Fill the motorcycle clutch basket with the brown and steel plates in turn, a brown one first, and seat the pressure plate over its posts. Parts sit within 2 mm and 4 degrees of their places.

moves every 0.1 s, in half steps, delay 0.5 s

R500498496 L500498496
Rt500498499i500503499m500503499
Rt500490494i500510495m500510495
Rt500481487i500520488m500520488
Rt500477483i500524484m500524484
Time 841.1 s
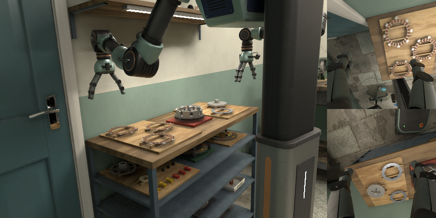C513 R619539601500600500418500442126t500425646i512574647m488574647e676477546 L440539520500600500582500558126t500575645i512426647m488426647e485506459

Rt500482485i500520486m500520486
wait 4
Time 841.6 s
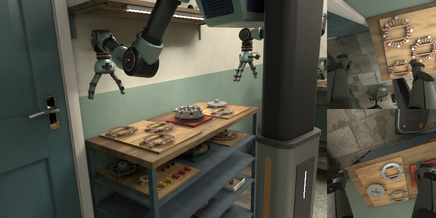C513 R619539601500600500418500442126t500412638i512587640m488587640e676477546 L440539520500600500582500558126t500575645i512426647m488426647e485506459

R502502500500506500500
R504508504500512502500
R505514509500520502500
R505518511502528502500
R505520513502534502500
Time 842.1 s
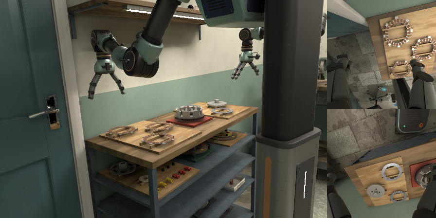C513 R619539601500600500418500442126t500399626i512602629m488602629e676477546 L440539520500600500582500558126t500575645i512426647m488426647e485506459

R507520513500538504500
R505520513500538504500
R505518511502538504500
R505518511502538504500
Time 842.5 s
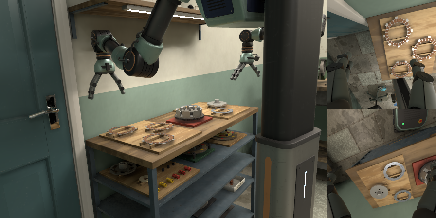C513 R619541602499600499414499449126t500399626i512602629m488602629e675479545 L440539520500600500582500558126t500575645i512426647m488426647e485506459

R507518509500538504500
R505518511500540504500
R505518511502540504500
R505518511502538504500
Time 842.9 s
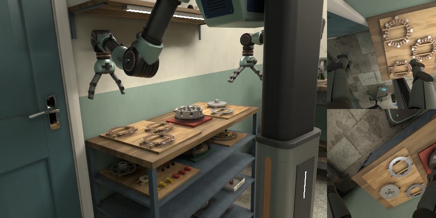C513 R620546606497600500403497475126t500399626i512602629m488602629e674482545 L440539520500600500582500558126t500575645i512426647m488426647e485506459

R505518511500538502500
R505520513500538502500
R505520513502538504500
R505518511502532504500
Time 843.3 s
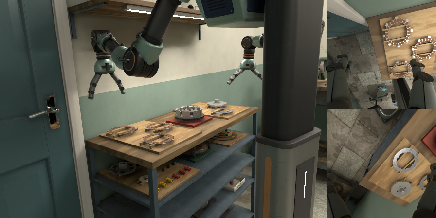C513 R621550608494600501400494499126t500399626i512602629m488602629e672484544 L440539520500600500582500558126t500575645i512426647m488426647e485506459

R505516509500526502500
R503512506500518502500 L500498498
R502508504500512502500
R502502502502506500500
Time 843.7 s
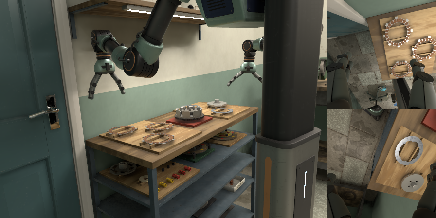C513 R622555611492600503405492530126t500399626i512602629m488602629e670487543 L440539520500600500582500558126t500575645i512426647m488426647e485506459

hold
hold
R500498498500500500500
hold
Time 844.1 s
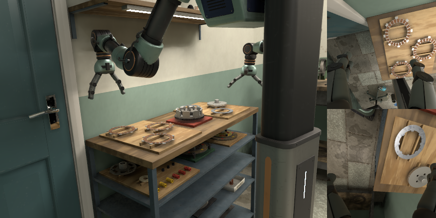C513 R623559614491599504412490546126t500399626i512602629m488602629e668489543 L440539520500600500582500558126t500575645i512426647m488426647e485506459

hold
hold
hold
R501496494
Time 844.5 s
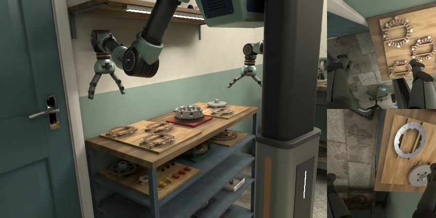C513 R623559614491599505412490547126t500399626i512602629m488602629e668489543 L440539520500600500582500558126t500575645i512426647m488426647e485506459

R501494494
hold
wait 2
B500500502
B499499509
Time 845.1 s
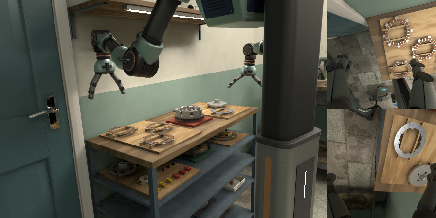C513 R623559614491599505412490547126t500399626i512602629m488602629e668490543 L440539520500600500582500558126t500575645i512426647m488426647e485506459

B497499520
B496498532
B495498543
B494497552
B492497560
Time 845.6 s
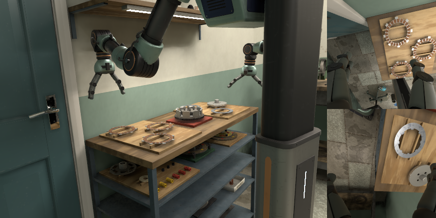C513 R623559614491599505412490547126t500399626i512602629m488602629e668489543 L440539520500600500582500558126t500575645i512426647m488426647e485506459

B491496567
B490495575
B490495579
B490495583
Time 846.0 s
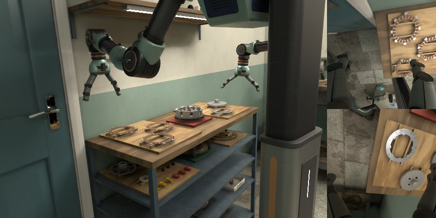C513 R611559616491599504409490540126t500399626i512602629m488602629e662489549 L437539508500600500577500564126t500575645i512426647m488426647e487506451

B490495586
B490494585
B490495584
B490495581
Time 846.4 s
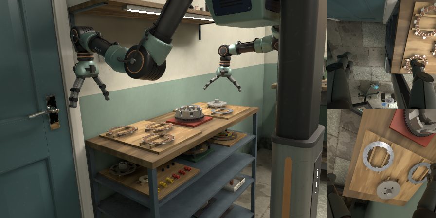C513 R584559617490599502403490522126t500399626i512602629m488602629e647489560 L433539478500600500564500577126t500575645i512426647m488426647e492506432

B490496577
B491495571
B492496565
B493496556
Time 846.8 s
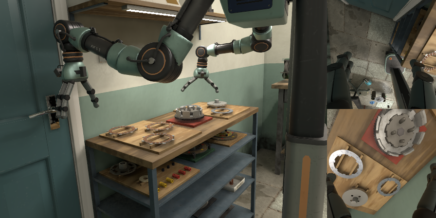C513 R550559611490599500401490499126t500399626i512602629m488602629e624489571 L436539440500600500543500590126t500575645i512426647m488426647e505506409

B494498549
R502498498 B495498537
B497499528
B498499516
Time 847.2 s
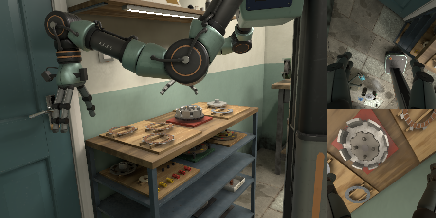C513 R520559598490599498403490477126t500399626i512602629m488602629e601489576 L447539407500600500522500597126t500575645i512426647m488426647e521506391

B499499508
B499499513
B500497529
B499496547
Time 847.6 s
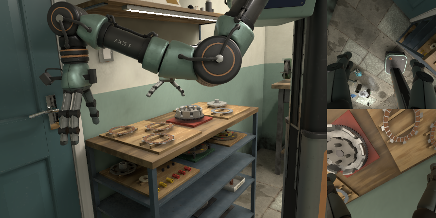C513 R505559588491599497407490465126t500399626i512602629m488602629e587489576 L456539389500600500510500600126t500575645i512426647m488426647e532506382

B499494559
B499494568
B499493573
B499494570
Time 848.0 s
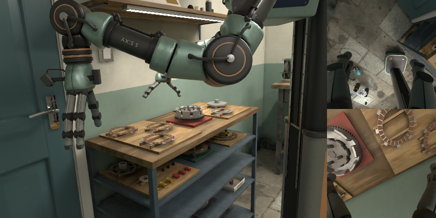C513 R499559584491599496409490460126t500399626i512602629m488602629e583489576 L460539382500600500505500600126t500575645i512426647m488426647e536506380

B499494564
B499495553
B499497537
B500499520
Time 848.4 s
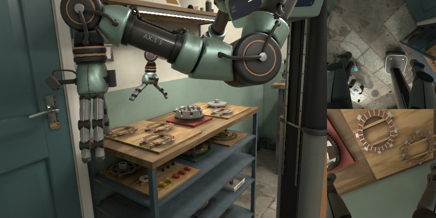C513 R479559568491599495417490446126t500399626i512602629m488602629e564489574 L474539363500600500489500599126t500575645i512426647m488426647e549506373

hold
hold
hold
hold
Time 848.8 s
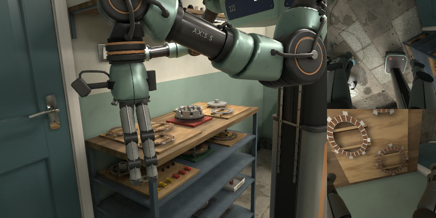C513 R461559547493599493428490432126t500399626i512602629m488602629e543489568 L492539344500600500471500596126t500575645i512426647m488426647e564506368

hold
hold
R500502500500506500500t500506505i500493504m500493504
R498508502500512500500t500512510i500487508m500487508
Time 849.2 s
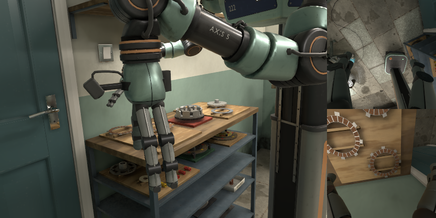C513 R458559543493599493430490429126t500399626i512602629m488602629e539489567 L497539341500600500468500595126t500575645i512426647m488426647e567506367

R494514503500520498500t500511510i500487508m500487508
R491518505502526498500t500502502i500499500m500499500
R491520505502532498500t500507505i500493504m500493504
R491518505500534498500t500503503i500496503m500496503
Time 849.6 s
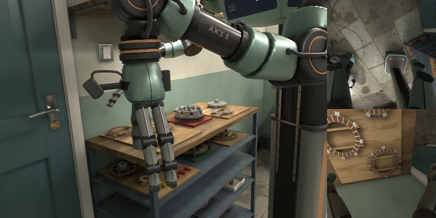C513 R458559543493599493430490429126t500399626i512602629m488602629e539489567 L496539341500600500468500595126t500575645i512426647m488426647e567506367

R493518505500538496500t500508505i500492504m500492504
R494518503502538496500t500520509i500483508m500483508
R494518503502538498500t500504502i500499501m500499501
R492518503502536498500t500508504i500496503m500496503
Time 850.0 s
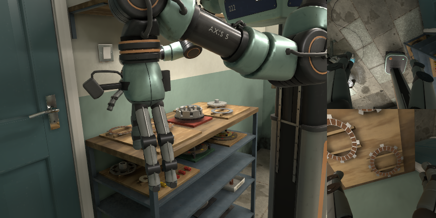C513 R456562544493600495420491441126t500408634i512591635m488591635e538492564 L496539341500600500468500595126t500575645i512426647m488426647e567506367

R491518505500536498500t500490495i500508497m500508497
R491518505500536498500
R491518507502536498500
R491516505502532498500i500502499m500502499
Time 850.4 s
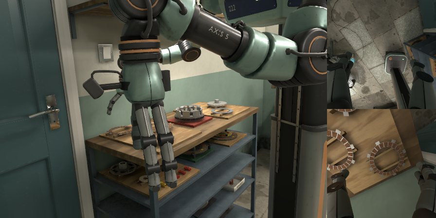C513 R455566545494600497408494461126t500418640i512582640m488582640e536496559 L496539341500600500468500595126t500575645i512426647m488426647e567506367

R492516503500528498500
R494514503500522498500t500499500
R496512504500516498500
R498506504502510500500
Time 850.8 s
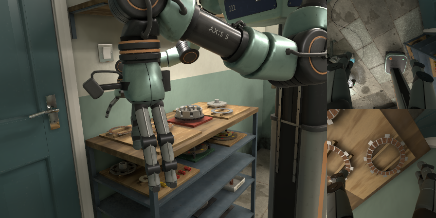C513 R452571546496600499401496489126t500415639i512585640m488585640e533498555 L496539341500600500468500595126t500575645i512426647m488426647e567506367

R500502502502506500500
hold
hold
hold
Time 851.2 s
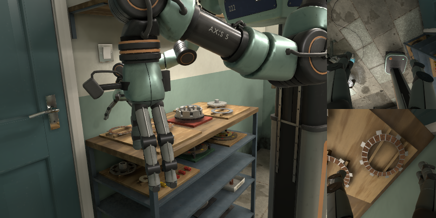C513 R450575547498600500400498508126t500413638i512586640m488586640e530499550 L496539341500600500468500595126t500575645i512426647m488426647e567506367

hold
R502510498
R502526498
R502542498
R502546498498498500500
R502542498
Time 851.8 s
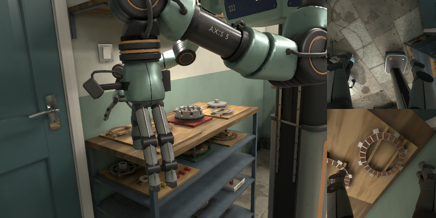C513 R450576548498600501401498512126t500413638i512586640m488586640e529500549 L496539341500600500468500595126t500575645i512426647m488426647e567506367

R502530500
R502520500
R502512498
hold
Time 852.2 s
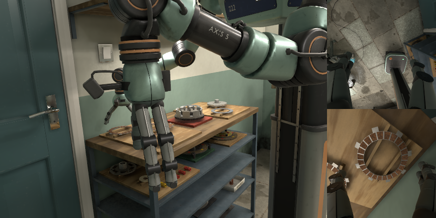C513 R450582548498600500401498511126t500413638i512586640m488586640e528501546 L496539341500600500468500595126t500575645i512426647m488426647e567506367

hold
hold
Rt500506504i500493504m500493504
hold
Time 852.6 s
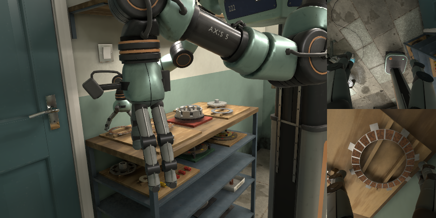C513 R449588547498600500401498510126t500413638i512586640m488586640e525502542 L496539341500600500468500595126t500575645i512426647m488426647e567506367

Rt500506504
Rt500505503i500495503m500495503
Rt500505503i500495503m500495503
Ri500495503m500495503
Rt500504502i500495502m500495502
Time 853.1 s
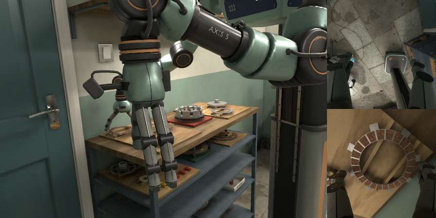C513 R449589547498600500401498510126t500414639i512585640m488585640e525502542 L496539341500600500468500595126t500575645i512426647m488426647e567506367

Rt500499499i500499500m500495501
Rm500495501
Rm500495500
R502498500i500501500m500495500
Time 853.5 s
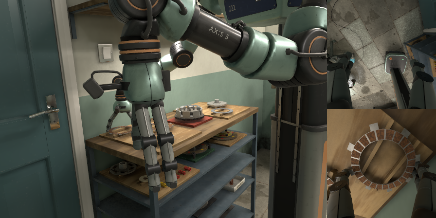C513 R449589547498600500401498510126t500421644i512578645m488578645e525502542 L496539341500600500468500595126t500575645i512426647m488426647e567506367

Rt500505502i500499500m500500501
Rt500510504i500497501m500499501
Rm500498501
R502492500i500495502m500493501
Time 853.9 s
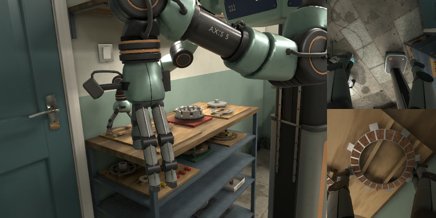C513 R449589547498600500401498510126t500421644i512577645m488572647e525502542 L496539341500600500468500595126t500575645i512426647m488426647e567506367

R502484500t500506503m500493502
R502472500502500502500i500494503
R504458500502502504500
R508442497501502508500
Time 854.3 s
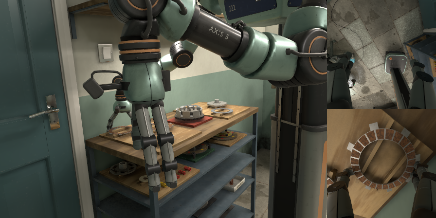C513 R449589547498600500401498510126t500423644i512577645m488571647e525502542 L496539341500600500468500595126t500575645i512426647m488426647e567506367

R515428495501500512500
R521426490501498514500
R528434485501500514500
R530450481499500510500
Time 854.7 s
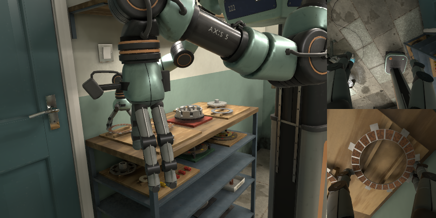C513 R449585548497600500401497510126t500423645i512576645m488570647e526502543 L496539341500600500468500595126t500575645i512426647m488426647e567506367

R526462483499500506500
R517476490
R509490495500500502500
hold
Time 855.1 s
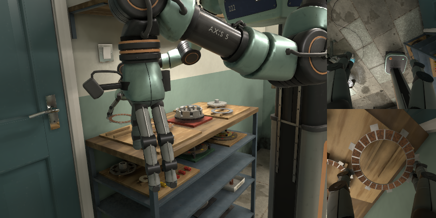C513 R452572546489599501401489511126t500423645i512576646m488570647e535499554 L497539341500600500468500595126t500575645i512426647m488426647e567506367

hold
hold
hold
hold
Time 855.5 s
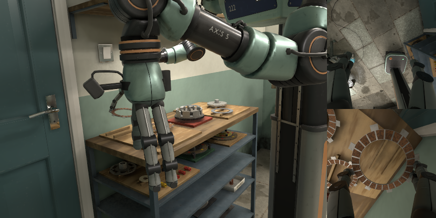C513 R456565543485599501402485511126t500423645i512576646m488570647e541495562 L497539341500600500468500595126t500575645i512426647m488426647e567506367

B495497499
B487491496
B476484493
B466478490
B457473488
B450469486
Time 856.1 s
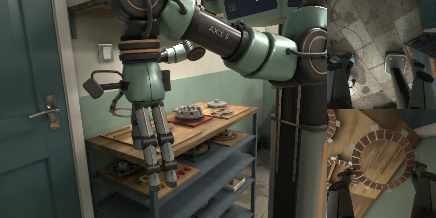C513 R456565543484599501402484511126t500423645i512576646m488570647e542495562 L496539341500600500468500595126t500575645i512426647m488426647e567506367

B446466485
B443464483
B441463483
B440462482
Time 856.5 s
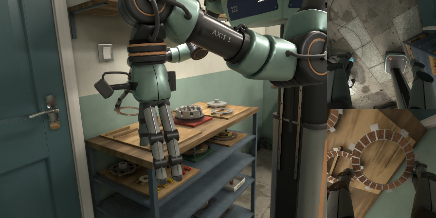C513 R463565553485599502402484512126t500423645i512576646m488570647e550494571 L500540350500600500469500595126t500575645i512426647m488426647e572506375

R504496500 B443464483
B448467485
B453471487
B460475488
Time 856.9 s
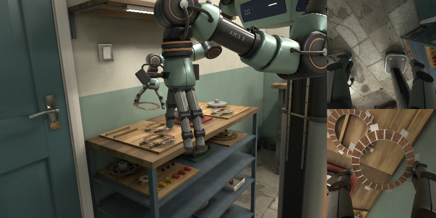C513 R484565579484599502403484517126t500423645i512576646m488570647e570495593 L513539375500600500473500596126t500575645i512426647m488426647e585506396

B470481491
B479486493
B489492497
hold
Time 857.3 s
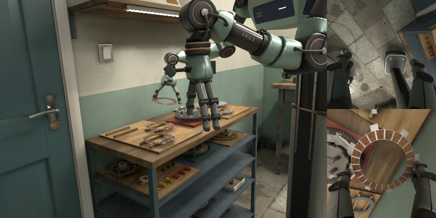C513 R508565606484599503404484521126t500423645i512576646m488570647e594495615 L526538401500600500478500598126t500575645i512426647m488426647e599506419

hold
hold
hold
R506496503500500500500
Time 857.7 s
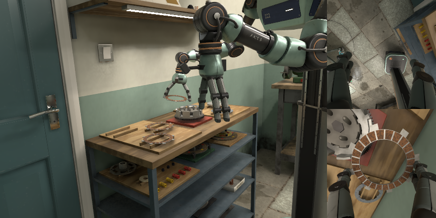C513 R522565621484599503404484524126t500423645i512576646m488570647e609495628 L535539415500600500481500598126t500575645i512426647m488426647e608506431

hold
R504498500
R502498498
hold
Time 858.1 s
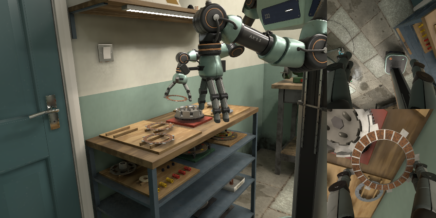C513 R522566621485599504404484524126t500423645i512576646m488570647e610495628 L534539415500600500481500598126t500575645i512426647m488426647e608506432

hold
R512496485500498502500
R523498468498496502500
R533498451496492504500
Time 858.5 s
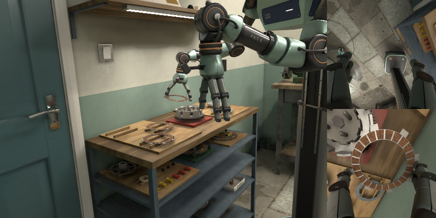C513 R522565622485599504404484524126t500423645i512576646m488570647e610495629 L535539416500600500481500598126t500575645i512426647m488426647e609506432

R541498436491490505500
R546498424491486507500
R548498425491486507500
R543498430491486505500
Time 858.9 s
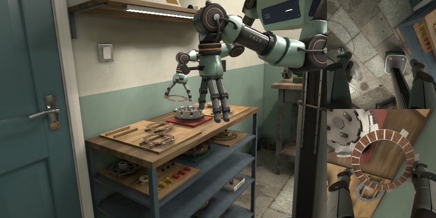C513 R522565621485599504404484524126t500423645i512576646m488570647e610495629 L535539416500600500481500598126t500575645i512426647m488426647e609506432

R536498441492490503500
R526498458
R519498472498496502500
R510498485498498500500
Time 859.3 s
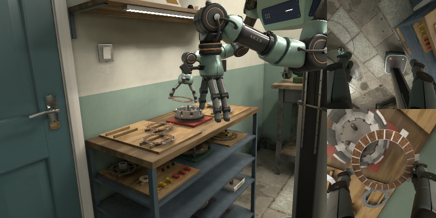C513 R530566609481598498403482518126t500423645i512576646m488570647e617495630 L535539416500600500481500598126t500575645i512426647m488426647e609506432

hold
R502498500
hold
hold
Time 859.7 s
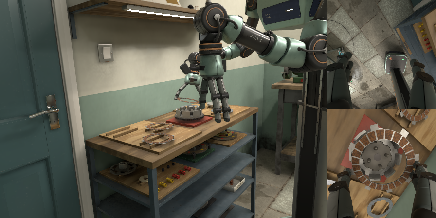C513 R537566597479597492403480512126t500423645i512576646m488570647e624497628 L535539416500600500481500598126t500575645i512426647m488426647e609506432

hold
R502508502
R500518502
R500526502500500502500
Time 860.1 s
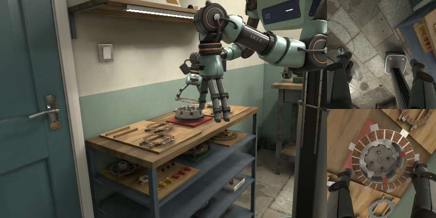C513 R538566595479597491403480511126t500423645i512576646m488570647e625498627 L535539416500600500481500598126t500575645i512426647m488426647e609506432

R500528500
R502530502
R502524500
R502520500
R502516498
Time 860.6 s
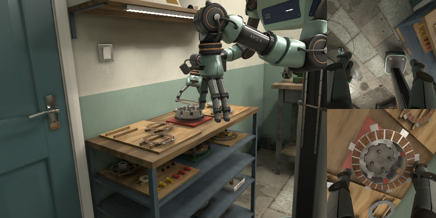C513 R538568595479597491403480511126t500423645i512576646m488570647e625499626 L535539416500600500481500598126t500575645i512426647m488426647e609506432

R502510500
R502506500t500504501i500497501
Rt500501501i500499501m500498501
Rt500499500i500501500m500501500
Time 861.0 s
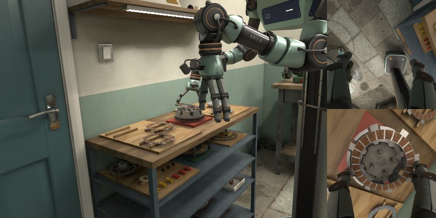C513 R538574595478597491403479511126t500423645i512576646m488570647e626502623 L535539416500600500481500598126t500575645i512426647m488426647e609506432

Rt500498499i500502499m500502500
Rt500497498i500504498m500504500
Rt500496497i500505497m500505499
Rt500491494i500510493m500513493
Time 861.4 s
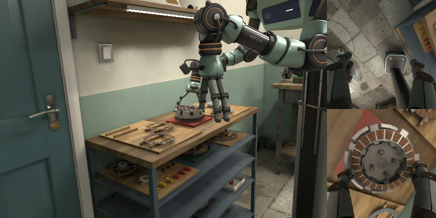C513 R538577595478597491403479511126t500423644i512576646m488570647e626503621 L535539416500600500481500598126t500575645i512426647m488426647e609506432

Rt500493495i500507495
Rm500509494
hold
hold
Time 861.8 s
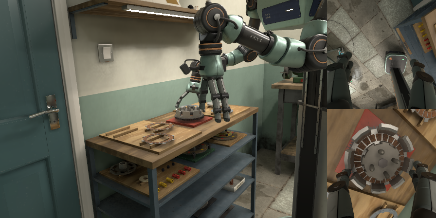C513 R538577595478597491403479511126t500420643i512579645m488574647e626503620 L535539416500600500481500598126t500575645i512426647m488426647e609506432

hold
hold
Rt500501501
hold
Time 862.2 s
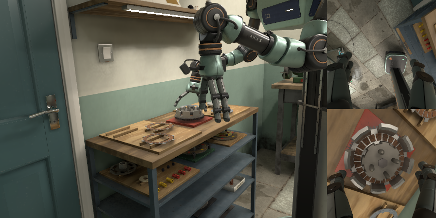C513 R538577595478597491403479511126t500413638i512586639m488585640e626503620 L535539416500600500481500598126t500575645i512426647m488426647e609506432

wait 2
R502482498
R504466502t500504503i500496503m500496503
R504452519502500498500t500504502i500496502m500498501
R508450539502502496500t500503502i500496502m500497502
R509462567503506494500
R513482590501508492500
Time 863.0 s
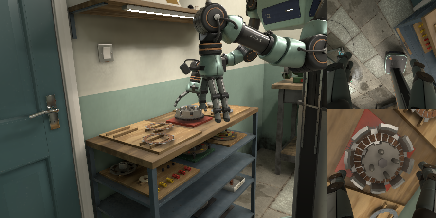C513 R538577595478597491403479511126t500413638i512586639m488586639e626503620 L535539416500600500481500598126t500575645i512426647m488426647e609506432

R514496602503510490500
R514502602503512490500
R514506600503512490500
R514510602505512490500
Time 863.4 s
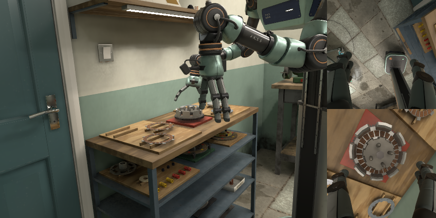C513 R538568600479598492403480512126t500417641i512582642m488583641e625496629 L535539416500600500481500598126t500575645i512426647m488426647e609506432

R514514598505510488500
R514518596505510488500
R515520592503510490500
R513520586503510492500
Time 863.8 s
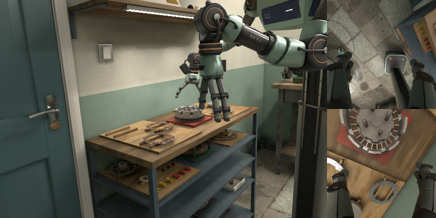C513 R541567618485599495403486517126t500417641i512582642m488582642e621480642 L535539416500600500481500598126t500575645i512426647m488426647e609506432

R511518571503506494500
R510516559504504496500
R508510541504504498500
R507504527502502498500
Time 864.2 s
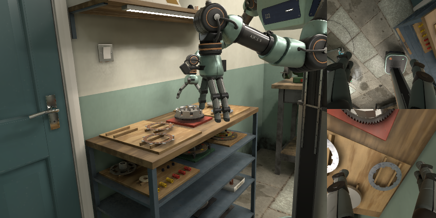C513 R543571642493600499404494526126t500417641i512582642m488582642e618474645 L535539416500600500481500598126t500575645i512426647m488426647e609506432

hold
R504498504
hold
hold
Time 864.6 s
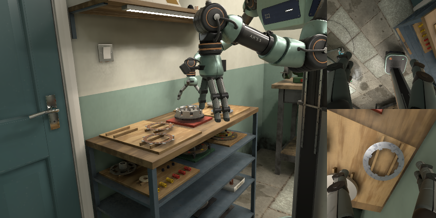C513 R545575656497600501405497530126t500417641i512582642m488582642e616478643 L535539416500600500481500598126t500575645i512426647m488426647e609506432

hold
R500510498
R498524500500502500500
R498540500
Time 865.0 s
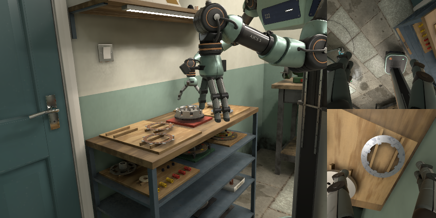C513 R546576659498600501405498530126t500417641i512582642m488582642e615479642 L535539416500600500481500598126t500575645i512426647m488426647e609506432

R498546502
R500542500
R500532498
R502520498
R502512498
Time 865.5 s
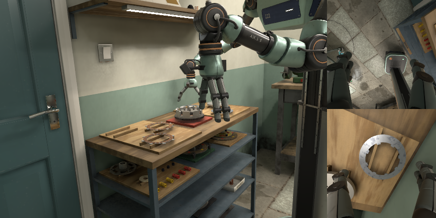C513 R545579659498600501405498531126t500417641i512582642m488582642e615482640 L535539416500600500481500598126t500575645i512426647m488426647e609506432

R502502498
hold
hold
Rt500505502i500497502m500496502
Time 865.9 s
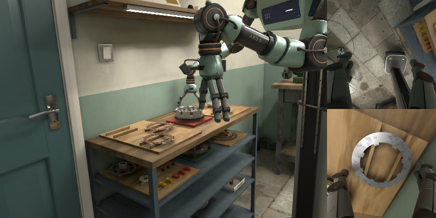C513 R545588659498600501405498531126t500417641i512582642m488582642e611489634 L535539416500600500481500598126t500575645i512426647m488426647e609506432

Rt500506503i500496503m500495503
hold
Ri500495503m500496503
Ri500494503m500496503
Rt500502501i500494502m500495502
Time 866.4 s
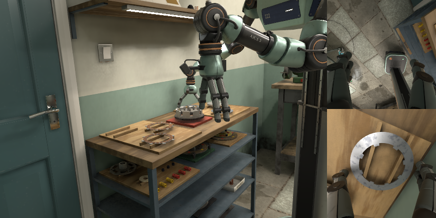C513 R545589659498600501405498531126t500417641i512582642m488582642e611491633 L535539416500600500481500598126t500575645i512426647m488426647e609506432

Rt500502501i500495501m500493501
Rt500504501i500501500m500494500
Rt500504501m500495500
Rt500504501m500495500
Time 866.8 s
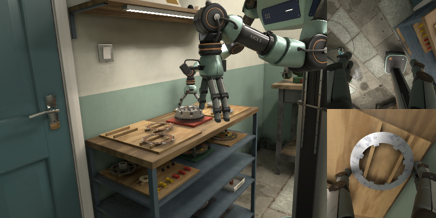C513 R545589659498600501405498531126t500422644i512577645m488577645e611491633 L535539416500600500481500598126t500575645i512426647m488426647e609506432

Rt500505500m500495500
Rt500502501i500497501m500498501
R502498498t500506502i500494502m500496502
Rt500509504i500491503m500492503
R502496498t500510503m500491502
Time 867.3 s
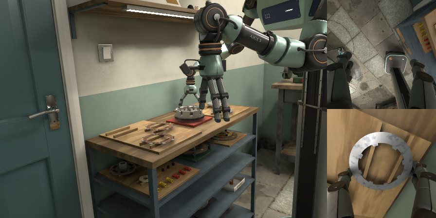C513 R545589659498600501405498531126t500428645i512576646m488568646e611491633 L535539416500600500481500598126t500575645i512426647m488426647e609506432

R502488500t500510503i500492503m500490502
R502476500
R502456500
R502444498i500494502
R502444498
R502456496
R502474496
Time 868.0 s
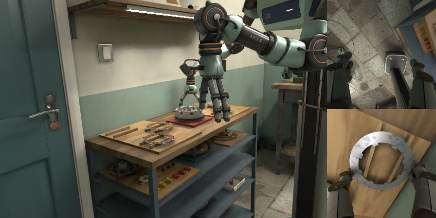C513 R545588659498600501405498531123t500429646i512572647m488567647e611490633 L535539416500600500481500598126t500575645i512426647m488426647e609506432

R502490498
hold
hold
R502490482500500502500
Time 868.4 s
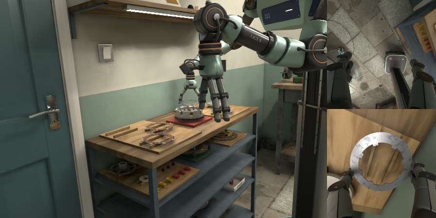C513 R545580659498600501405498531123t500429646i512572648m488567647e614483639 L535539416500600500481500598126t500575645i512426647m488426647e609506432

R500484464500498504500
R496478441498496504500
R494476425497494506500
R491470409497490508500
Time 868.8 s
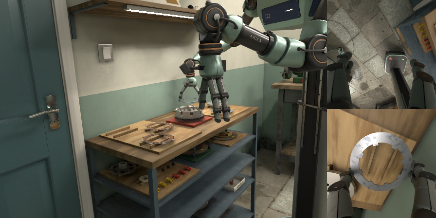C513 R545576659498600501405498531123t500429646i512572648m488567647e614480641 L535539416500600500481500598126t500575645i512426647m488426647e609506432

R491468396497488510500
R491470391495488512500
R491476391495488512500
R491482389495486512500
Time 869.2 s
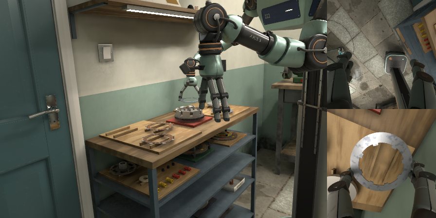C513 R544574653496600500405496530123t500429646i512572648m488567647e616478642 L535539416500600500481500598126t500575645i512426647m488426647e609506432

R489486388495486512500
R491490394497488510500
R490490400497490510500
R492492417497492508500
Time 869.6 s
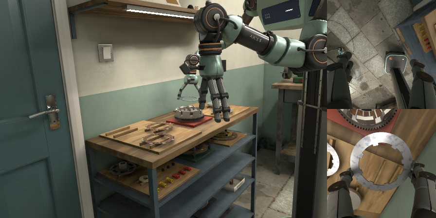C513 R542570636491600499403492524123t500429646i512572648m488567647e618475644 L535539416500600500481500598126t500575645i512426647m488426647e609506432

R495494431497494506500
R497494449
R497496468498498502500
R500496484
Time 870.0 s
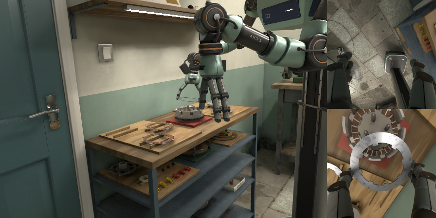C513 R539567611483598494402484514123t500429646i512572648m488567647e622486638 L535539416500600500481500598126t500575645i512426647m488426647e609506432

hold
hold
hold
hold
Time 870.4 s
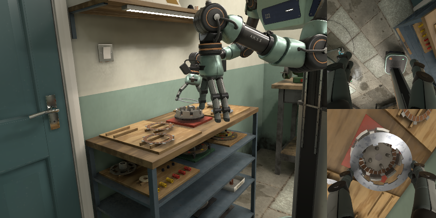C513 R537566597479597492403480511123t500429646i512572648m488567647e624497628 L535539416500600500481500598126t500575645i512426647m488426647e609506432

hold
R502508500
R502518500
R502524498502500500500
R502526498
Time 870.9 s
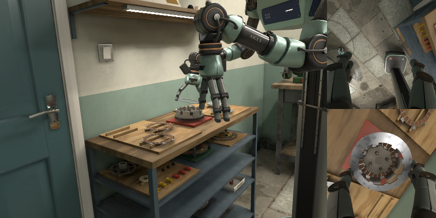C513 R537565594479597491403480510123t500429646i512572648m488567647e624499626 L535539416500600500481500598126t500575645i512426647m488426647e609506432

R502526498
R502522500
R502518500
R502514498
R502510498
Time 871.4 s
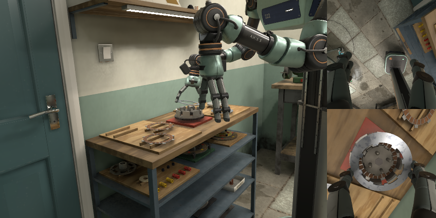C513 R537569594479597491403480510123t500429646i512572648m488567647e624501624 L535539416500600500481500598126t500575645i512426647m488426647e609506432

R502506498t500507502i500496501m500492502
Rt500502501i500499501m500497501
Rt500499500i500501500m500501500
Rt500498500i500502499m500502500
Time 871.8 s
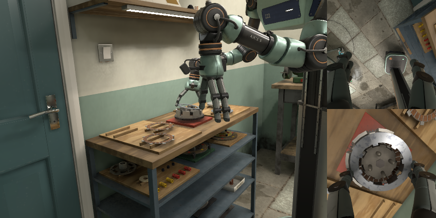C513 R537574595479597492403480510123t500429646i512572648m488567647e625504620 L535539416500600500481500598126t500575645i512426647m488426647e609506432

Rt500497500i500504498m500503500
Rt500496499i500505497m500505500
Rt500488493i500511493m500513494
Rt500486492i500508496m500512495
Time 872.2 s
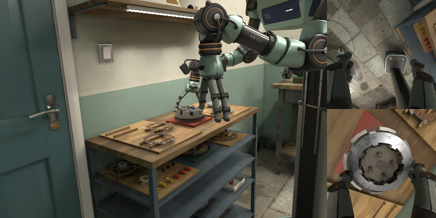C513 R537576594479597492403480510124t500429646i512572647m488567647e625505619 L535539416500600500481500598126t500575645i512426647m488426647e609506432

Rt500487491i500505497
Rt500495497m500504498
Rt500501501
hold
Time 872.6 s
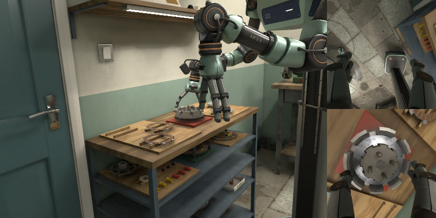C513 R537576594479597492403480510126t500426646i512575646m488571647e625505619 L535539416500600500481500598126t500575645i512426647m488426647e609506432

Rt500503502
hold
hold
hold
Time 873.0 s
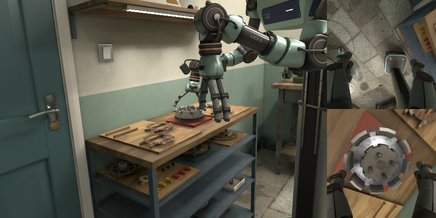C513 R537576594479597492403480510126t500413638i512582642m488582642e625505619 L535539416500600500481500598126t500575645i512426647m488426647e609506432

R502482500
R502466500502500500500
R502458500508500497500
R502458498513502491500
R500464498513504491500
R500472498511502495500
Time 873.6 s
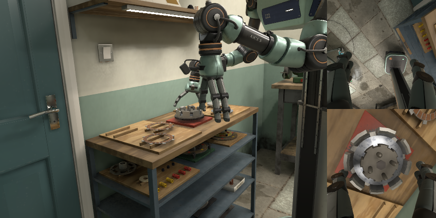C513 R537576594479597492403480510126t500416640i512582642m488583641e625505619 L535539416500600500481500598126t500575645i512426647m488426647e609506432

R502486500
hold
hold
R502498500
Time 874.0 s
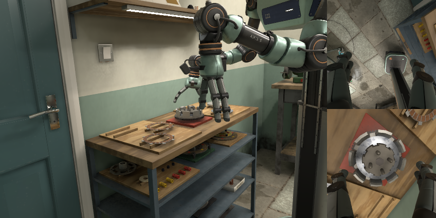C513 R537569595481598497402482510126t500416640i512582642m488583641e623504620 L535539416500600500481500598126t500575645i512426647m488426647e609506432

hold
hold
R502500498
hold
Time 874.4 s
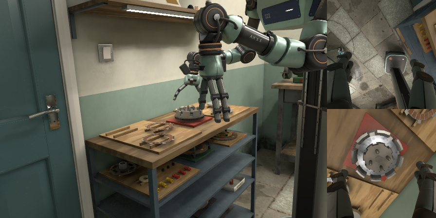C513 R537566594484599502402484510126t500416640i512582642m488583641e622505619 L535539416500600500481500598126t500575645i512426647m488426647e609506432

hold
R502498500
hold
B502503504
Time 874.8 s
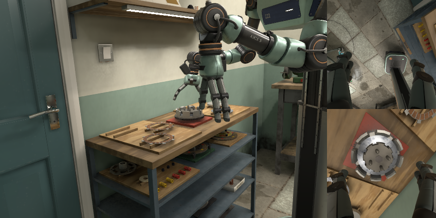C513 R537566594484599502402484510126t500416640i512582642m488583641e622505619 L535539416500600500481500598126t500575645i512426647m488426647e609506432

B508513515
B517528531
B524541544
R498494482502500498500 B528548552
B528549553
B526544549
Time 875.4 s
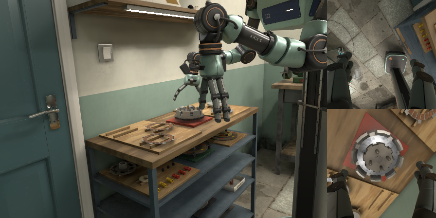C513 R536566594484599501402484509126t500416640i512582642m488583641e622505618 L535539415500600500481500598126t500575645i512426647m488426647e609506432

B519533537
B510517520
hold
hold
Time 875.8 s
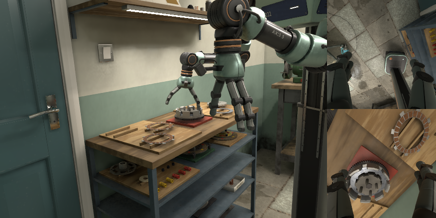C513 R523566565484599499401484499126t500416640i512582642m488583641e606506598 L542539388500600500470500595126t500575645i512426647m488426647e613506411

hold
hold
hold
hold
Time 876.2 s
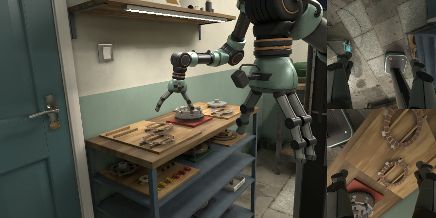C513 R514565533484599499402484488126t500416640i512582642m488583641e592505577 L551540358500600501460499592126t500575645i512426647m488426647e620506392

hold
hold
hold
hold
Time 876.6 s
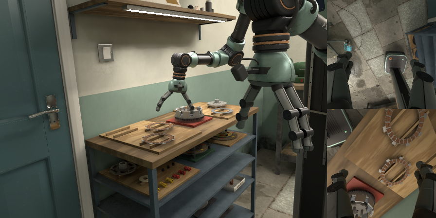C513 R514566537484599498402484488126t500416640i512582642m488583641e592505578 L552538362500600500460500592126t500575645i512426647m488426647e620506393

R495502489500506500500t500497498i500504498m500503498
R488506477500512498500
R481508466498518496500i500503498m500503498
R480510464498524496500
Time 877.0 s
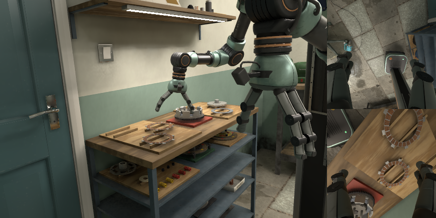C513 R514566535484599498402484488126t500416640i512582642m488583641e592505577 L551539360500600500460500592126t500575645i512426647m488426647e620506393

R478512464498530496500
R478512464499534494500
R476512461499534494500
R476512461499534494500
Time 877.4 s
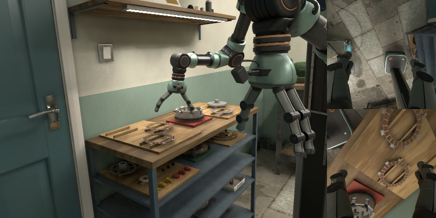C513 R513567534485599498402485492126t500414639i512585640m488584640e591507573 L551539361500600500460500592126t500575645i512426647m488426647e620506393

R478512462499534494500
R476512461499536494500
R478512462499534494500
R478510462498530496500
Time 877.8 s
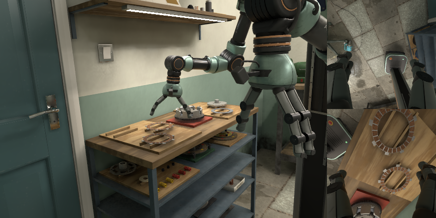C513 R508569526489599500401489511126t500413638i512586639m488586639e587513560 L551539361500600500460500592126t500575645i512426647m488426647e620506393

R479510466498526496500
R481510470500522496500
R486506476500516498500
R492504483500510500500
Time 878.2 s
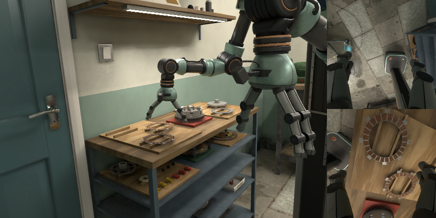C513 R503572518494600501407494535126t500413638i512586639m488586639e581515548 L551539361500600500460500592126t500575645i512426647m488426647e620506393

R497500492
hold
hold
R502500502
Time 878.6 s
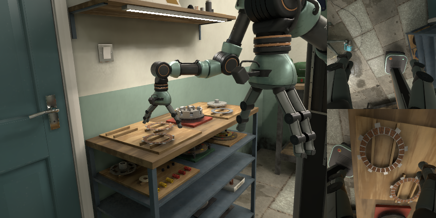C513 R499575511497600501414497551126t500413638i512586639m488586639e574514538 L551539361500600500460500592126t500575645i512426647m488426647e620506393

hold
hold
hold
R502510502
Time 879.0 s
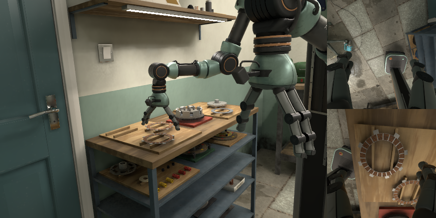C513 R497575508498600502418497557126t500413638i512586639m488586639e573513535 L551539361500600500460500592126t500575645i512426647m488426647e620506393

R502526502
R502542502498500500500
R502548502
R502542502
R502532500500500500500
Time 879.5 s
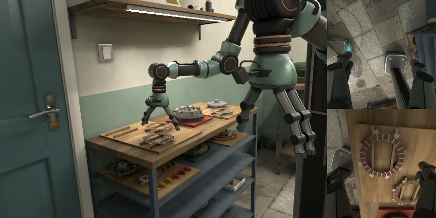C513 R497576508498600501418497556126t500413638i512586639m488586639e573513536 L551539361500600500460500592126t500575645i512426647m488426647e620506393

R502520500
R502512500
hold
hold
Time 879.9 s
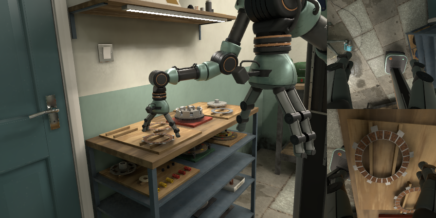C513 R497585509498600501418498556126t500413638i512586639m488586639e572513535 L551539361500600500460500592126t500575645i512426647m488426647e620506393

hold
Rt500506504i500494504m500495504
hold
Rt500506504m500494504
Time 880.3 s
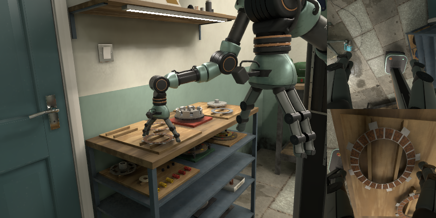C513 R497589509498600501418498556126t500413638i512586639m488586639e571513534 L551539361500600500460500592126t500575645i512426647m488426647e620506393

Rt500505503i500494503m500492504
Rt500504502i500494503m500492504
Rt500504502
Ri500496502m500495501
Rt500498499i500501500m500495501
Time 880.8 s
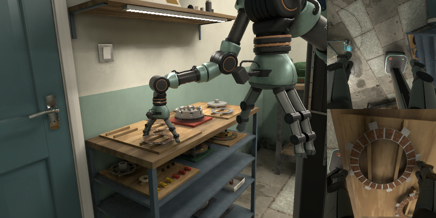C513 R497589509498600501417498556126t500416640i512584641m488584641e571513534 L551539361500600500460500592126t500575645i512426647m488426647e620506393

Rm500494500
Rm500495500
Rt500504502i500498501m500499500
Rt500508504i500495502m500499501
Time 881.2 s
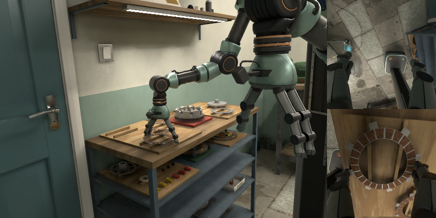C513 R497589509498600501417498556126t500422644i512577645m488575646e571513534 L551539361500600500460500592126t500575645i512426647m488426647e620506393

Rt500510504i500494502m500498501
Ri500494502m500494502
R500494502t500507503m500493502
R500486502t500505502i500493503
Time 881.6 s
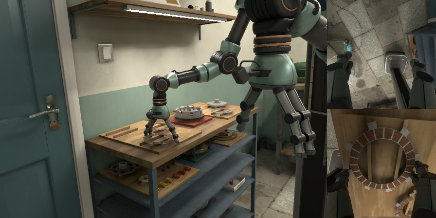C513 R497589509498600501417498556126t500420643i512578645m488569646e571513534 L551539361500600500460500592126t500575645i512426647m488426647e620506393

R502474500
R504462500502500502500
R502446500503500506500
R502432500507500511500t500507503i500495502
R504430500509500511500
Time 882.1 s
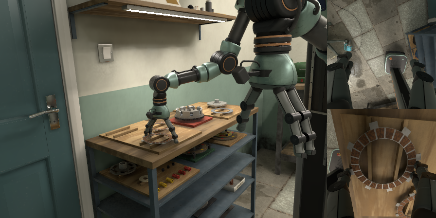C513 R497589509498600501417498556126t500423645i512576645m488570646e571513534 L551539361500600500460500592126t500575645i512426647m488426647e620506393

R504434498509500511500
R504446498507500509500
R502458500503500506500
R502472500
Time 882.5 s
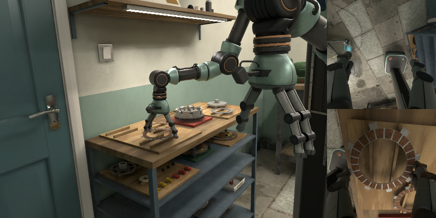C513 R497582509496600502417496556126t500422644i512575646m488569647e573513535 L551539361500600500460500592126t500575645i512426647m488426647e620506393

R502486502
hold
hold
B500500497
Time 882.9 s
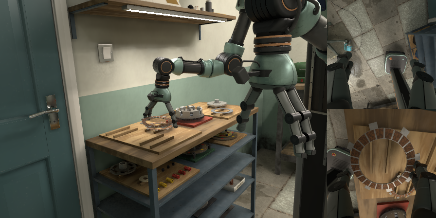C513 R497570509489599507418487556126t500422644i512576646m488569647e577515535 L552539361500600500460500592126t500575645i512426647m488426647e620506393

B500501488
B499502474
B498502460
B497503446
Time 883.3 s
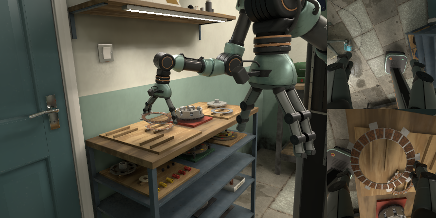C513 R497565508487599508418485556126t500422644i512576646m488569647e577515535 L551539361500600500460500592126t500575645i512426647m488426647e620506393

B497503437
B497504429
B497504424
B497504421
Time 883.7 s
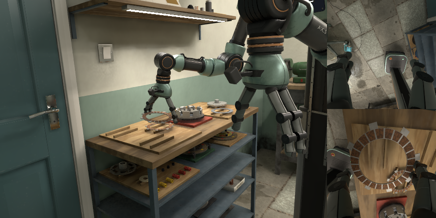C513 R498565513488599509420485558126t500422644i512576646m488569647e579515536 L548539363500600500463500593126t500575645i512426647m488426647e617506393

B496504420
R502498500 B496504423
B497504429
R504498500502500500500 B498504436
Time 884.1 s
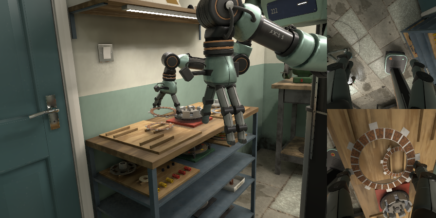C513 R506565537490599510431485571126t500422644i512576646m488569647e591515546 L530539381500600500479500598126t500575645i512426647m488426647e603506398

R502498498 B498503448
B498502460
B499501474
B499501488
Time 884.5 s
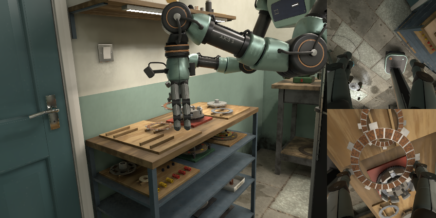C513 R520565562492599512447485583126t500422644i512576646m488569647e607515555 L513539404500600500499500600126t500575645i512426647m488426647e587506408

hold
hold
hold
hold
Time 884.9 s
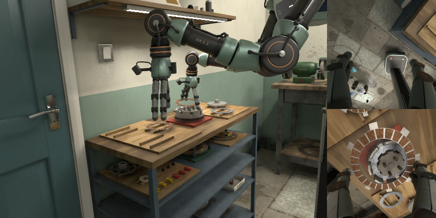C513 R538566582494599514463485592126t500422644i512576646m488569647e620515559 L502539428500600500517500599126t500575645i512426647m488426647e577506417

hold
R501498506500496502500
R503498512500490504500
R502500520502482504500
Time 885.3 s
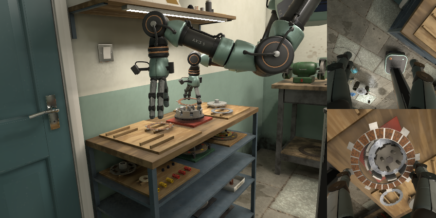C513 R540565584495599514465485592126t500422644i512576646m488569647e621515559 L501539431500600500519500598126t500575645i512426647m488426647e576506419

R502500522501478506500
R502500524501476506500
R502500522501474508500
R502500522501476508500
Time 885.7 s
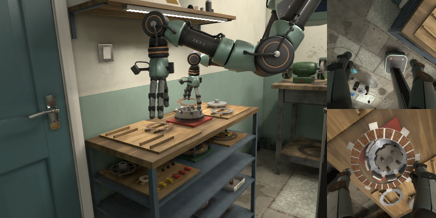C513 R540565584495599514464485592126t500422644i512576646m488569647e622515559 L501539431500600500519500598126t500575645i512426647m488426647e576506419

R502500518499480506500
R500498516500486504500
R501498512500490502500
hold
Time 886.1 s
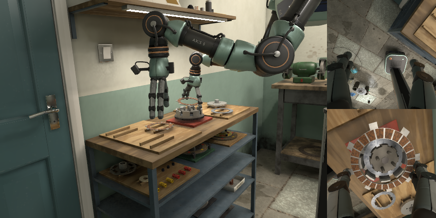C513 R540566588489598514454483587126t500422644i512576646m488569647e625515564 L501539431500600500519500598126t500575645i512426647m488426647e576506419

hold
hold
hold
hold
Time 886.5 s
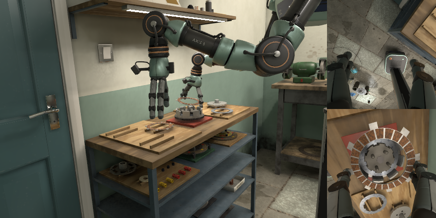C513 R540566592483598512441480578126t500422644i512576646m488569647e628514568 L501539431500600500519500598126t500575645i512426647m488426647e576506419

R502508498
R502516498502500502500
R502524498
R502528498
R504526498
R504522498
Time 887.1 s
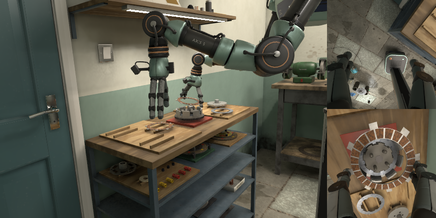C513 R540566593482598512439480577126t500422644i512576646m488569647e628514569 L501539431500600500519500598126t500575645i512426647m488426647e576506419

R502518500
R502514500
R502510500
R502506498t500504502i500496502m500495502
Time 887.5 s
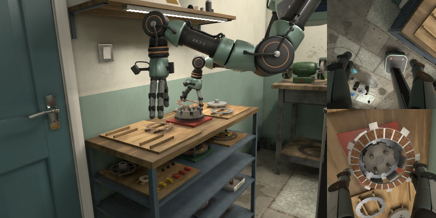C513 R540570593482598512439479577126t500422644i512576646m488569647e628514568 L501539431500600500519500598126t500575645i512426647m488426647e576506419

Rt500501501i500499501m500498501
Rt500499500i500501500m500501500
R502498500t500499499i500502499m500502500
Rt500498498i500503498m500504500
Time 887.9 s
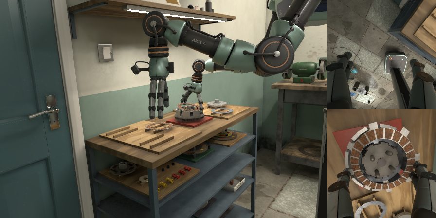C513 R540575593482598512439479577126t500422644i512576646m488569647e628514567 L501539431500600500519500598126t500575645i512426647m488426647e576506419

Rt500494496i500507495m500510496
Rt500491494i500510493m500514492
Rt500494496i500507495m500512493
hold
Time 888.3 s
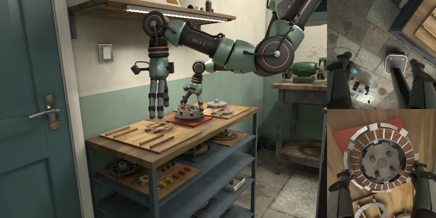C513 R540576593481597512439479577126t500421644i512576646m488569647e628515567 L501539431500600500519500598126t500575645i512426647m488426647e576506419

hold
hold
hold
hold
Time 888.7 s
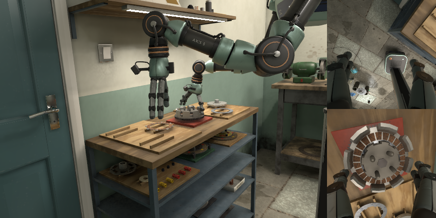C513 R540576593481597512439479577126t500416640i512582642m488578644e628515567 L501539431500600500519500598126t500575645i512426647m488426647e576506419

hold
R502482500
R506464501500498500500t500504503i500496503m500496503
R521450510t500504502i500498501m500498501
R544450521498496496500t500504502i500497502m500497502
R571464535497494494500t500503502m500498501
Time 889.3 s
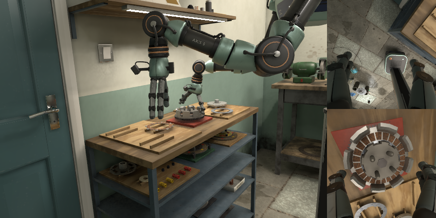C513 R540576593481597512439479577126t500413638i512586639m488586639e628515567 L501539431500600500519500598126t500575645i512426647m488426647e576506419

R590484545495490491500t500505503i500497502m500497502
R597500550493490489500t500499500i500499501m500499501
R599506552493488489500t500499499
R595512550493488489500
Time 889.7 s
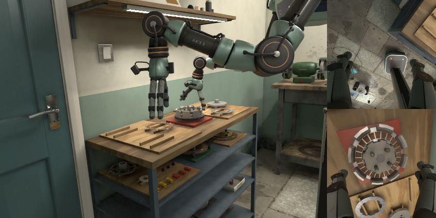C513 R541571594481597512439479576126t500415640i512584641m488584641e630514569 L501539431500600500519500598126t500575645i512426647m488426647e576506419

R597518550495488487500
R592524546495490489500
R584526541495492491500
R571522535497494494500
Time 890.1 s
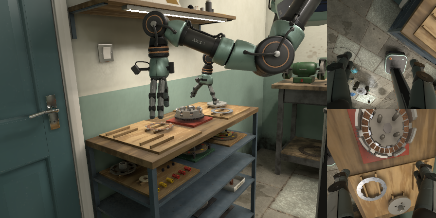C513 R560567603487599508433486572126t500418642i512582642m488581642e644509583 L501539431500600500519500598126t500575645i512426647m488426647e576506419

R559518530499494494500
R542514520498496496500
R529508511
R516502504
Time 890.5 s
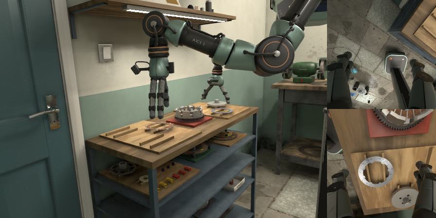C513 R579571613494600503426494567126t500417641i512582642m488582642e658496597 L501539431500600500519500598126t500575645i512426647m488426647e576506419

hold
R502498498
hold
hold
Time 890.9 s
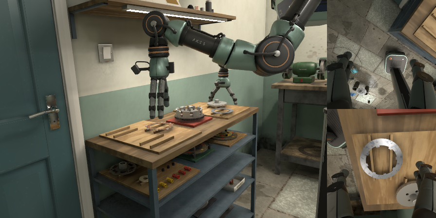C513 R590575619498600501424498565126t500417641i512582642m488582642e664489603 L501539431500600500519500598126t500575645i512426647m488426647e575506419

R500512498
R500526500500498498500
R498540500
R498546502
R500542500
R502532498502500500500
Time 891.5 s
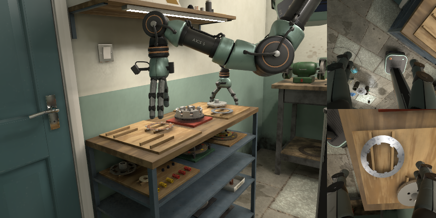C513 R591575619498600501424498565126t500417641i512582642m488582642e665487603 L501539431500600500519500598126t500575645i512426647m488426647e575506419

R502520498
R502512498
hold
hold
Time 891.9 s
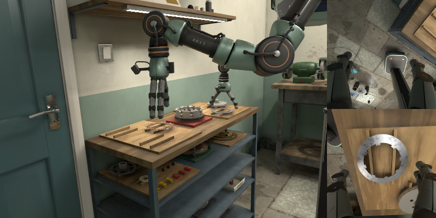C513 R590583620499600501423499564126t500417641i512582642m488582642e662495598 L501539431500600500519500598126t500575645i512426647m488426647e575506419

hold
Rt500504502i500494503m500494503
hold
Rt500503502
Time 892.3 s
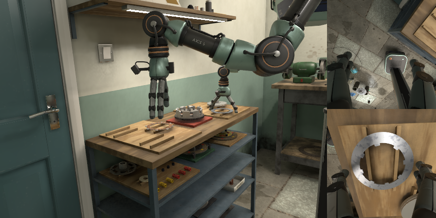C513 R590589620499600501423498564126t500417641i512582642m488582642e660498594 L501539431500600500519500598126t500575645i512426647m488426647e575506419

Rt500502502i500496503m500496503
Ri500496502m500496502
Rt500503502i500496501m500495501
Rt500505502i500496501m500494500
Rt500506502i500501500m500495500
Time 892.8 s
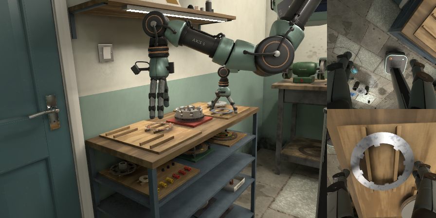C513 R590589620499600501423498564126t500420642i512578644m488578644e660498594 L501539431500600500519500598126t500575645i512426647m488426647e575506419

Rt500505501m500495500
Rt500505500m500495500
Rt500501501i500497501m500499501
Rt500505502i500493502m500496502
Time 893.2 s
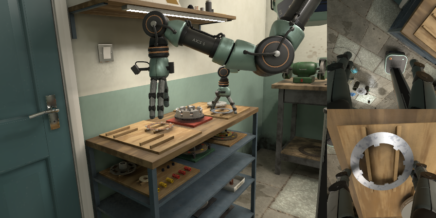C513 R590589620499600502423498564126t500422644i512574646m488573647e660498594 L501539431500600500519500598126t500575645i512426647m488426647e575506419

Rt500509504i500491503m500492503
Rt500510503i500492502m500491502
R502494500t500510503
R502484500i500493502m500492502
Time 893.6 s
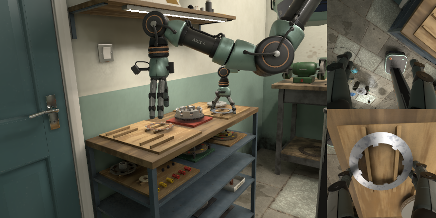C513 R590589620499600501423498564126t500427646i512575646m488568646e660498594 L501539431500600500519500598126t500575645i512426647m488426647e575506419

R502468500
R500450498
R502444496
R502450496
R502468498
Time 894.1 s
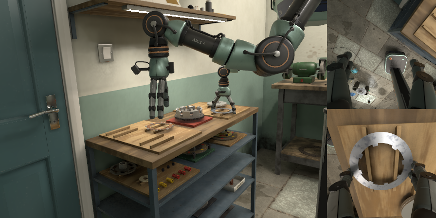C513 R590588620499600501423498564123t500429646i512571647m488567647e660498594 L501539431500600500519500598126t500575645i512426647m488426647e575506419

R500482498
hold
hold
hold
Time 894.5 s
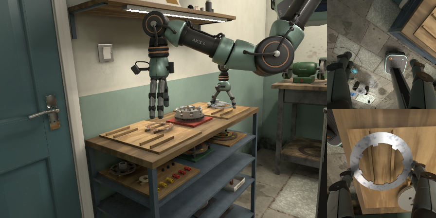C513 R590579620499600502423498564123t500429646i512571647m488567647e663492600 L501539431500600500519500598126t500575645i512426647m488426647e575506419

R489492491500502500500
R476484483500502502500
R456476475502504504500
R443472470504506504500
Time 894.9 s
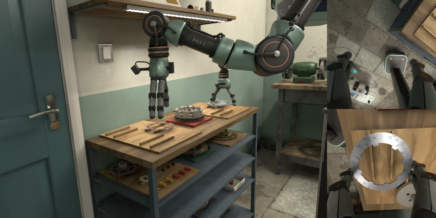C513 R590576620499600502423498564123t500429646i512571647m488567647e664489602 L501539431500600500519500598126t500575645i512426647m488426647e575506419

R430470461502508504500
R420468454501508506500
R416472453503508508500
R414478453505510509500
R413482451503510508500
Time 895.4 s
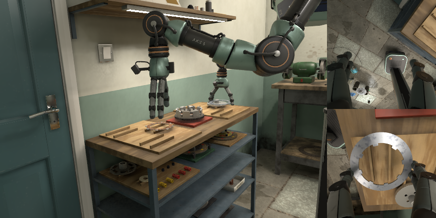C513 R587575618498600501424498565123t500429646i512571647m488567647e661492601 L501539431500600500519500598126t500575645i512426647m488426647e575506419

R417486451503510508500
R418490453503510508500
R426492458503508506500
R433492463502506504500
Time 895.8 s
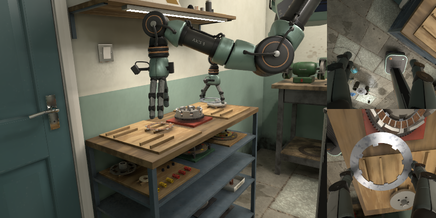C513 R570569609494600504428493569123t500429646i512571647m488567647e651502592 L501539431500600500519500598126t500575645i512426647m488426647e575506419

R447494470502504504500
R464496478
R477496486
hold
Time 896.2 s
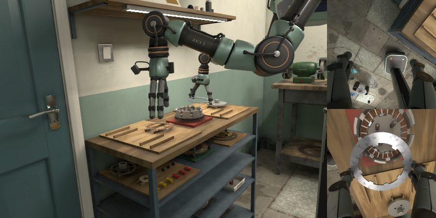C513 R552566600489599507434488574123t500429646i512571647m488567647e636511579 L501539431500600500519500598126t500575645i512426647m488426647e576506419

hold
hold
hold
hold
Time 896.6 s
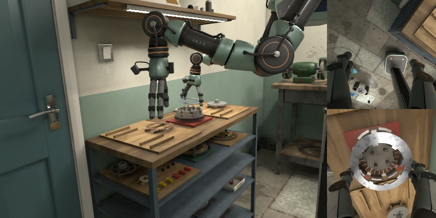C513 R540566593487599508437485576123t500429646i512571647m488567647e625513571 L501539431500600500519500598126t500575645i512426647m488426647e576506419

hold
hold
hold
hold
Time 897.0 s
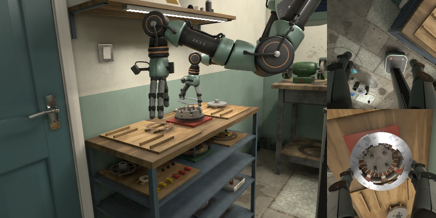C513 R538566593486599508437485576123t500429646i512571647m488567647e624513570 L501539431500600500519500598126t500575645i512426647m488426647e576506419

R502506500t500508502i500492503m500491502
R502514500
R502522500
R502524500500502502500
R502524498
R502520498
R502518498
R502512500
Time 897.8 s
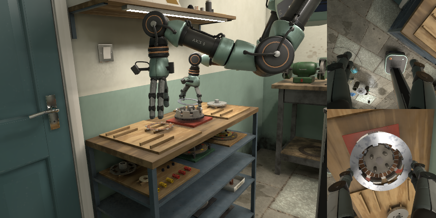C513 R538567593486599508437485576123t500428646i512571647m488567647e624513569 L501539431500600500519500598126t500575645i512426647m488426647e576506419

R502508500
R502506498t500507502i500495501m500495501
Rt500502501i500498501m500498501
R502500498t500499500i500501500m500501500
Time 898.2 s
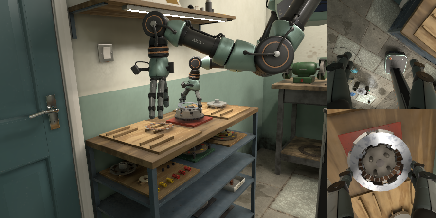C513 R538573593486599508438485577123t500428646i512571648m488566647e624513568 L501539431500600500519500598126t500575645i512426647m488426647e576506419

Rt500498500i500502499m500502500
Rt500497499i500503498m500503500
Rt500495498i500505497m500505500
Rt500488494i500511494m500513495
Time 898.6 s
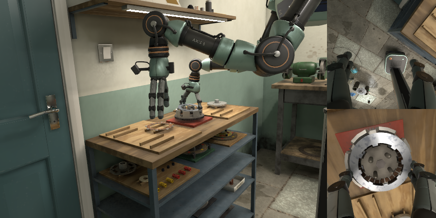C513 R538575593486599508437485577124t500428646i512570648m488566647e624513568 L501539431500600500519500598126t500575645i512426647m488426647e576506419

Rt500487493i500508496
Rt500489493i500506497m500509495
Rt500497498
Rt500502501
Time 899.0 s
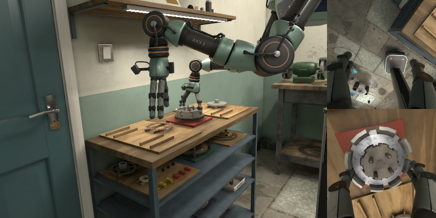C513 R538575593486599508437485576126t500427646i512572647m488568647e624513568 L501539431500600500519500598126t500575645i512426647m488426647e576506419

hold
hold
hold
hold
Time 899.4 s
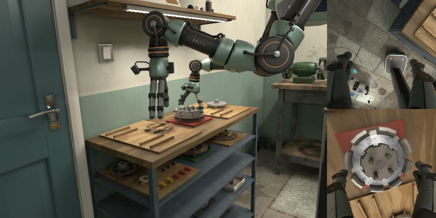C513 R538575593486599508438485577126t500414639i512581642m488581643e624513568 L501539431500600500519500598126t500575645i512426647m488426647e576506419

hold
R502486500
R502474500
R502462498502500496500
R502458498507500493500
R500460498507502493500
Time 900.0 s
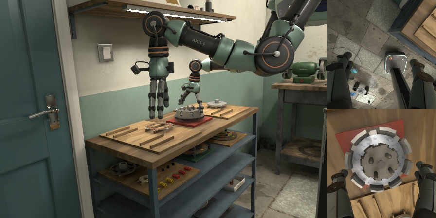C513 R538575593486599508438485577126t500416640i512582642m488583641e624513568 L501539431500600500519500598126t500575645i512426647m488426647e576506419

R500472498
R500484498502500498500
R502494500
hold
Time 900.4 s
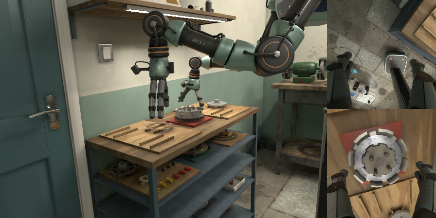C513 R538570593487599509437485576126t500416640i512582642m488583641e624513568 L501539431500600500519500598126t500575645i512426647m488426647e576506419

hold
B502500504
B507500517
B514500536
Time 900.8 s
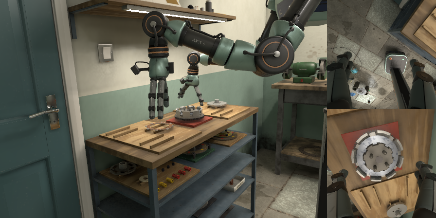C513 R538565593490599512437484576126t500416640i512582642m488583641e622513568 L501539431500600500519500598126t500575645i512426647m488426647e576506419

B521500553
B526500563
B528500566
B527500564
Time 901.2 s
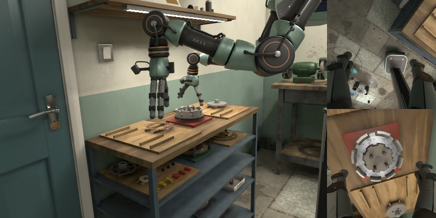C513 R537565592490599512437484576126t500416640i512582642m488583641e621513568 L501539430500600500518500598126t500575645i512426647m488426647e576506418

B521500553
B514500538
B507500519
hold
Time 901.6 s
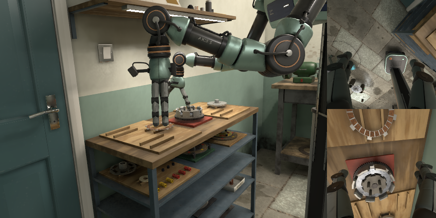C513 R513565576488599510426484565126t500416640i512582642m488583641e603513565 L502539410500600500503500600126t500575645i512426647m488426647e577506411

hold
hold
hold
hold
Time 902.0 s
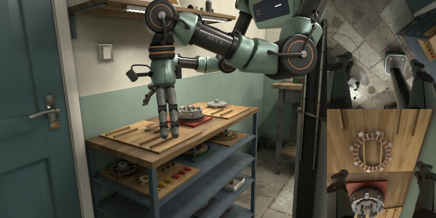C513 R493566557487599509418484555126t500416640i512582642m488583641e582513558 L505539392500600500490500599126t500575645i512426647m488426647e580506402

hold
hold
hold
hold
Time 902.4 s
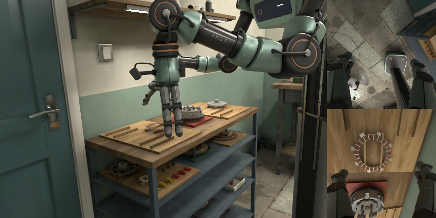C513 R494565558487599509418484554126t500416640i512582642m488583641e581513558 L506539392500600500489500599126t500575645i512426647m488426647e580506402

hold
R501508492498504498500t500497498i500504498m500503498
R500518482496510496500
R499526474493514491500i500503498
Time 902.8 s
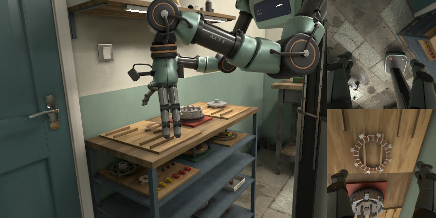C513 R493565557487599509418484554126t500416640i512582642m488583641e580513558 L505539392500600500489500599126t500575645i512426647m488426647e580506402

R499528474491518491500
R499528474491518491500
R500526476493518491500
R500518482495512493500
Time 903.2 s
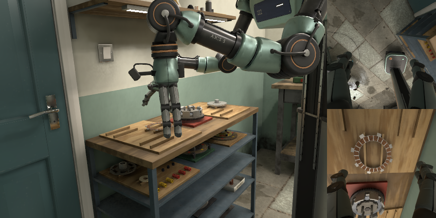C513 R493567557488599508418486556126t500415639i512584641m488584640e580513557 L505539392500600500489500599126t500575645i512426647m488426647e580506402

R501514486496508496500
R501508492
R502502496
hold
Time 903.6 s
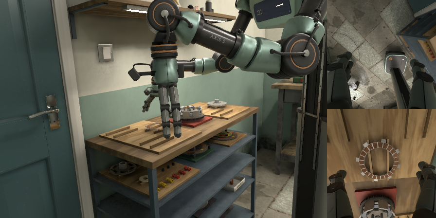C513 R493573551495600504425494566126t500413638i512586640m488586639e576512553 L505539392500600500489500599126t500575645i512426647m488426647e580506402

hold
hold
R502512502
R502526502
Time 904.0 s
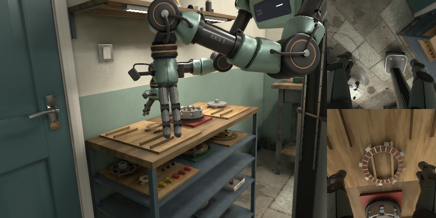C513 R492576548498600502429498570126t500413638i512586640m488586639e573511551 L505539392500600500489500599126t500575645i512426647m488426647e580506402

R502540502
R502546502
R502542500
R502532500
R502520500
R502512500
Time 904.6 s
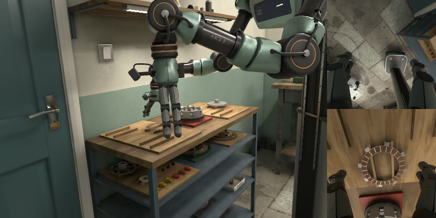C513 R493578549498600502428498570126t500413638i512586639m488586639e573511550 L505539392500600500489500599126t500575645i512426647m488426647e580506402

hold
hold
R502498500
Rt500506504i500495503m500495503
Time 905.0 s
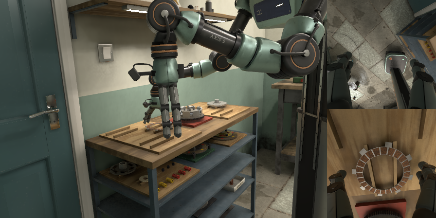C513 R492586549498600502428498570126t500413638i512586639m488586639e571511549 L505539392500600500489500599126t500575645i512426647m488426647e580506402

hold
Rt500506503i500495503
Rt500505503i500496503m500496503
Ri500496502
Ri500495503m500496503
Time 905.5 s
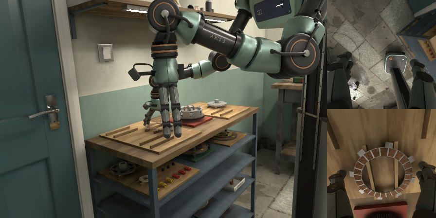C513 R492589549498600502428497570126t500413638i512586639m488586639e571510549 L505539392500600500489500599126t500575645i512426647m488426647e580506402

Rt500503502i500495503m500495503
Rt500503502m500494503
Rt500502500i500495501m500496501
Rt500499499i500494501m500498501
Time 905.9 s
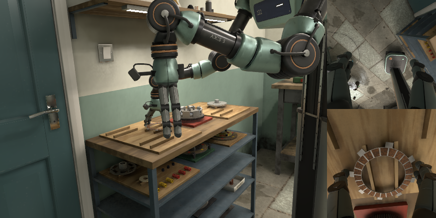C513 R492589549498600502428498570126t500419642i512581642m488581642e571510549 L505539392500600500489500599126t500575645i512426647m488426647e580506402

Ri500495500
Ri500495500m500499500
Rt500506503i500499501m500498501
Rt500509504i500499501m500496501
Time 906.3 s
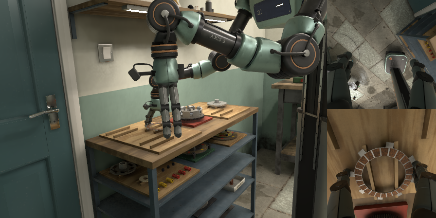C513 R492589549498600502428498570126t500422644i512576646m488577645e571510549 L505539392500600500489500599126t500575645i512426647m488426647e580506402

R502492500
R502482500i500495501m500494502
R502468500i500494502
R502452500m500493503
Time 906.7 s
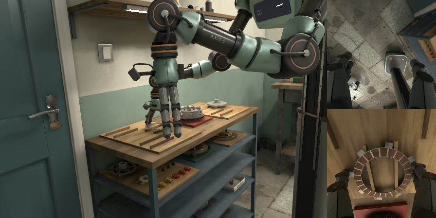C513 R492589549498600502428498570126t500420643i512570646m488576646e571510549 L505539392500600500489500599126t500575645i512426647m488426647e580506402

R504446500
R504452500
R502466500
hold
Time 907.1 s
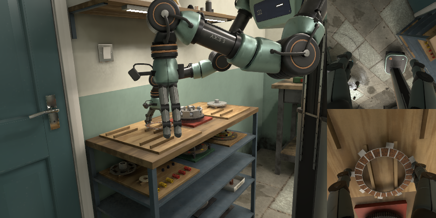C513 R492587549498600502428498570126t500423645i512571646m488576645e571510549 L505539392500600500489500599126t500575645i512426647m488426647e580506402

R502494500
hold
hold
R513492511
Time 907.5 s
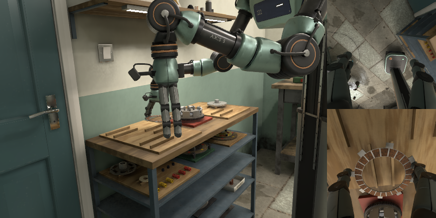C513 R493578549498600502428497570126t500423644i512570647m488576646e573511551 L505539392500600500489500599126t500575645i512426647m488426647e580506402

R524486523502498500500
R539478534502496502500
R550474541504492502500
R563472555506490503500
R570470561508488503500
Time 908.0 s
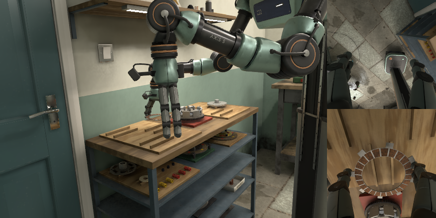C513 R492576549498600502428498570126t500423644i512570647m488576646e573511551 L505539392500600500489500599126t500575645i512426647m488426647e580506402

R574474564508488505500
R576480566508486505500
R574486566506486503500
R574490566508486503500
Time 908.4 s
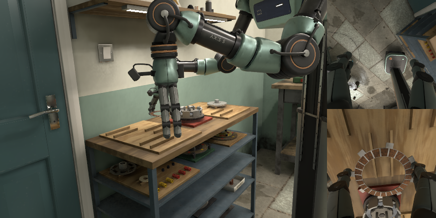C513 R499573555497600503427496568126t500423644i512570647m488576646e581513557 L505539392500600500490500599126t500575645i512426647m488426647e580506402

R572492564508488503500
R567494557506490503500
R557494550504492502500
R548494539502494502500
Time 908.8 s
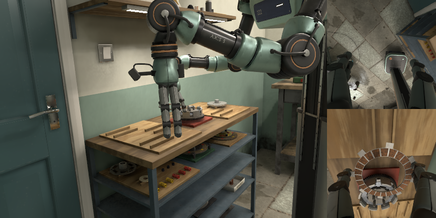C513 R513568568493599508421490560126t500423644i512570647m488576646e597512573 L505539392500600500489500599126t500575645i512426647m488426647e580506402

R535494530502496502500
R522496518502498500500
R511498507
hold
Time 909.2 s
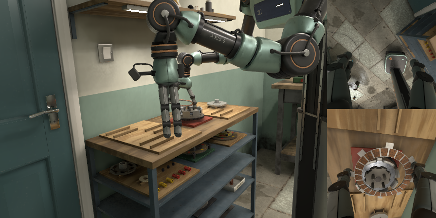C513 R527566581490599512416485553126t500423644i512570647m488576646e610500592 L505539392500600500489500599126t500575645i512426647m488426647e580506402

hold
hold
hold
R504506500
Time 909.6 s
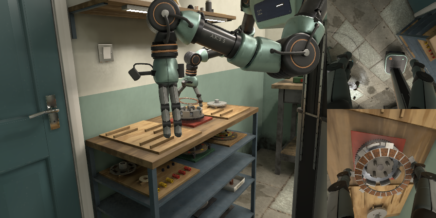C513 R535566587489598513415483550126t500423644i512570647m488576646e615488603 L505539392500600500489500599126t500575645i512426647m488426647e580506402

R504516500
R502524500
R500524498
R502524498502500502500
R502520498
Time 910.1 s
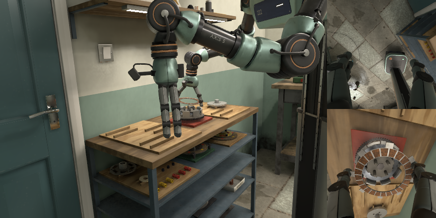C513 R535566587489598514415484550126t500423644i512570647m488576646e615488604 L505539392500600500489500599126t500575645i512426647m488426647e580506402

R504516498
R502512498
R502508500t500505502m500493503
R502506500t500504502i500496501m500494502
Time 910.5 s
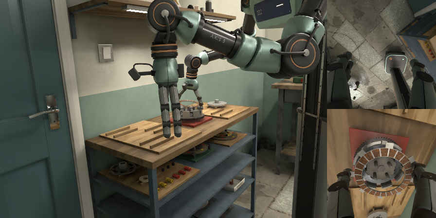C513 R535570588489598513415484550126t500423644i512570647m488576646e616492600 L505539392500600500489500599126t500575645i512426647m488426647e580506402

Rt500501501i500499501m500498501
Rt500499500i500501500m500501499
Rt500499499i500503500m500503498
Rt500498498i500504499m500504497
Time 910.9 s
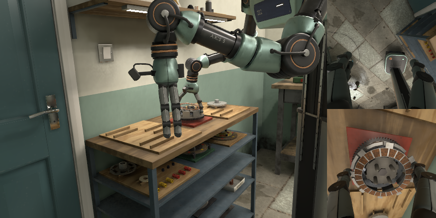C513 R535574587488598514415483549126t500423644i512570647m488576646e617496597 L505539392500600500489500599126t500575645i512426647m488426647e580506402

Rt500493495i500512494m500510494
Rt500491494i500513492m500510494
Rt500494496m500506497
hold
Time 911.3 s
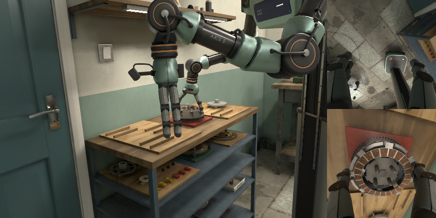C513 R535576588488598514415483550126t500421644i512571647m488576646e617496596 L505539392500600500489500599126t500575645i512426647m488426647e580506402

hold
Ri500501500
hold
hold
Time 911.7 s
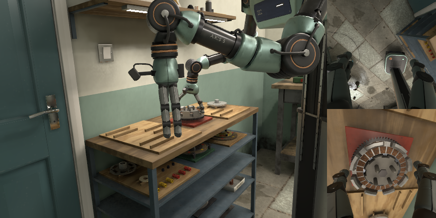C513 R535575588488598514415483549126t500416640i512580643m488584641e617496596 L505539392500600500489500599126t500575645i512426647m488426647e580506402

hold
R502486500
R502474500498500500500
R502462500494498501500
R502458500492498503500
R502462500492498503500
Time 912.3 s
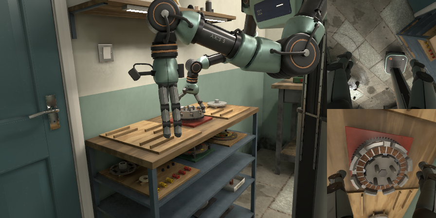C513 R535575588488598514415483549126t500413638i512586639m488586640e617496596 L505539392500600500489500599126t500575645i512426647m488426647e580506402

R504472500492500501500
R504484498
R502492498
hold
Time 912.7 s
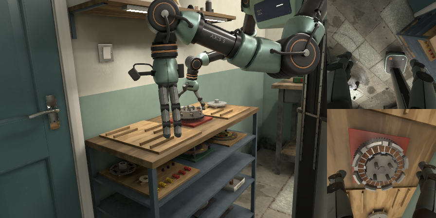C513 R535570588488599512415483549126t500413638i512586639m488586640e616492600 L505539392500600500489500599126t500575645i512426647m488426647e580506402

hold
B499499496
B495496484
B490492467
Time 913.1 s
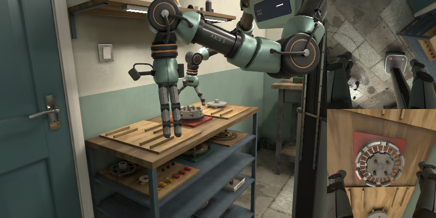C513 R535566588487599507415485550126t500413638i512586639m488586640e614482608 L505539392500600500489500599126t500575645i512426647m488426647e580506402

B485488450
B481485439
B478483431
B478482430
B479483431
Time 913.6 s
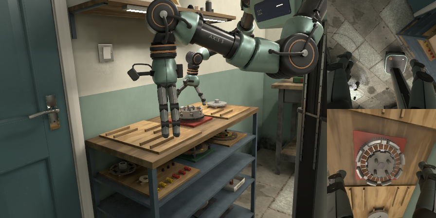C513 R537565589487599508415485551126t500413638i512586639m488586640e617482609 L504539394500600500491500600126t500575645i512426647m488426647e579506403

B482486440
B486490454
B492494472
R497496494
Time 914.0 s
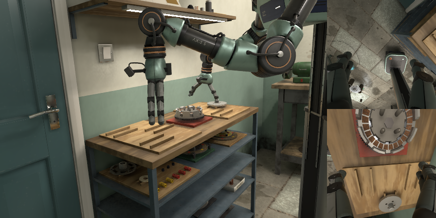C513 R562566609488599510425485564126t500413638i512586639m488586640e644481616 L498539422500600500507500600126t500575645i512426647m488426647e574506418

hold
hold
hold
hold
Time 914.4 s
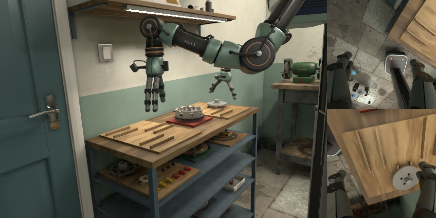C513 R593566626490599511437485576126t500413638i512586639m488586640e673482618 L498539453500600499524501597126t500575645i512426647m488426647e570506436

hold
hold
hold
hold
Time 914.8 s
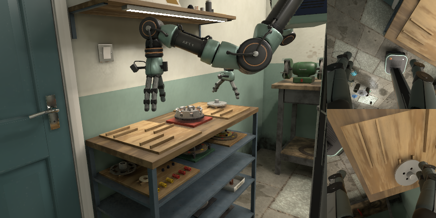C513 R595566627490599512438485577126t500413638i512586639m488586640e677482618 L496539455500600500526500597126t500575645i512426647m488426647e570506438

hold
R499498514500496500500t500502501i500498501m500496502
R499498530498490498500t500510507i500489507m500488507
R497498548496484496500t500512507i500487507m500487506
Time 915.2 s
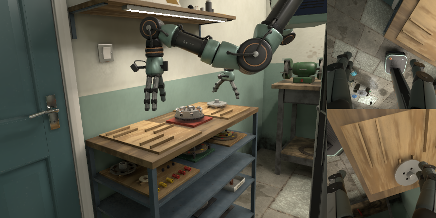C513 R596566627490599512438485577126t500413638i512586639m488586640e677482618 L497539456500600500526500597126t500575645i512426647m488426647e570506438

R494500558496480496500t500512506i500488506m500488505
R491500565497474494500t500511503i500488503m500489502
R491500565497470494500t500507501i500489501m500487501
R491500565495468493500t500504500i500488500m500488500
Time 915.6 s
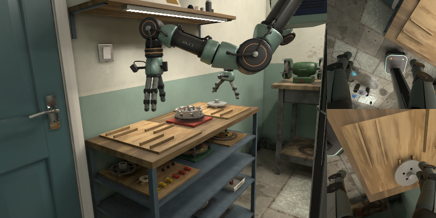C513 R595566628490599512438485577126t500413638i512586639m488585640e676482618 L497539455500600500526500597126t500575645i512426647m488426647e570506438

R493500566495468493500t500504500i500489500m500489500
R494498562497470494500t500509500i500489500m500489500
R494498560497472494500t500510500i500489500m500488500
R492500557497476494500t500509500i500489500m500489500
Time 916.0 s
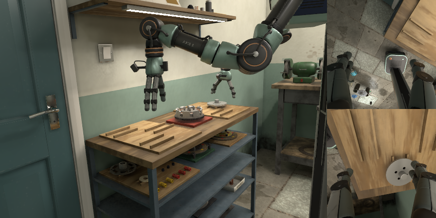C513 R594566639493599508427489568126t500427646i512572647m488571647e672481621 L497539456500600500526500597126t500575645i512426647m488426647e570506438

R493500550499480494500t500508500i500489500m500489500
R496498536500486496500t500508500i500489500m500488500
R499496526500492498500t500509500i500489500m500488500
R501498512500496500500t500510500i500488500m500489500
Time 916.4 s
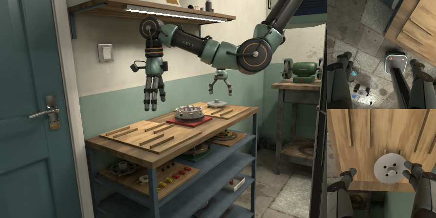C513 R592566653496600503414495551105t500434646i512557647m488556647e664484621 L497539456500600500526500597126t500575645i512426647m488426647e570506438

Rt500510500i500495500m500495500
Rt500510500i500495500m500496500
Rt500509500i500496500
Rt500511500
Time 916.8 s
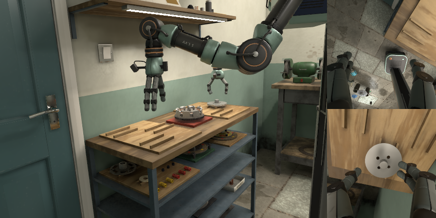C513 R590567663500600500407500538080t500446646i512544647m488542647e655488620 L497539456500600500526500597126t500575645i512426647m488426647e570506438

Rt500502499i500496499m500496499
Rt500503500i500499500m500499500
Rt500503500
Rt500504500m500501500
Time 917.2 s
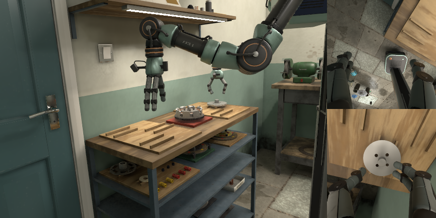C513 R590567665500600500407500536059t500457646i512535647m488533647e653488620 L497539455500600500526500597126t500575645i512426647m488426647e570506438

hold
R502496496
hold
hold
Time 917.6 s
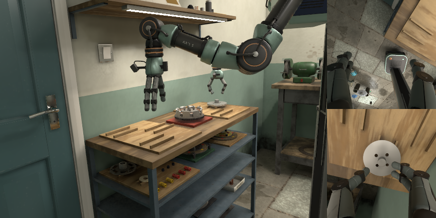C513 R590567665500600500407500536049t500465646i512531647m488530647e654488620 L497539455500600500526500597126t500575645i512426647m488426647e570506438

hold
R500510498
R500524498
R500538498
R498544500
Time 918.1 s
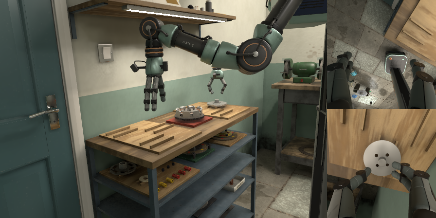C513 R590567665500600500407500536046t500468646i512531647m488531646e654488620 L497539455500600500526500597126t500575645i512426647m488426647e570506438

R500540500
R500532498
R502520496
R502512496
R502504498
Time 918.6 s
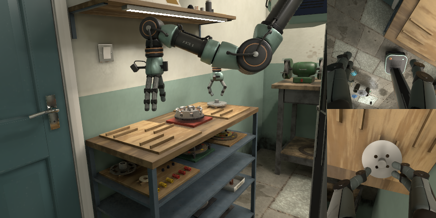C513 R590572665500600500407500536046t500468646i512531647m488531646e651491618 L497539455500600500526500597126t500575645i512426647m488426647e570506438

hold
hold
Rt500505500i500495500m500496500
Rt500506500i500494500m500495500
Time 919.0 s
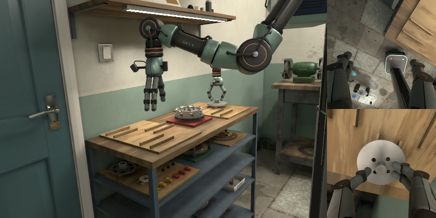C513 R590579665500600500407500536046t500468646i512531647m488531646e647494616 L497539456500600500526500597126t500575645i512426647m488426647e570506438

Rt500506500i500494500
Rt500506500i500494500m500495500
Rt500506500i500494500m500495500
Rt500506500i500494500m500495500
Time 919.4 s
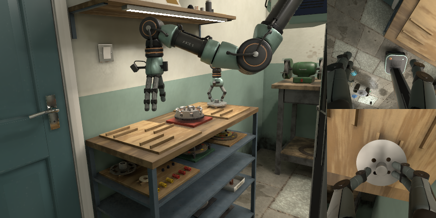C513 R590580665500600500407500536046t500468646i512531647m488531646e646495615 L497539455500600500526500597126t500575645i512426647m488426647e570506438

Rt500506500i500494500m500495500
Rt500501499i500494499m500495500
Ri500494499m500495500
Ri500499499m500495500
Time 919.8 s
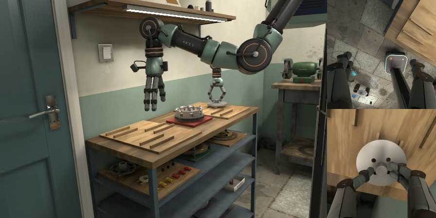C513 R590580665500600500407500536033t500475646i512525647m488526646e647495615 L497539455500600500526500597126t500575645i512426647m488426647e570506438

Rm500495500
Rt500504499i500497499m500498499
Rt500510497i500492498m500495498
hold
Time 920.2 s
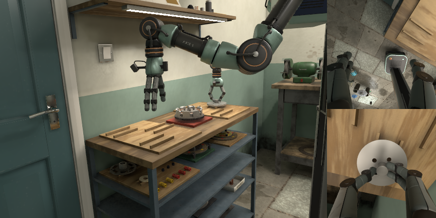C513 R590580665500600500407500536022t500479645i512518647m488519647e647495615 L497539455500600500526500597126t500575645i512426647m488426647e570506438

R502496498t500511497i500492498m500493498
R502486498t500511496i500492497m500493497
R502474498t500512496i500491497m500492497
R500456498t500513496i500490497m500490497
R502444496t500514495i500489496m500490496
R502442496t500515494i500488496m500488496
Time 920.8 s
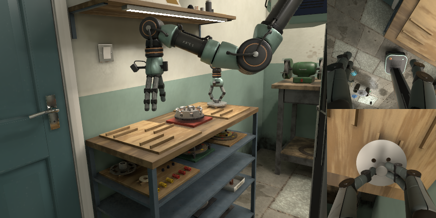C513 R590580665500600500407500536019t500480645i512516646m488517646e647495615 L497539456500600500526500597126t500575645i512426647m488426647e570506438

R502452496t500515494i500487495
R500472498
hold
hold
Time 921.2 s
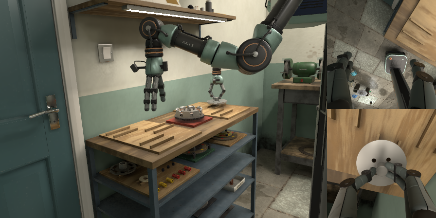C513 R590575665500600500407500536019t500481645i512516647m488517647e649493617 L497539456500600500526500597126t500575645i512426647m488426647e570506438

hold
R492492483
R481490466500502500500
R465488446500504500500
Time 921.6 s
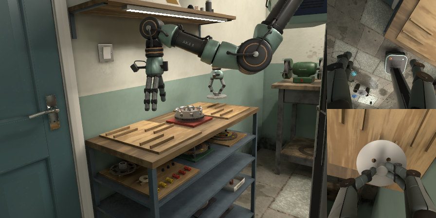C513 R590567665500600500407500536018t500481645i512516646m488517647e653489620 L497539456500600500526500597126t500575645i512426647m488426647e570506438

R455488431502508500500
R442486418502510500500
R437486409500512502500
R435486407498512502500
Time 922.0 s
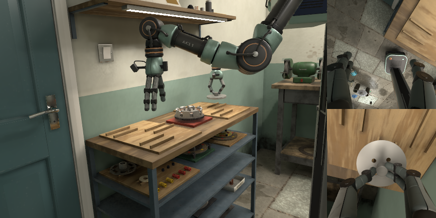C513 R589567664500600500407500536018t500481645i512515646m488517647e653489620 L497539456500600500526500597126t500575645i512426647m488426647e570506438

R436486403500514502500
R434486403500514500500
R435486405500514502500
R433486407500514502500
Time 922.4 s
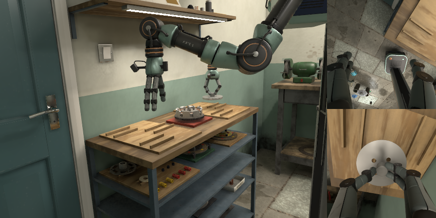C513 R579566650500600501409500541018t500481645i512515646m488517647e650494615 L497539456500600500526500597126t500575645i512426647m488426647e570506438

R435486405500516502500
R434488403500516500500
R435490405500514500500
R437490409500512502500
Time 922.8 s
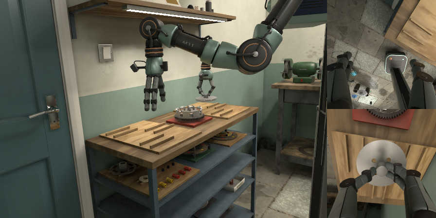C513 R565564631499600500413499550018t500481645i512515646m488517647e642504605 L497539456500600500526500597126t500575645i512426647m488426647e570506438

R444490416500510502500
R451492427500508502500
R460492442
R472494459500504500500
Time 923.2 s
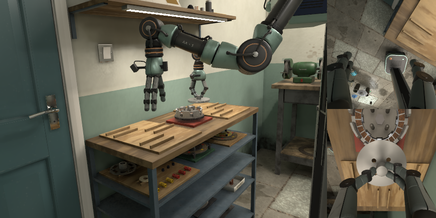C513 R553562614499600500419499558018t500481645i512515646m488517647e630511590 L497539455500600500526500597126t500575645i512426647m488426647e570506438

R483494472
R493496487
hold
hold
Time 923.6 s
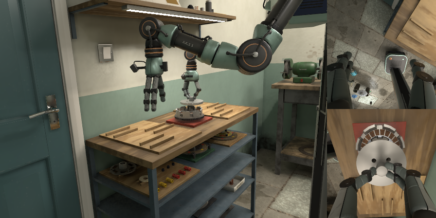C513 R539561596498600500423498564018t500481645i512515646m488517647e618512575 L497539455500600500526500597126t500575645i512426647m488426647e570506438

hold
hold
hold
hold
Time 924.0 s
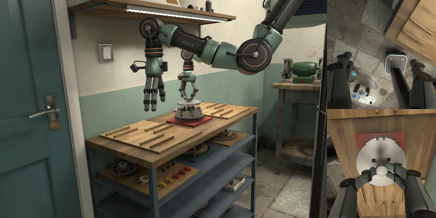C513 R536561591498600501424498565018t500481645i512515646m488517647e613512569 L497539455500600500526500597126t500575645i512426647m488426647e570506438

R504496500
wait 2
R502498500
hold
R502496500
R502498500
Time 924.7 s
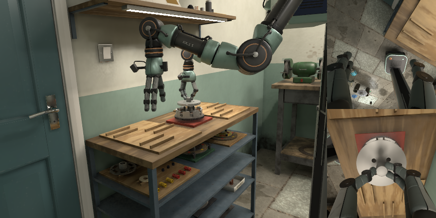C513 R536561591498600500424498565018t500481645i512515646m488517647e614512569 L497539455500600500526500597126t500575645i512426647m488426647e570506438

R502508500
R502516500
R502522500
R502522500500502502500
R502520500
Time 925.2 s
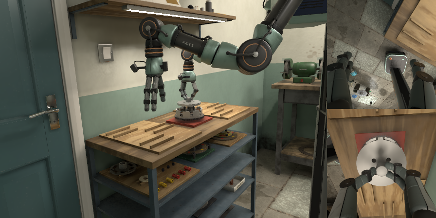C513 R536561591498600500424498565018t500481645i512515646m488517647e614512569 L497539455500600500526500597126t500575645i512426647m488426647e570506438

R504516500
R502512500
R502508498
R502504498
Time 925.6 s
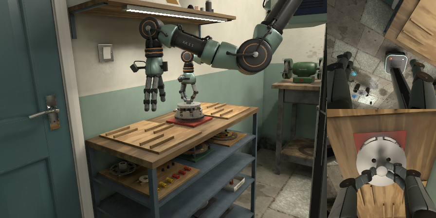C513 R536564591498600500424498565018t500481645i512515646m488517647e614512569 L497539455500600500526500597126t500575645i512426647m488426647e570506438

R502504500t500508498i500493498m500494498
Rt500501500i500499500m500500501
Rt500499500i500502500m500502500
Rt500498499i500503500m500503500
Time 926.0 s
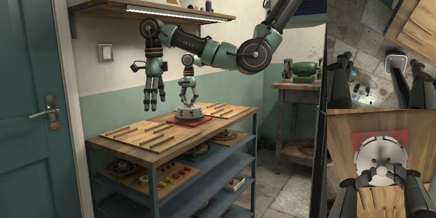C513 R536568591497600500425498566018t500481645i512515646m488517647e614512569 L497539455500600500526500597126t500575645i512426647m488426647e570506438

Rt500497499i500505500m500505500
Rt500493500i500511500m500510500
Rt500489500i500517500m500512500
Rt500492500i500518500
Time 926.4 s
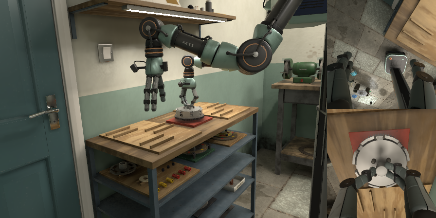C513 R536570591497600500425498566019t500480646i512515647m488517647e614512569 L497539455500600500526500597126t500575645i512426647m488426647e570506438

Rt500496500i500509500
Ri500501500
Ri500497500
hold
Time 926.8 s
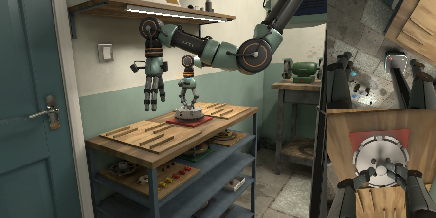C513 R536570591497600500425498566028t500475645i512519646m488522647e614512569 L497539455500600500526500597126t500575645i512426647m488426647e570506438

hold
R502484498t500491500i500508500m500509500
R504466498t500483500i500517500m500517500
R508446499t500479500i500521500m500520500
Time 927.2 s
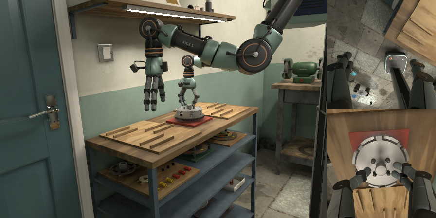C513 R536570591497600500425498566047t500468645i512534646m488531647e614512569 L497539455500600500526500597126t500575645i512426647m488426647e570506438

R520436498504500502500i500515500
R543436496506500505500
R567446493507500507500
R585458491507500507500
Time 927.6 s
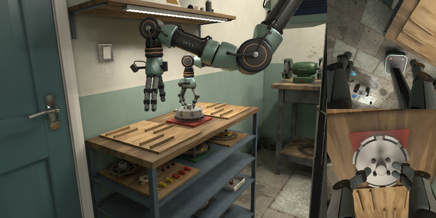C513 R536569591497600500425498566049t500466646i512532646m488533647e614512569 L497539455500600500526500597126t500575645i512426647m488426647e570506438

R592470489508500505500
R581482492506500505500
R565488493504500502500
R547492495502500502500
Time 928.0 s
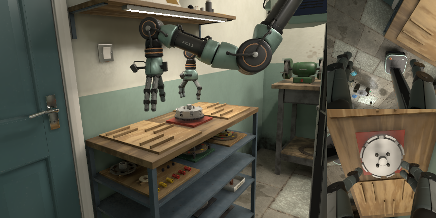C513 R539557591495600503425495566088t500446646i512552647m488551647e618514569 L497539455500600500526500597126t500575645i512426647m488426647e570506438

R530494497
R516496500
hold
hold
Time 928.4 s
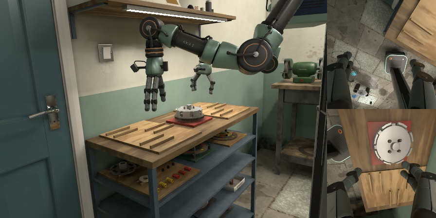C513 R556551589491599508425488565090t500446646i512553647m488552647e635518567 L497539455500600500526500597126t500575645i512426647m488426647e570506438

hold
hold
hold
hold
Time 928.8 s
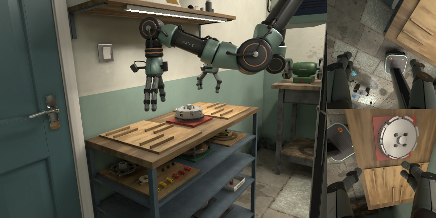C513 R563550588490599509425486565090t500446646i512553647m488552647e642519567 L497539455500600500526500597126t500575645i512426647m488426647e570506438

hold
hold
hold
hold
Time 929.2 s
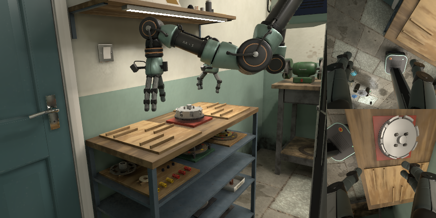C513 R563550588490599509425487565090t500446646i512553647m488552647e642519567 L497539455500600500526500597126t500575645i512426647m488426647e570506438

hold
hold
hold
hold
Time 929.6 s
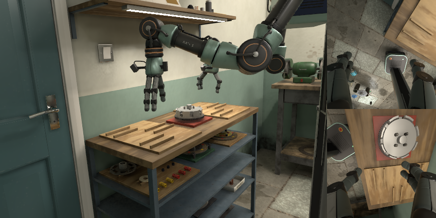C513 R563550588490599509425487565090t500446646i512553647m488552647e642519567 L497539455500600500526500597126t500575645i512426647m488426647e570506438

done
